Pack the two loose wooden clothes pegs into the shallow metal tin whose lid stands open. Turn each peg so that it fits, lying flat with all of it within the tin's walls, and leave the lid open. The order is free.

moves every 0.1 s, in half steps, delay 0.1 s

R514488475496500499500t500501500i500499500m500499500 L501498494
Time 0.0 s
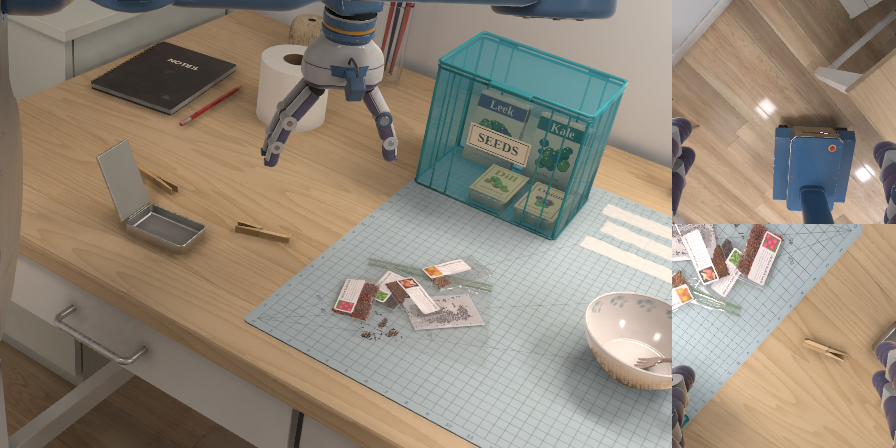C534 R517637493500600500402500478126t500425646i512574647m488574647e551551420 L332606512500600500597500522126t500575645i512426647m488426647e349508437

R516488477t500512500i500488500m500488500
R515486489501500502500
R519486488501500502500t500510499i500490499m500490499
R521486480t500507499i500490499m500490499
Rt500506500i500489500m500489500 L504496491
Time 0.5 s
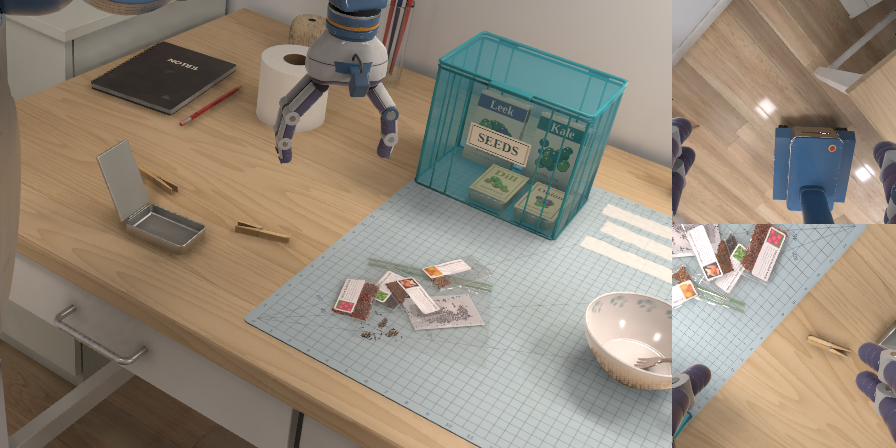C534 R518636494500600499403500478106t500438646i512560647m488560647e549539425 L331606513500600500597500522126t500575645i512426647m488426647e349508437

Rt500506500i500488500m500488500
Rt500506500i500488500m500488500
Rt500507500i500488500m500488500
Rt500508500i500488500m500488500
R514488468t500509500i500488500m500488500
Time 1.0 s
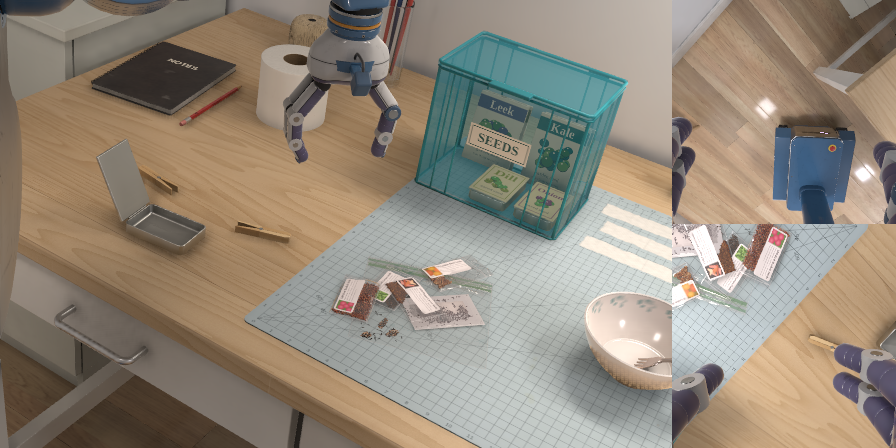C534 R518636495501600499403500478078t500448646i512542647m488542647e548538425 L332606512500600500597500522126t500575645i512426647m488426647e349508437

R516488467498500500500t500509500i500488500m500488500
Rt500509500i500488500m500488500
Rt500509500i500488500m500488500
Rt500512500i500493500m500493500
R513488472t500512500i500495500m500495500
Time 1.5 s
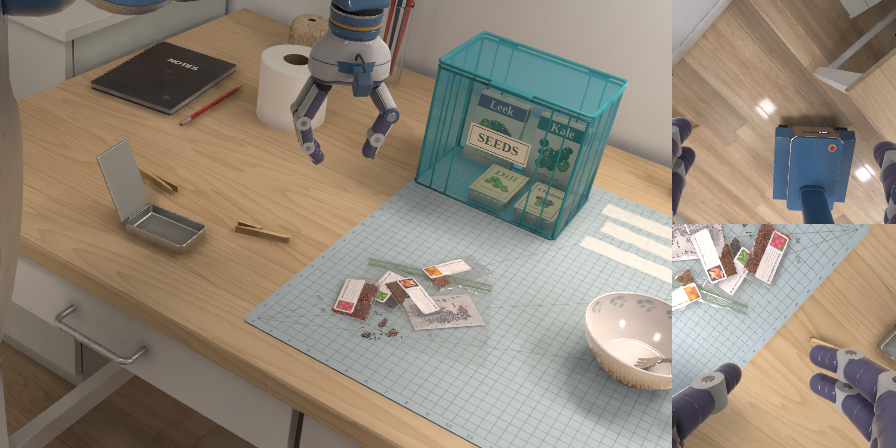C534 R519636494501600499403501478046t500462646i512525647m488525647e549540424 L332605512500600500597500522126t500575645i512426647m488426647e349508437

Rt500512500i500496500m500496500
R516490475500498498500t500509500i500499500m500499500
R527494484506492493500t500506498i500493498m500493498
R538500497512480486500t500504500i500499500m500499500
R548506514515466479500t500506498i500496499m500496499
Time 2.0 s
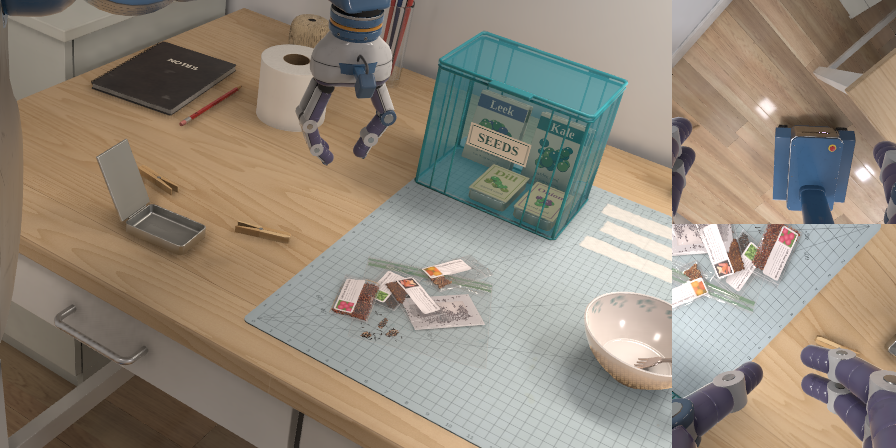C534 R521637495504600502404505474025t500477645i512519646m488519646e549539425 L332605512500600500597500522126t500575645i512426647m488426647e349508437

R550512531519452472500t500502501i500502501m500502501
R538518546520436468500t500503499i500498499m500498499
R516524555518418467500t500499501i500502501m500502501
R483538555513398470500
R445554551506382475500
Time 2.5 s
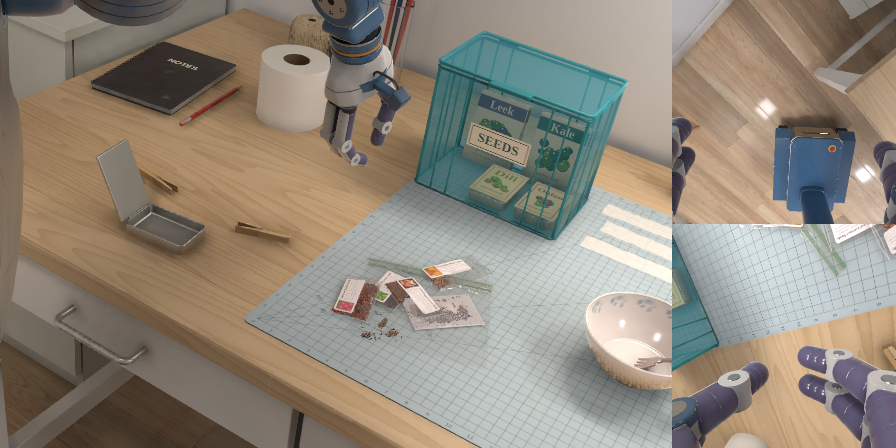C534 R528643511522594526437534431022t500480645i512519646m488519646e540529438 L332605513500600501597500522126t500575645i512426647m488426647e349508437

R405558551501366478500i500501500m500501500
R372540564502352482500
R345524564499340485500
R340514540494338484500
R344518506488336483500
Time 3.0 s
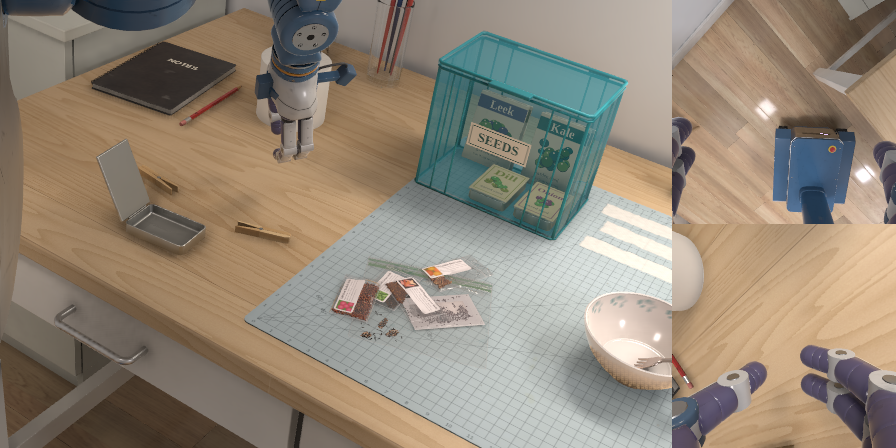C534 R497654529492592539553537423024t500479645i512520647m488520647e513527462 L332605513500600501597500522126t500575645i512426647m488426647e349508437

R369524479483342477500
R393520483486350472500
R412514491491362469500
R424510498494378472500
R441506496495402476500
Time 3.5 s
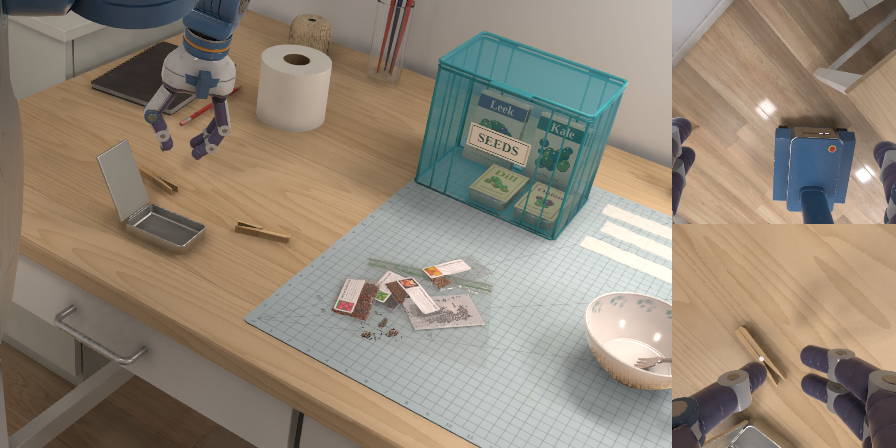C534 R467660526486599505593512535024t500479645i512520647m488520647e482533473 L332605513500600501597500522126t500575645i512426647m488426647e349508437

R456502496494426482500
R470500495497448487500
R485500494498472493500
hold
hold
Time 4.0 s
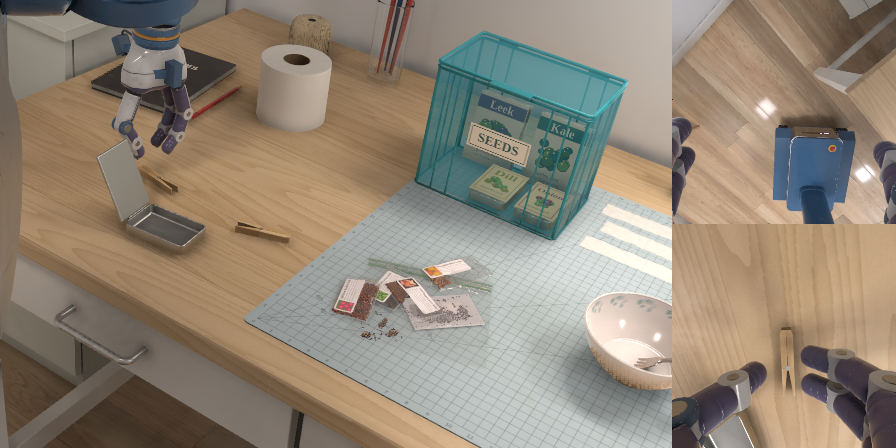C534 R457661526498600497564504576024t500479645i512520647m488520647e467537474 L332605512500600500597500522126t500575645i512426647m488426647e349508437

hold
hold
hold
R502498499
R502498500
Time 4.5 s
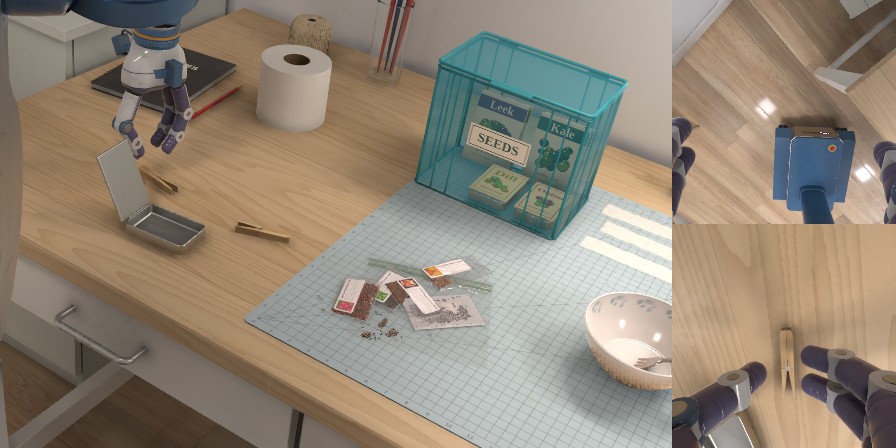C534 R458661526498600497565504576024t500479645i512520647m488520647e467537474 L332605512500600500597500522126t500575645i512426647m488426647e349508437

hold
hold
hold
R503506497
R503516497
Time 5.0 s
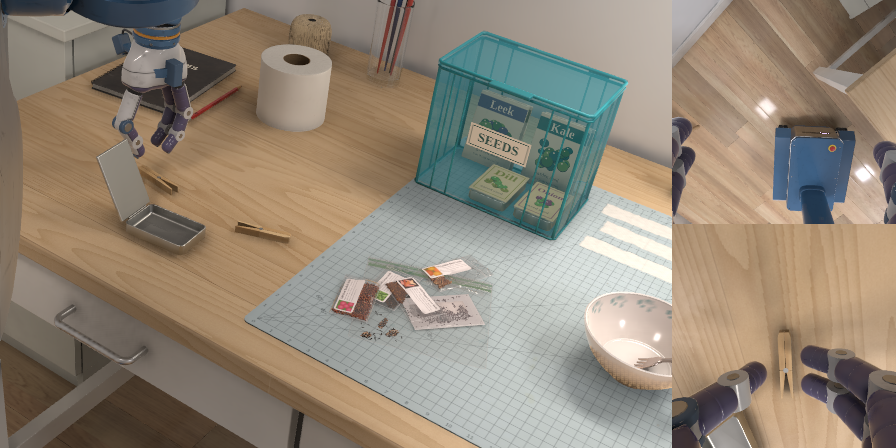C534 R458661527498600497565504576024t500479645i512520647m488520647e467538474 L332605512500600500597500522126t500575645i512426647m488426647e349508437

R505522497
R504522499
R503524497
R501526494
R502526492
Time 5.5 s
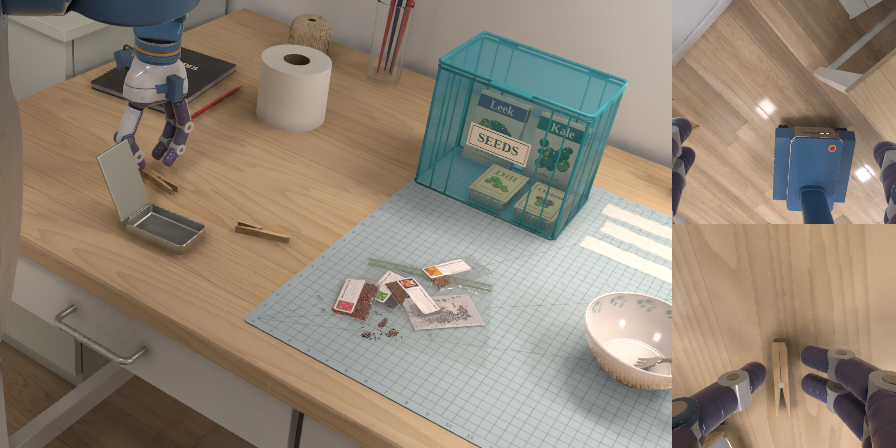C534 R458668528498600496565504576024t500479645i512520647m488520647e467544475 L332605513500600500597500522126t500575645i512426647m488426647e349508437

R502520492
R502510492
Rt500505500i500496500m500496500
hold
Rt500505500
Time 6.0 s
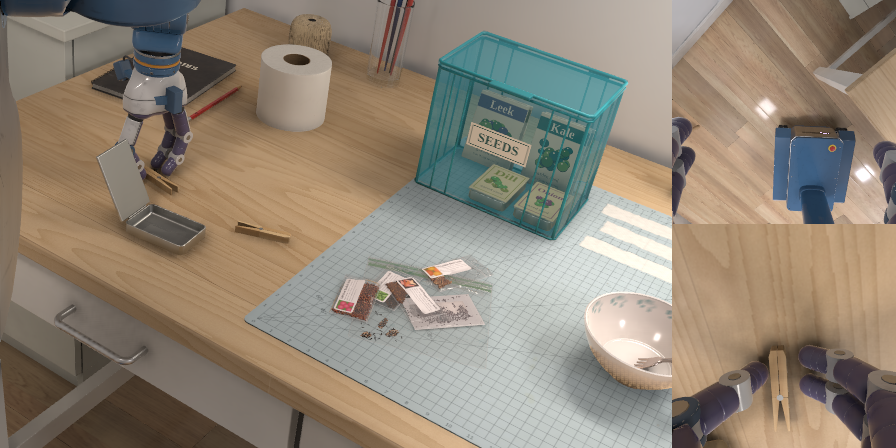C534 R458671528498600498565503576020t500481645i512518646m488518646e466548475 L332605512500600500597500522126t500575645i512426647m488426647e349508437

Rt500505500i500496501m500496501
R501504488t500505500
Rt500505500i500496501m500496501
Rt500501500i500495500m500495500
Rt500503499i500498499m500498499
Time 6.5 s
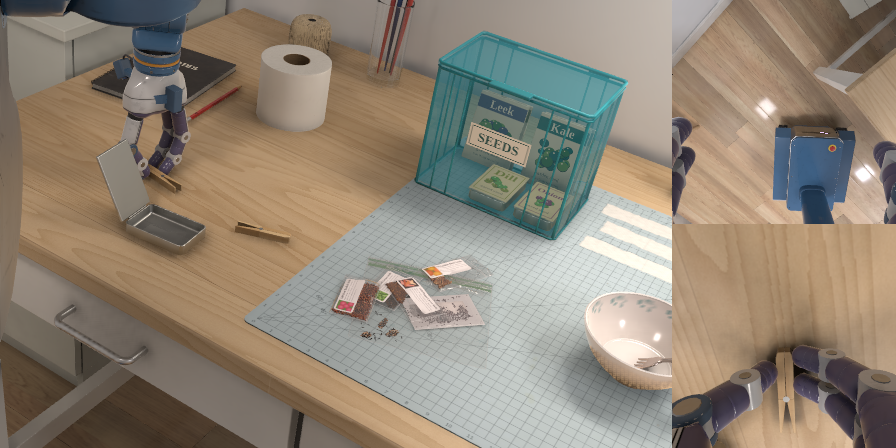C534 R458671528498600498565503576010t500487646i512514647m488514647e466548475 L332605512500600500597500522126t500575645i512426647m488426647e349508437

Rt500508497i500495498m500495498
Rt500513494i500493496m500493496
Ri500492497m500492497
Rt500512495i500491497m500491497
R504504484
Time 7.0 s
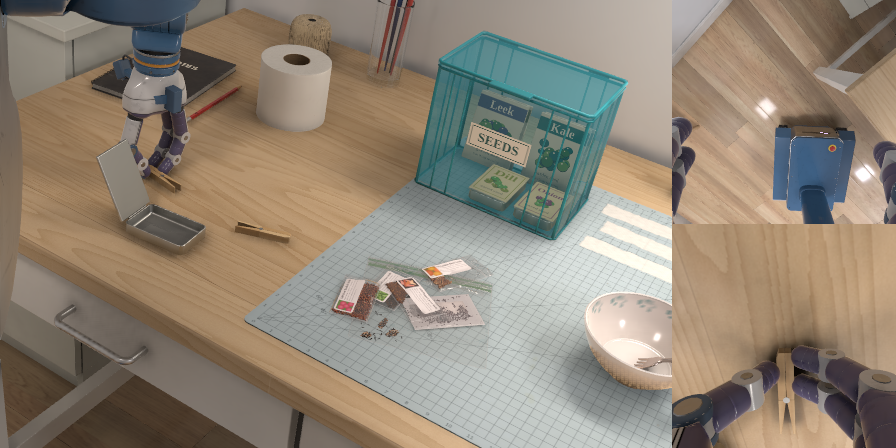C534 R458671528498600498565503576008t500488645i512513646m488513646e466548475 L332605512500600500597500522126t500575645i512426647m488426647e349508437

hold
L501500494
R504502484
R510494484
R517484481500500502500
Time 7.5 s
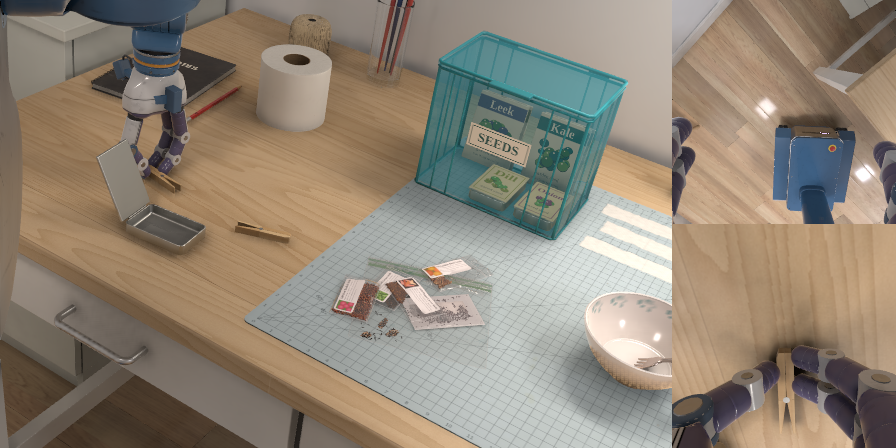C534 R458671528498600498565503576008t500488645i512513646m488513646e466548475 L332605512500600500597500522126t500575645i512426647m488426647e349508437

R528474478503496505500
R536468472506492508500
R540466460509490513500
R541468448511488515500
R534472436512486517500
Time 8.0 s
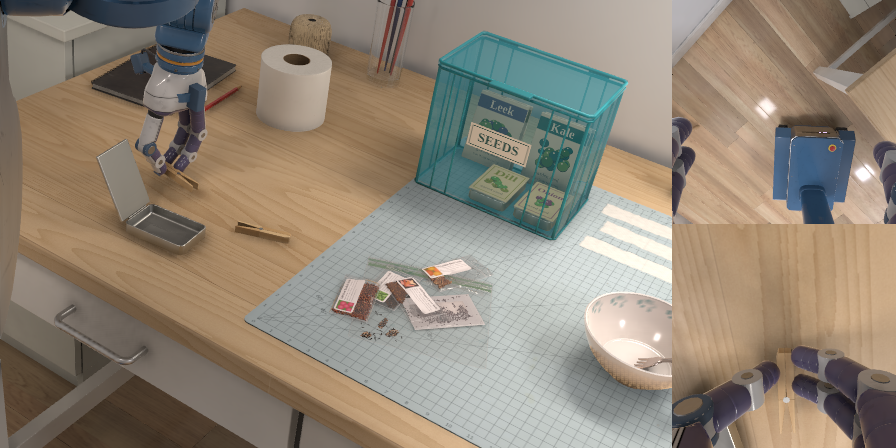C534 R465665521491600502560504580008t500488645i512513646m488513646e474537474 L332606512500600500597500522126t500575645i512426647m488426647e349508437

R523476429514484518500
R509482430513484515500
R497488427511486513500
R490494430508488510500
R486500437506490510500
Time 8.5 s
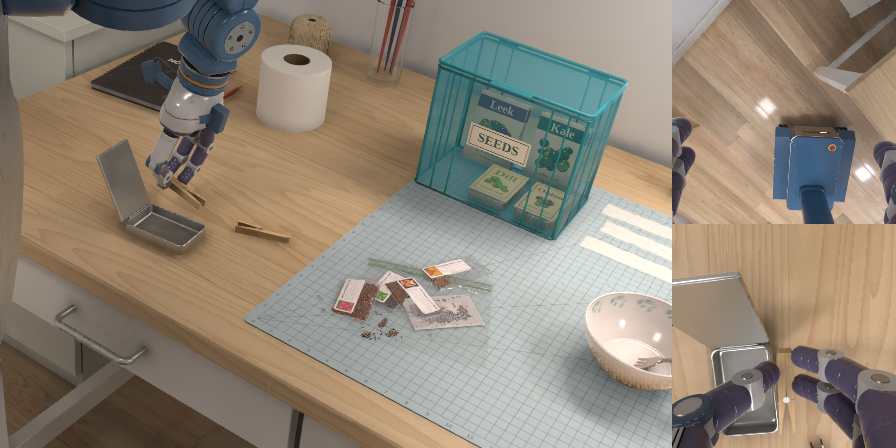C534 R467660504477597511549502587008t500488645i512513646m488513646e491526470 L332606512500600500597500522126t500575645i512426647m488426647e349508437

R486502445506492508500
R491504461
R494506474
hold
hold
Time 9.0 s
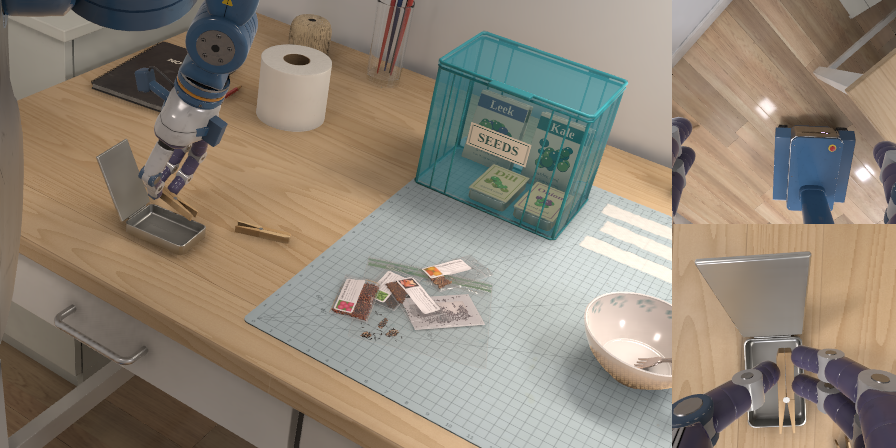C534 R466659498472595512545502589008t500489645i512513646m488513646e496525469 L332606512500600500597500522126t500575645i512426647m488426647e349508437

hold
hold
R497504479
R495506478
hold
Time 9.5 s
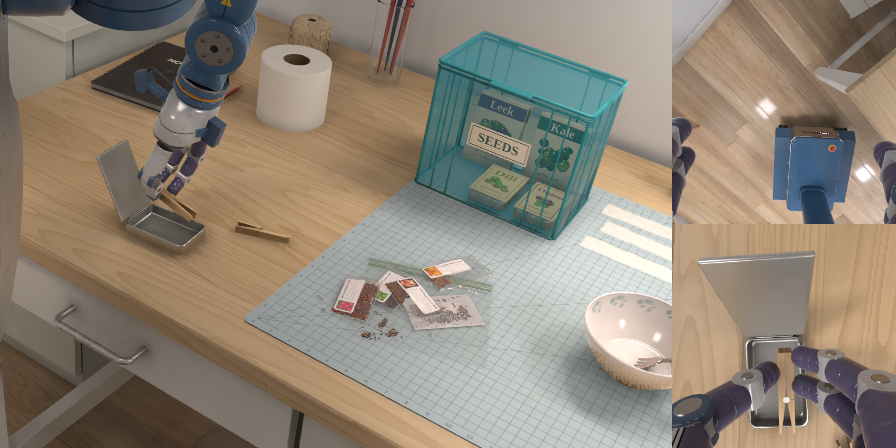C534 R466659498472595512545502589008t500489645i512513646m488513646e495525469 L332605512500600500597500522126t500575645i512426647m488426647e349508437

R496504481
hold
hold
R494508480500500498500
R490516481499498494500
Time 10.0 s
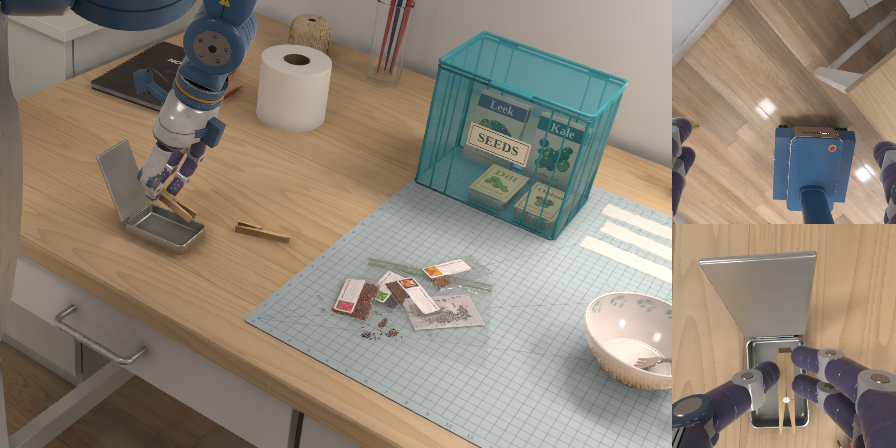C534 R466660498472595512545502589008t500489645i512513646m488513646e495525469 L332605512500600500597500522126t500575645i512426647m488426647e349508437

R488524481498496491500
R490528481498496491500
R495528478499498494500
R499526477501498496500
R503520478
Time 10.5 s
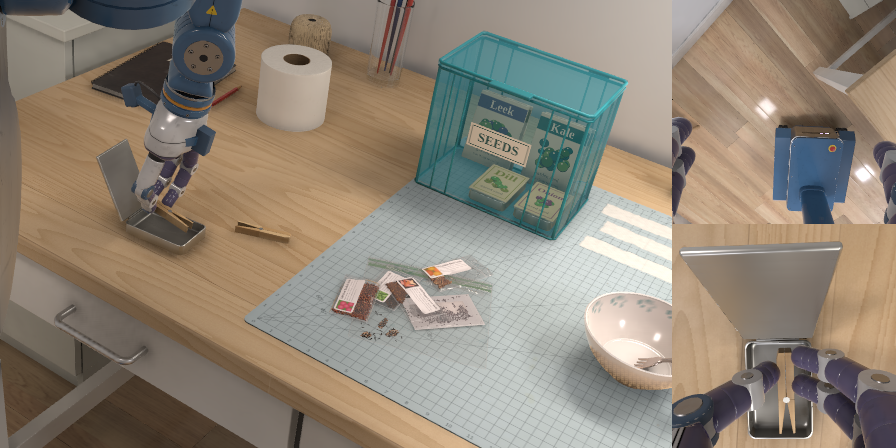C534 R464665498478597508542502591008t500489645i512513646m488513646e487528471 L331606513500600500597500522126t500575645i512426647m488426647e349508437

R501514478502500499500
hold
R497506479t500510496
Rt500505498i500495498m500496498
R499504477t500499500i500501500m500501500
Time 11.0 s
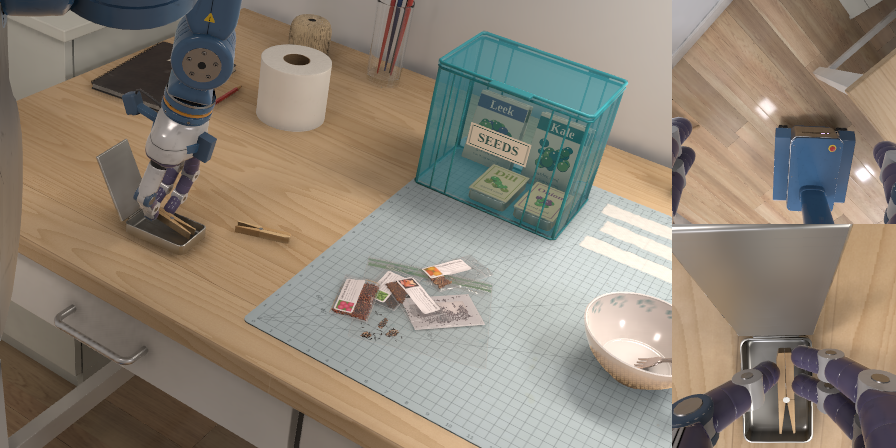C534 R465667497479597508542502591008t500488645i512513646m488513646e486530472 L332606512500600500597500522126t500575645i512426647m488426647e349508437

Rt500498500i500503500m500503500
Rt500497500i500504500m500504500
hold
Rt500497500i500501500m500501500
hold
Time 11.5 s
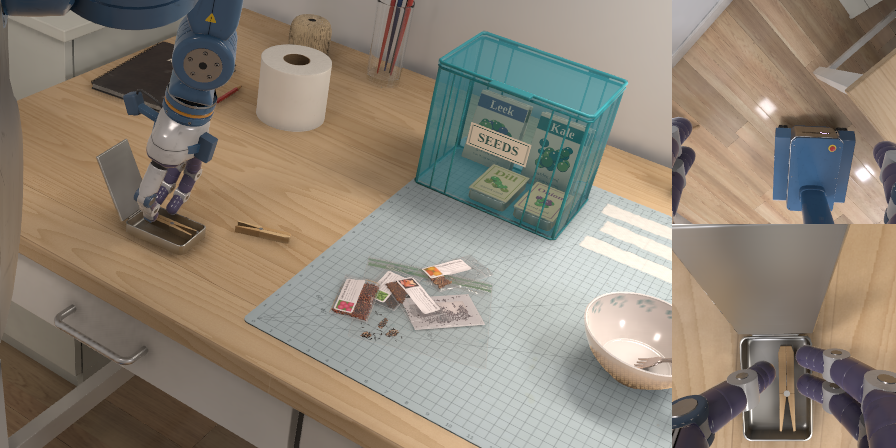C534 R465667497479597508542502591016t500485646i512517647m488517646e487530472 L332606512500600500597500522126t500575645i512426647m488426647e349508437

Rt500498500
hold
hold
R512498482500500498500t500496500i500503500m500503500
R530490487501498496500
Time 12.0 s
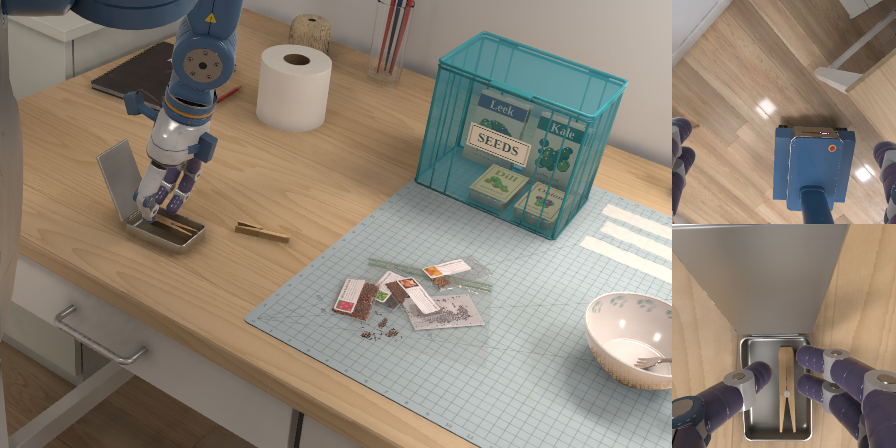C534 R465667497479597508542502591018t500482646i512517647m488517646e487530472 L332606512500600500597500522126t500575645i512426647m488426647e349508437

R539490493501496494500
R540492495503494495500t500499500
R543492494501492494500
R545490492497492495500
R545490492494492492500
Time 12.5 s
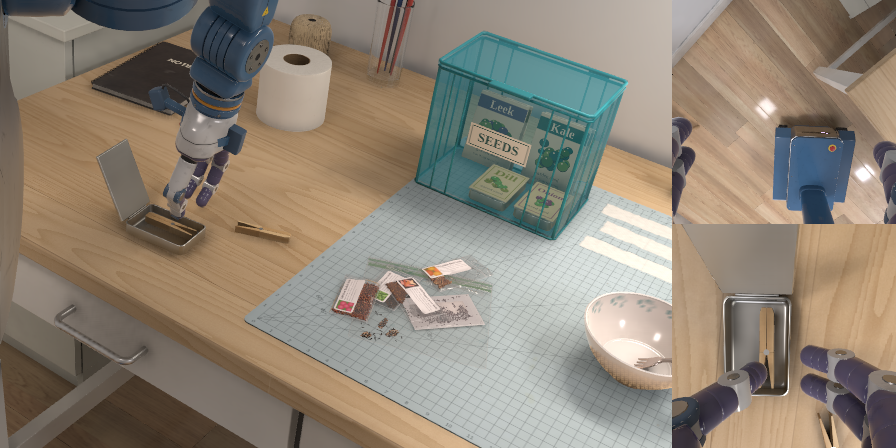C534 R475664497482598508537499593024t500479646i512520647m488520646e497527469 L332605512500600500597500522126t500575645i512426647m488426647e349508437

R553486492492492490500
R580482492492484484500
R607482493491478477500
R613482492491480477500
R599484491492486482500
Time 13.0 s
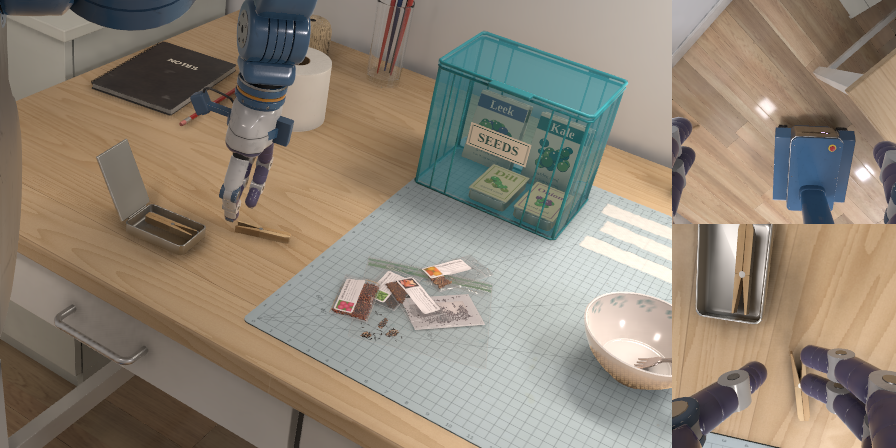C534 R493662498493600499525502597024t500479646i512520647m488520646e508528465 L332606512500600500597500522126t500575645i512426647m488426647e349508437

R558488489495492488500
R523490491
hold
hold
hold
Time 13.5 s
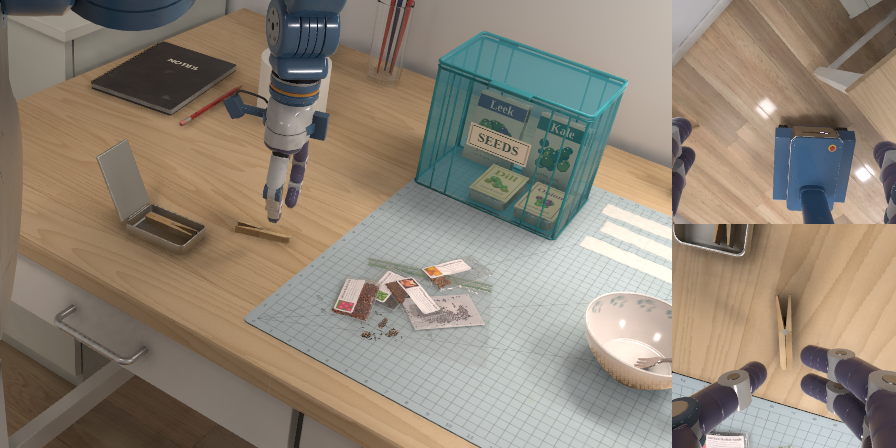C534 R503661498499600496520504598024t500479646i512520647m488520646e514529462 L332606512500600500597500522126t500575645i512426647m488426647e349508437

hold
hold
R507492489
hold
hold
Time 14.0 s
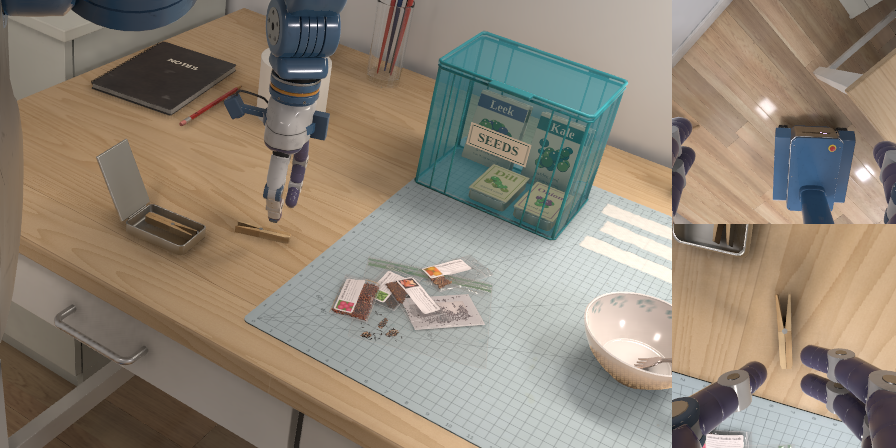C534 R503661499499600496520504598024t500479646i512520647m488520646e514529462 L332606512500600500597500522126t500575645i512426647m488426647e349508437

hold
R507504489
R506514491
R504518491
R504520493
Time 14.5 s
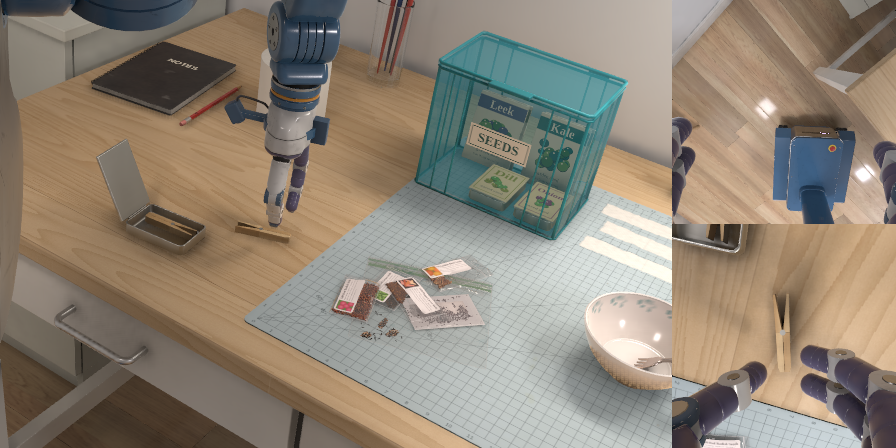C534 R503664499499600496520504598024t500479646i512520647m488520646e513530463 L332605512500600500597500522126t500575645i512426647m488426647e349508437

R504522491
R505524489
R505522487
R505518489
R504508491
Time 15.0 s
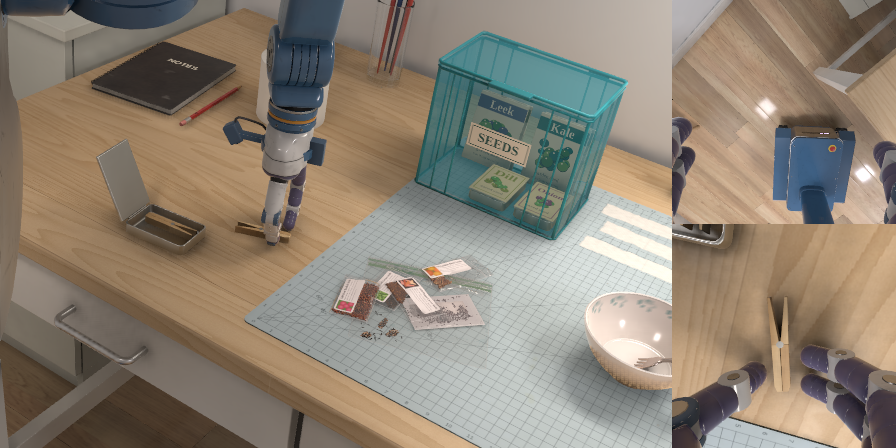C534 R503671499499600496520504598024t500479646i512520647m488520646e508536467 L332605513500600500597500522126t500575645i512426647m488426647e349508437

Rt500505500i500497501m500497501
hold
Rt500506500i500497501m500497501
Rt500506500i500496501m500496501
Rt500505500i500496501
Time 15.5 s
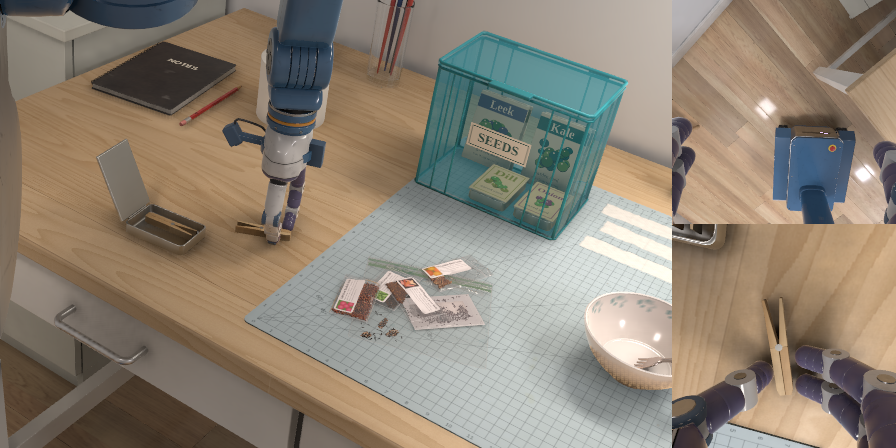C534 R503671500499600497520503598015t500484646i512516646m488515646e507537467 L332606512500600500597500522126t500575645i512426647m488426647e349508437

Rt500506500i500496501m500496501
Rt500501499i500498500m500498500
Rt500505498i500497499m500497499
Rt500509495i500493497m500494497
Rt500513495i500491497m500491497
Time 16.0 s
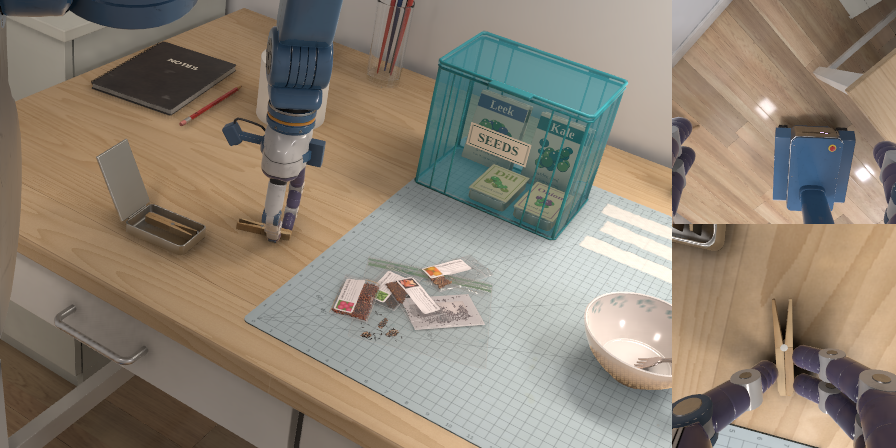C534 R503671500499600497520503598010t500487646i512514646m488514646e507537467 L332606512500600500597500522126t500575645i512426647m488426647e349508437

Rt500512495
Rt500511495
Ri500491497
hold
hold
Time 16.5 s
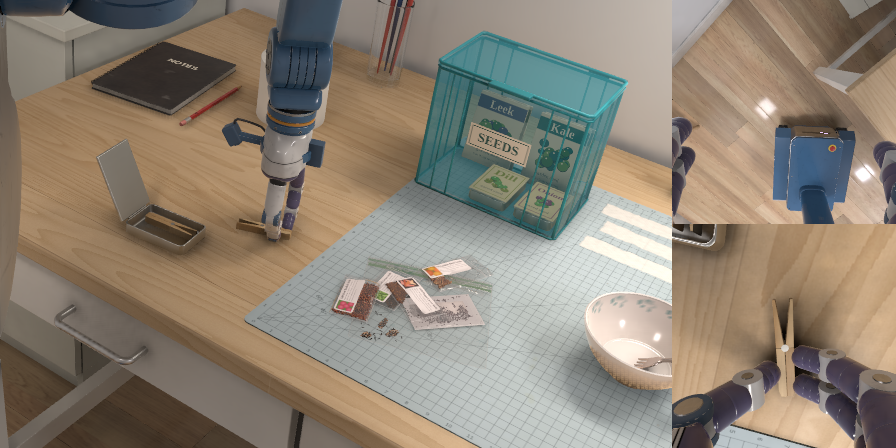C534 R503671500499600497520503598008t500489645i512514646m488514646e507537467 L332605512500600500597500522126t500575645i512426647m488426647e349508437

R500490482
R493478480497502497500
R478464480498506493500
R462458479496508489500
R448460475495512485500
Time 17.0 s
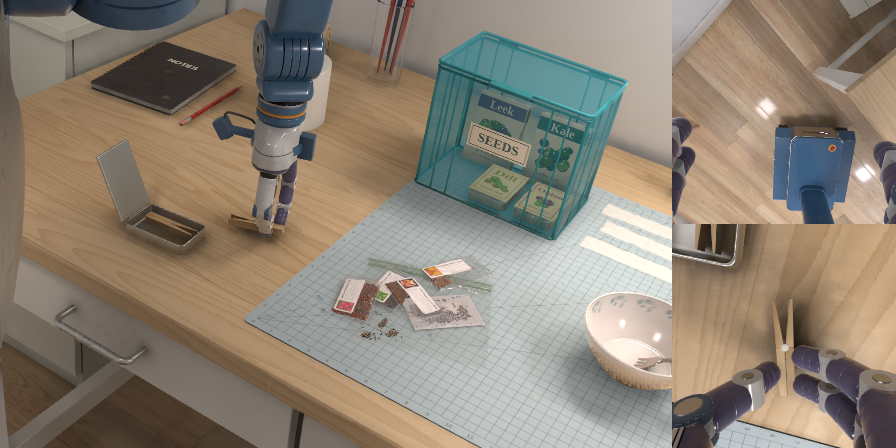C534 R499668498501600496522504597005t500491644i512512646m488512646e507534467 L332606513500600500597500522126t500575645i512426647m488426647e349508437

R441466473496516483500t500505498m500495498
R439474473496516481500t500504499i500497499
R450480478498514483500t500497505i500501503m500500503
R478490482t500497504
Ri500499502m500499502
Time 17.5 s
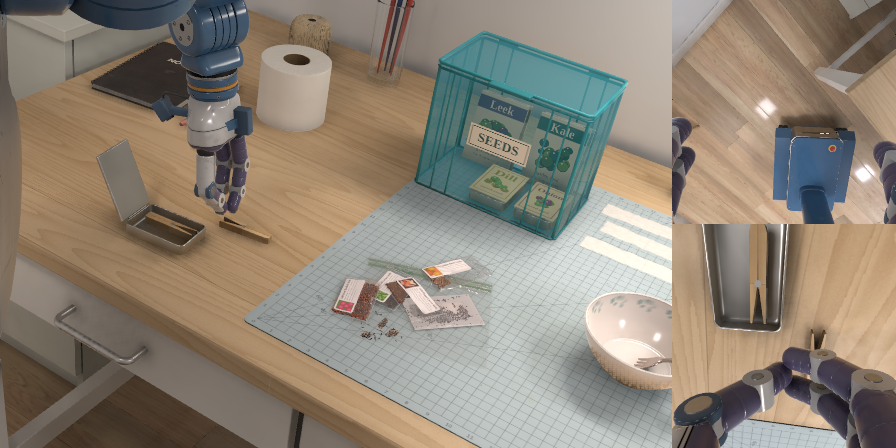C534 R484661495514599492534503594000t500496644i512508646m488507646e487526471 L331606513500600500597500522126t500575645i512426647m488426647e349508437

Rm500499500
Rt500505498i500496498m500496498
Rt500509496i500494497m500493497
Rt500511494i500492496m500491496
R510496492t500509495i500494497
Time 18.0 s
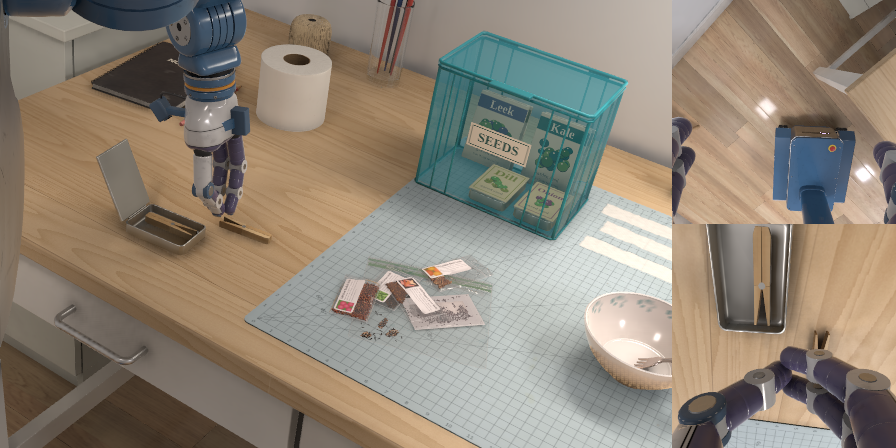C534 R484661494513599492535503594000t500497644i512505646m488505646e486526471 L332605512500600500597500522126t500575645i512426647m488426647e349508437

R528496496503504505500t500500498i500500499m500500498
R545494501504508509500t500488501i500510501m500510500
R555494503505510512500t500482502i500514501m500515501
R553494502507510514500t500484502i500513501
R547492501507508514500
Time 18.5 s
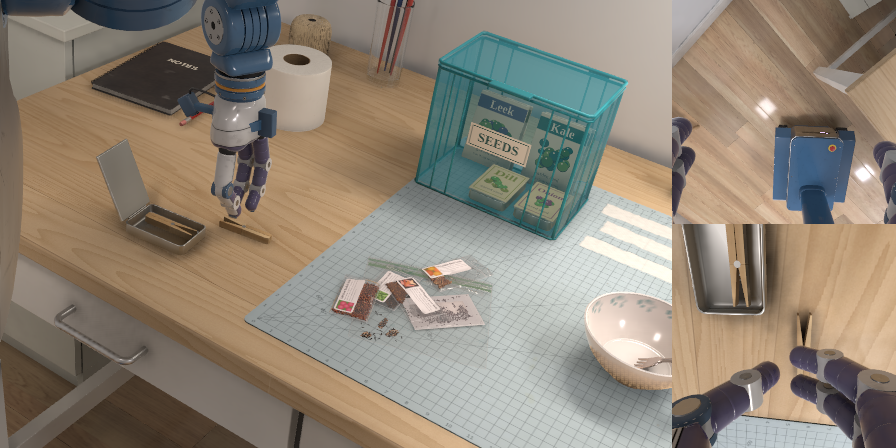C534 R492661496505600494539504592013t500485645i512515646m488515646e497526469 L332605512500600500597500522126t500575645i512426647m488426647e349508437

R539492499506506510500 L499498494
hold
R511494490500502500500
hold
hold
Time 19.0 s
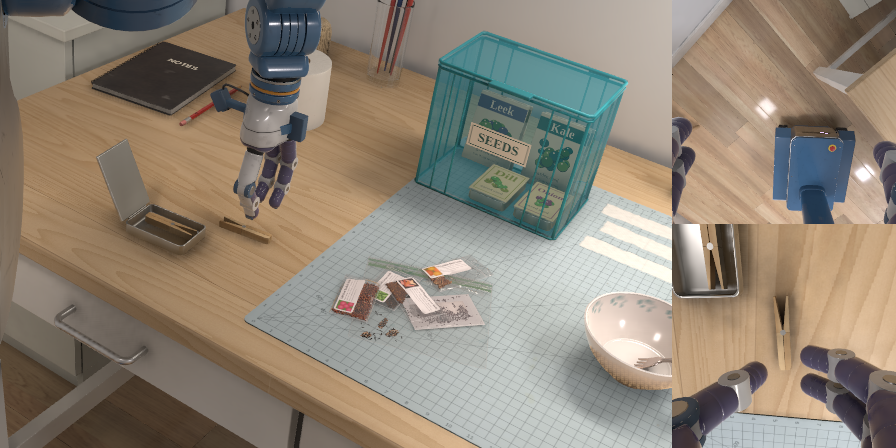C534 R497661498498600497542504591024t500479645i512520646m488520647e509527464 L332605512500600500597500522126t500575645i512426647m488426647e349508437

R507502489
R507512489
R506520491
R506522491500498498500
R507522489
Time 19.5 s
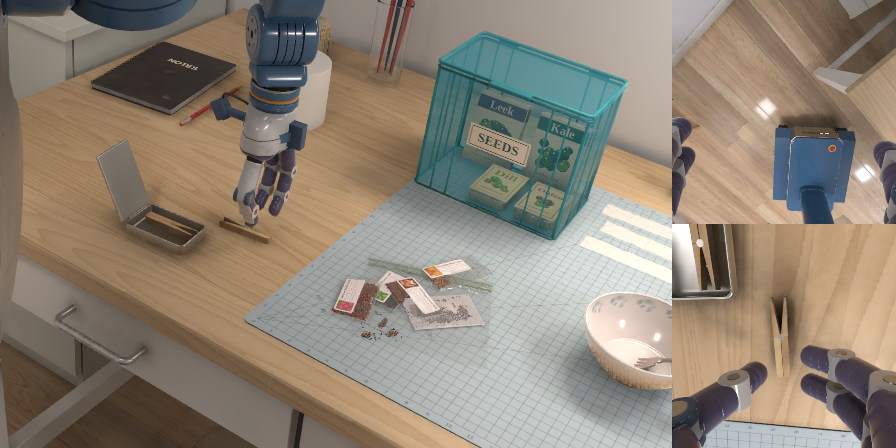C534 R497665499498600496542504591024t500479645i512520646m488520647e507530466 L332605513500600500597500522126t500575645i512426647m488426647e349508437

R505522489
R505522489
R505518487500500498500
R505508489
Rt500505500i500497501m500496501
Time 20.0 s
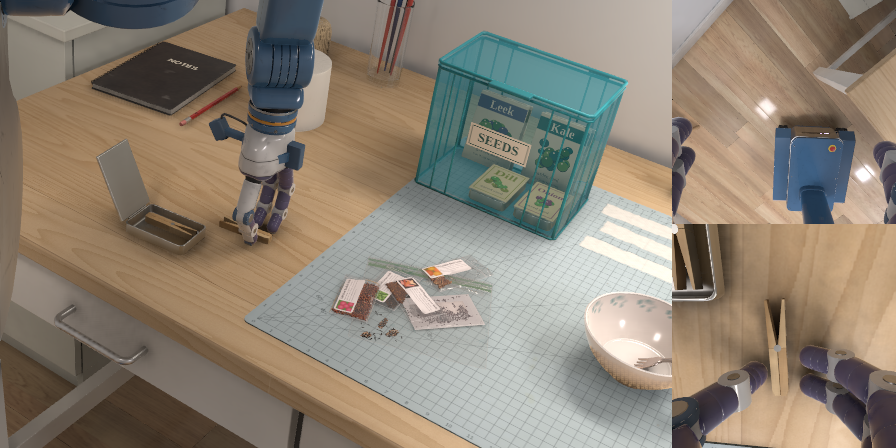C534 R497671499499600497541503591023t500479645i512519646m488518646e503536469 L332605512500600500597500522126t500575645i512426647m488426647e349508437

Rm500497501
Rt500505500i500497501m500497501
Rt500505500i500496501m500496501
Rt500505500i500496501m500496501
Rt500505500i500496501m500496501
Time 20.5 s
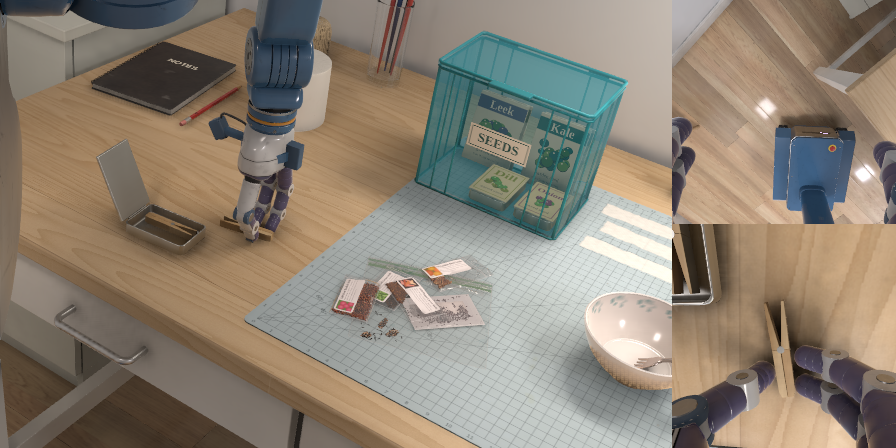C534 R497671499498600498542503591012t500486646i512515646m488515646e503536469 L332605512500600500597500522126t500575645i512426647m488426647e349508437

Rt500501500i500495500m500495500
Rt500503498i500498499m500498499
Rt500508497i500495498m500495498
R506502483t500512495i500492497m500492497
Rt500512495
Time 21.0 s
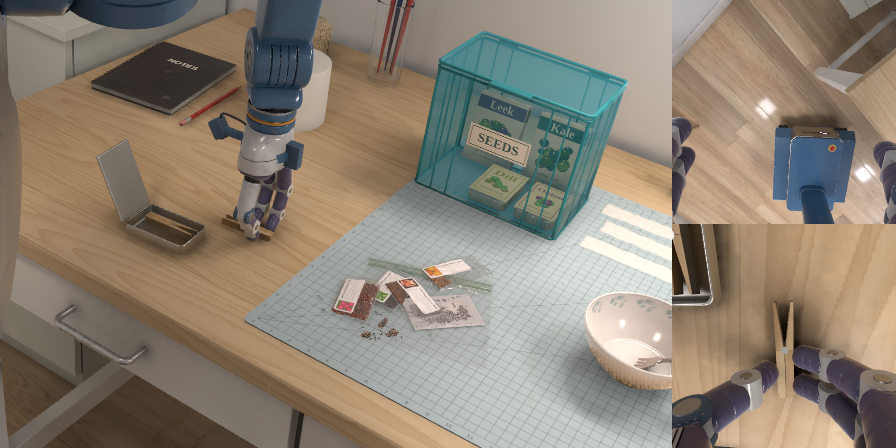C534 R497671499498600498542503591009t500488645i512514646m488514646e503536469 L332605512500600500597500522126t500575645i512426647m488426647e349508437

Ri500491497m500491497
hold
hold
R502488482
R494476480
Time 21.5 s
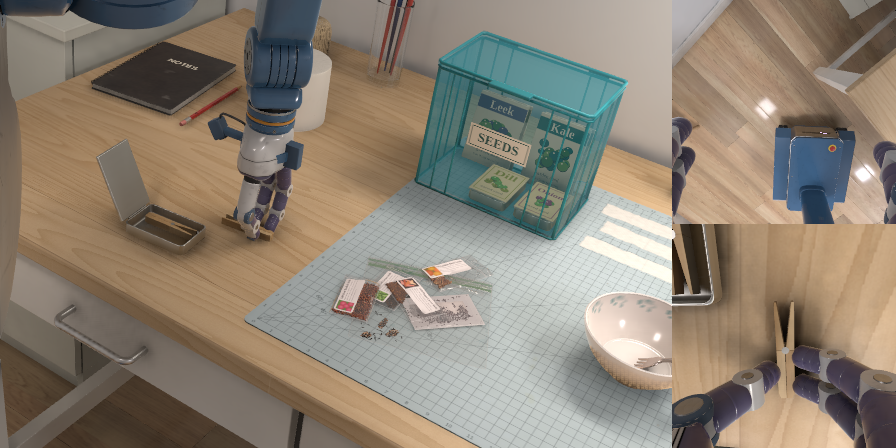C534 R497671499499600498542503591008t500489645i512514646m488513646e503536469 L332605512500600500597500522126t500575645i512426647m488426647e349508437

R481464483498500493500
R470460478496500489500
R460460478495502485500
R452464476494502482500
R450474476494502480500
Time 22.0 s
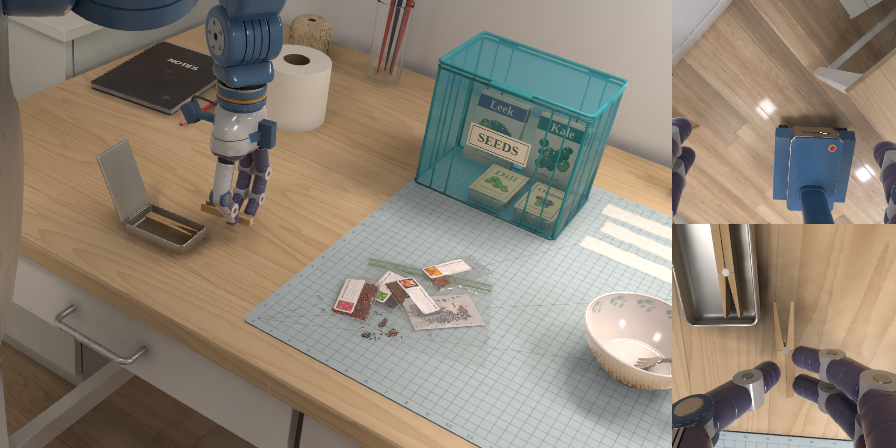C534 R489664496506600494542503591008t500489645i512514646m488513646e497529469 L332605512500600500597500522126t500575645i512426647m488426647e349508437

R449480473494502480500
R451486474496502483500
R451490474496502483500
R454494477497502485500
R461496480498502489500
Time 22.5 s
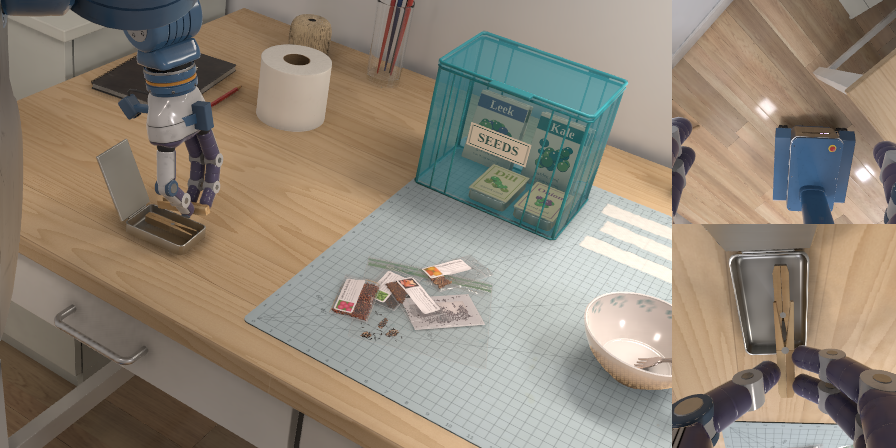C534 R475660492522597490544500590008t500489645i512514646m488513646e472525471 L332605513500600500597500522126t500575645i512426647m488426647e349508437

R479498487499500496500
hold
R505500495500500500500
hold
hold
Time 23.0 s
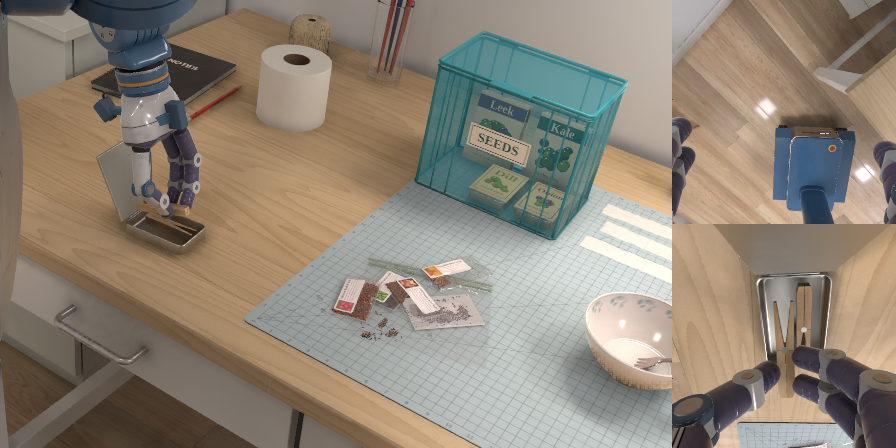C534 R470660490525596489544499590008t500489645i512514646m488513646e462525470 L332605513500600500597500522126t500575645i512426647m488426647e349508437

R503504497
R500510498499500498500
R499518498
R497522497499500496500
R497520497
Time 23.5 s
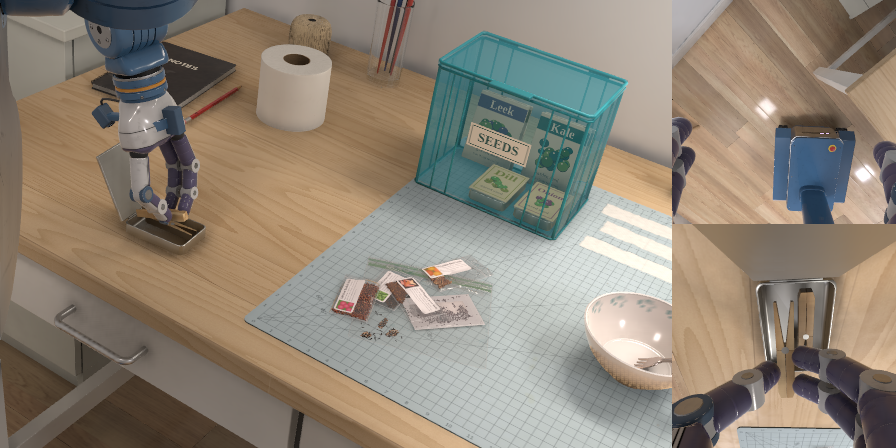C534 R469663490526596487544500590008t500489645i512514646m488513646e461527471 L332605513500600500597500522126t500575645i512426647m488426647e349508437

R497516497
R498510500
R500506498
hold
Rt500508497i500493498m500493498
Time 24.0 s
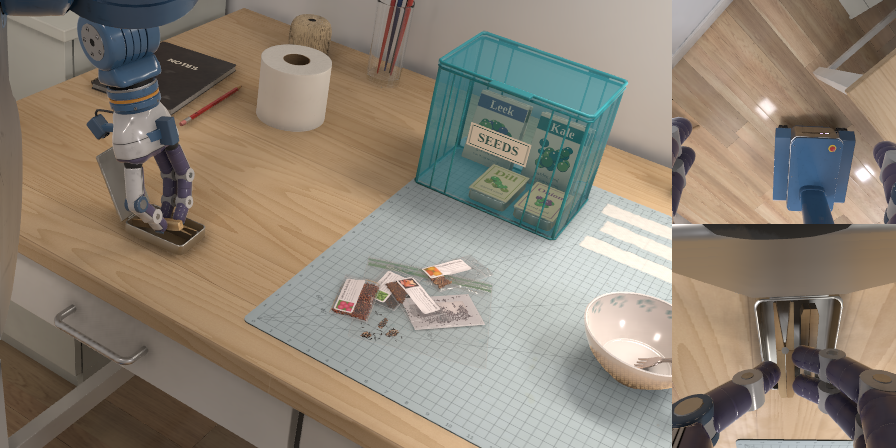C534 R468667491527596487544500590008t500489645i512514646m488513646e459532472 L332605513500600500597500522126t500575645i512426647m488426647e349508437

Rt500503499i500498499m500498499
Rt500499500i500501500m500501500
Rt500497500i500503500m500503500
hold
hold
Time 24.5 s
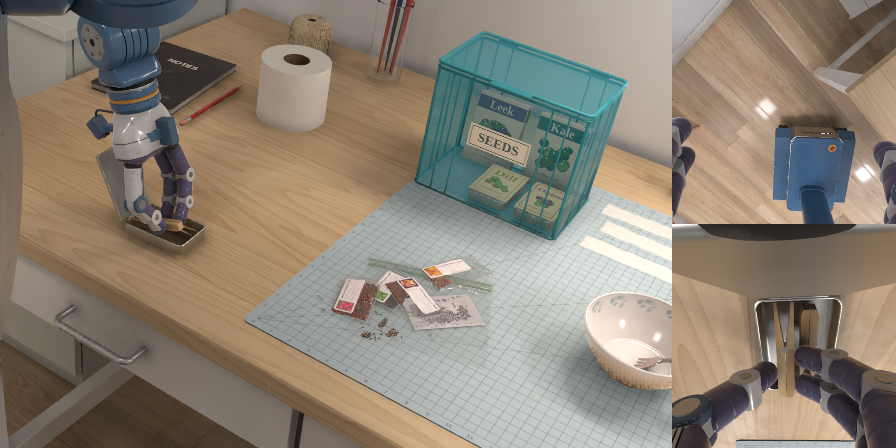C534 R468666491527596487544500590013t500486645i512516646m488516646e459532472 L332605513500600500597500522126t500575645i512426647m488426647e349508437

Rt500497500i500499500m500499500
Rt500497500i500499500m500500501
Rm500500501
Ri500501500m500501500
hold
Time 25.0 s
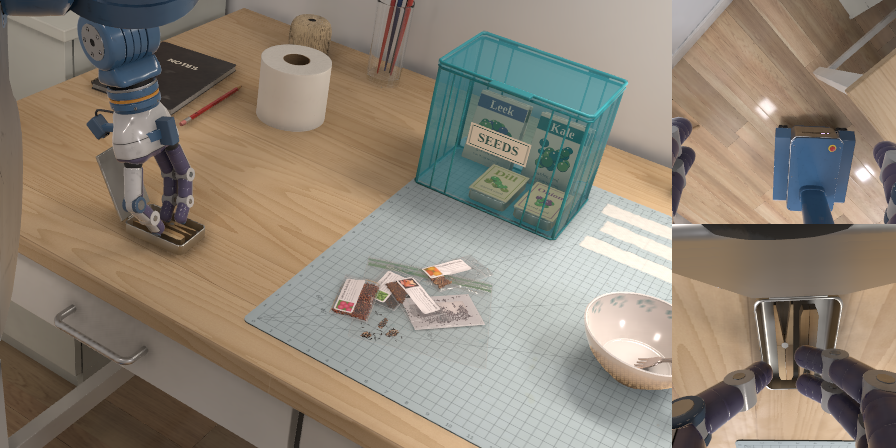C534 R468666491527596487544500590016t500483645i512516646m488516647e459532472 L332605513500600500597500522126t500575645i512426647m488426647e349508437

hold
R503484497
R503466497t500494500i500506500m500506500
R504454499502498500500t500483500i500516500m500516500
R506452499501498502500
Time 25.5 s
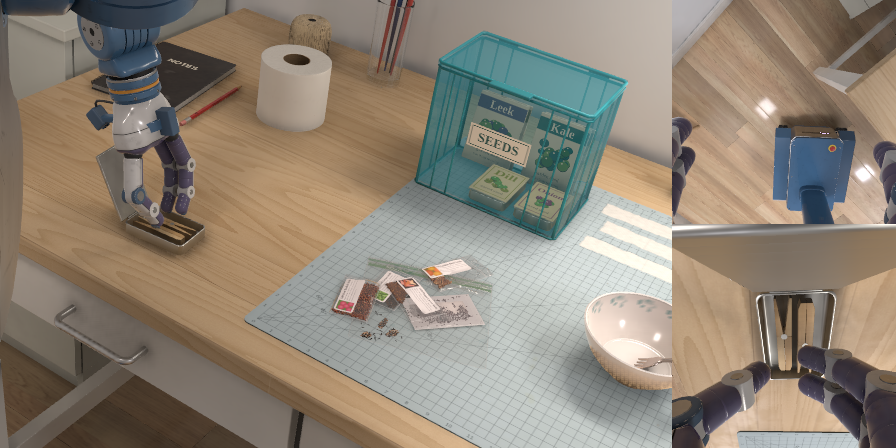C534 R468662491526596487544500590023t500479646i512520646m488520647e459529471 L332605513500600500597500522126t500575645i512426647m488426647e349508437

R508450502503500505500
R508452502504500507500
R507452504504502507500i500502500m500502500
R508454502504500507500
R508454502504500509500
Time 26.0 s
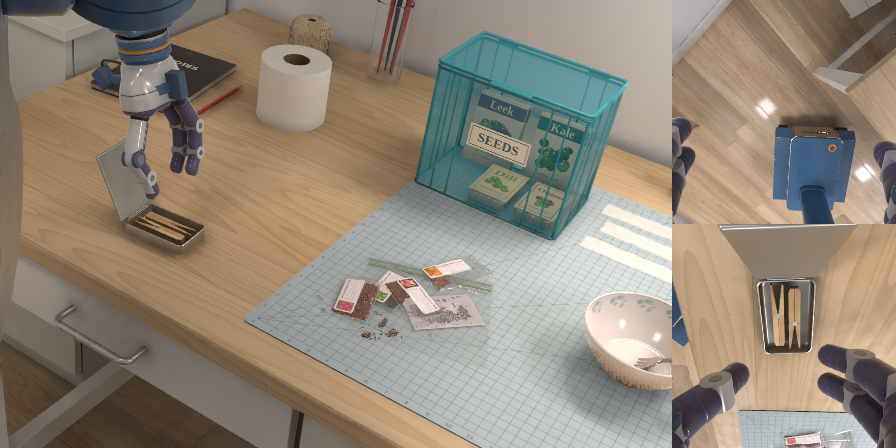C534 R468650493521597490544500590050t500466646i512533646m488533647e464517468 L332605512500600500597500522126t500575645i512426647m488426647e349508437

R510456502504500509500
R510462502504502507500
R508470500503500505500
R507482498
hold
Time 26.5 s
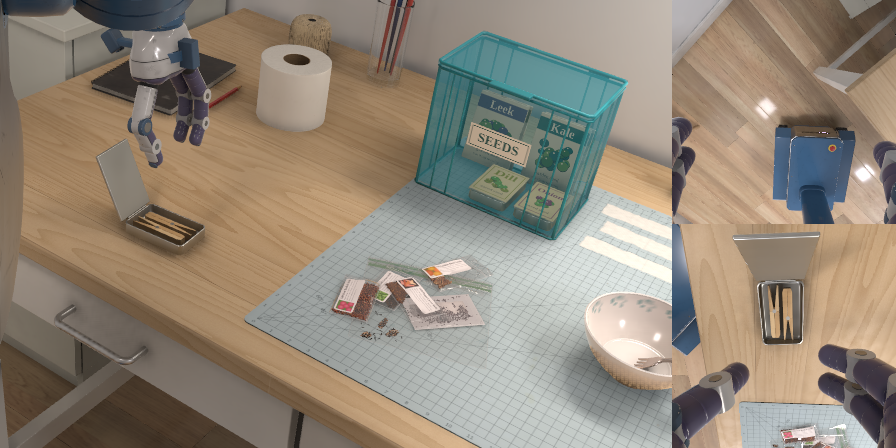C534 R469641494513599494544500590050t500466646i512533646m488533647e472507464 L332605512500600500597500522126t500575645i512426647m488426647e349508437

hold
R505500497
hold
hold
hold
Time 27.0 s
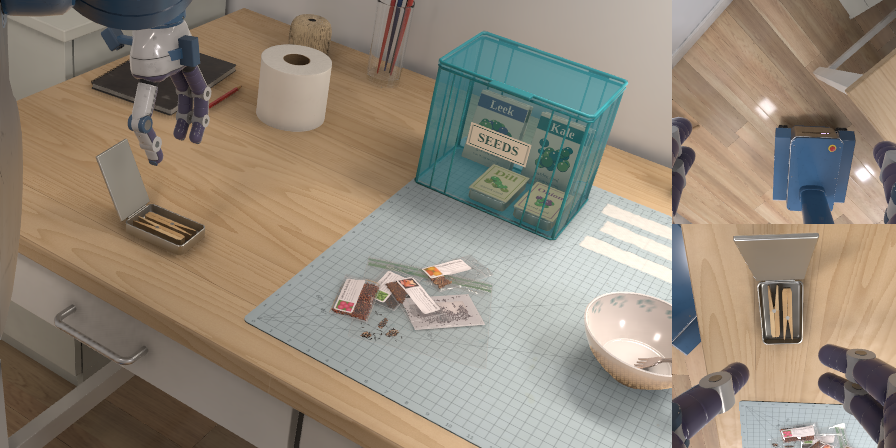C534 R469641494514599493544500590050t500466646i512533646m488533647e473507464 L332605513500600500597500522126t500575645i512426647m488426647e349508437

hold
hold
hold
hold
hold
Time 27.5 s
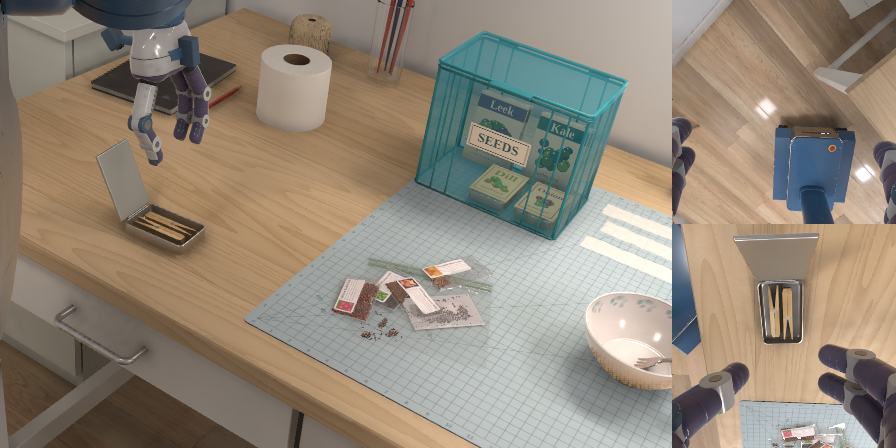C534 R469641494514599493544500590050t500466646i512533646m488533647e473507464 L332605513500600500597500522126t500575645i512426647m488426647e349508437

hold
hold
hold
hold
hold
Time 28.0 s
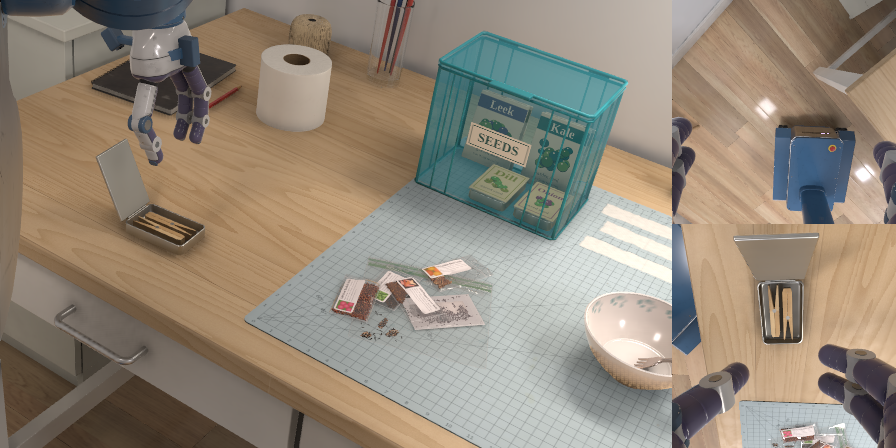C534 R469641494514599493544500590050t500466646i512533646m488533647e473507464 L332605513500600500597500522126t500575645i512426647m488426647e349508437

done
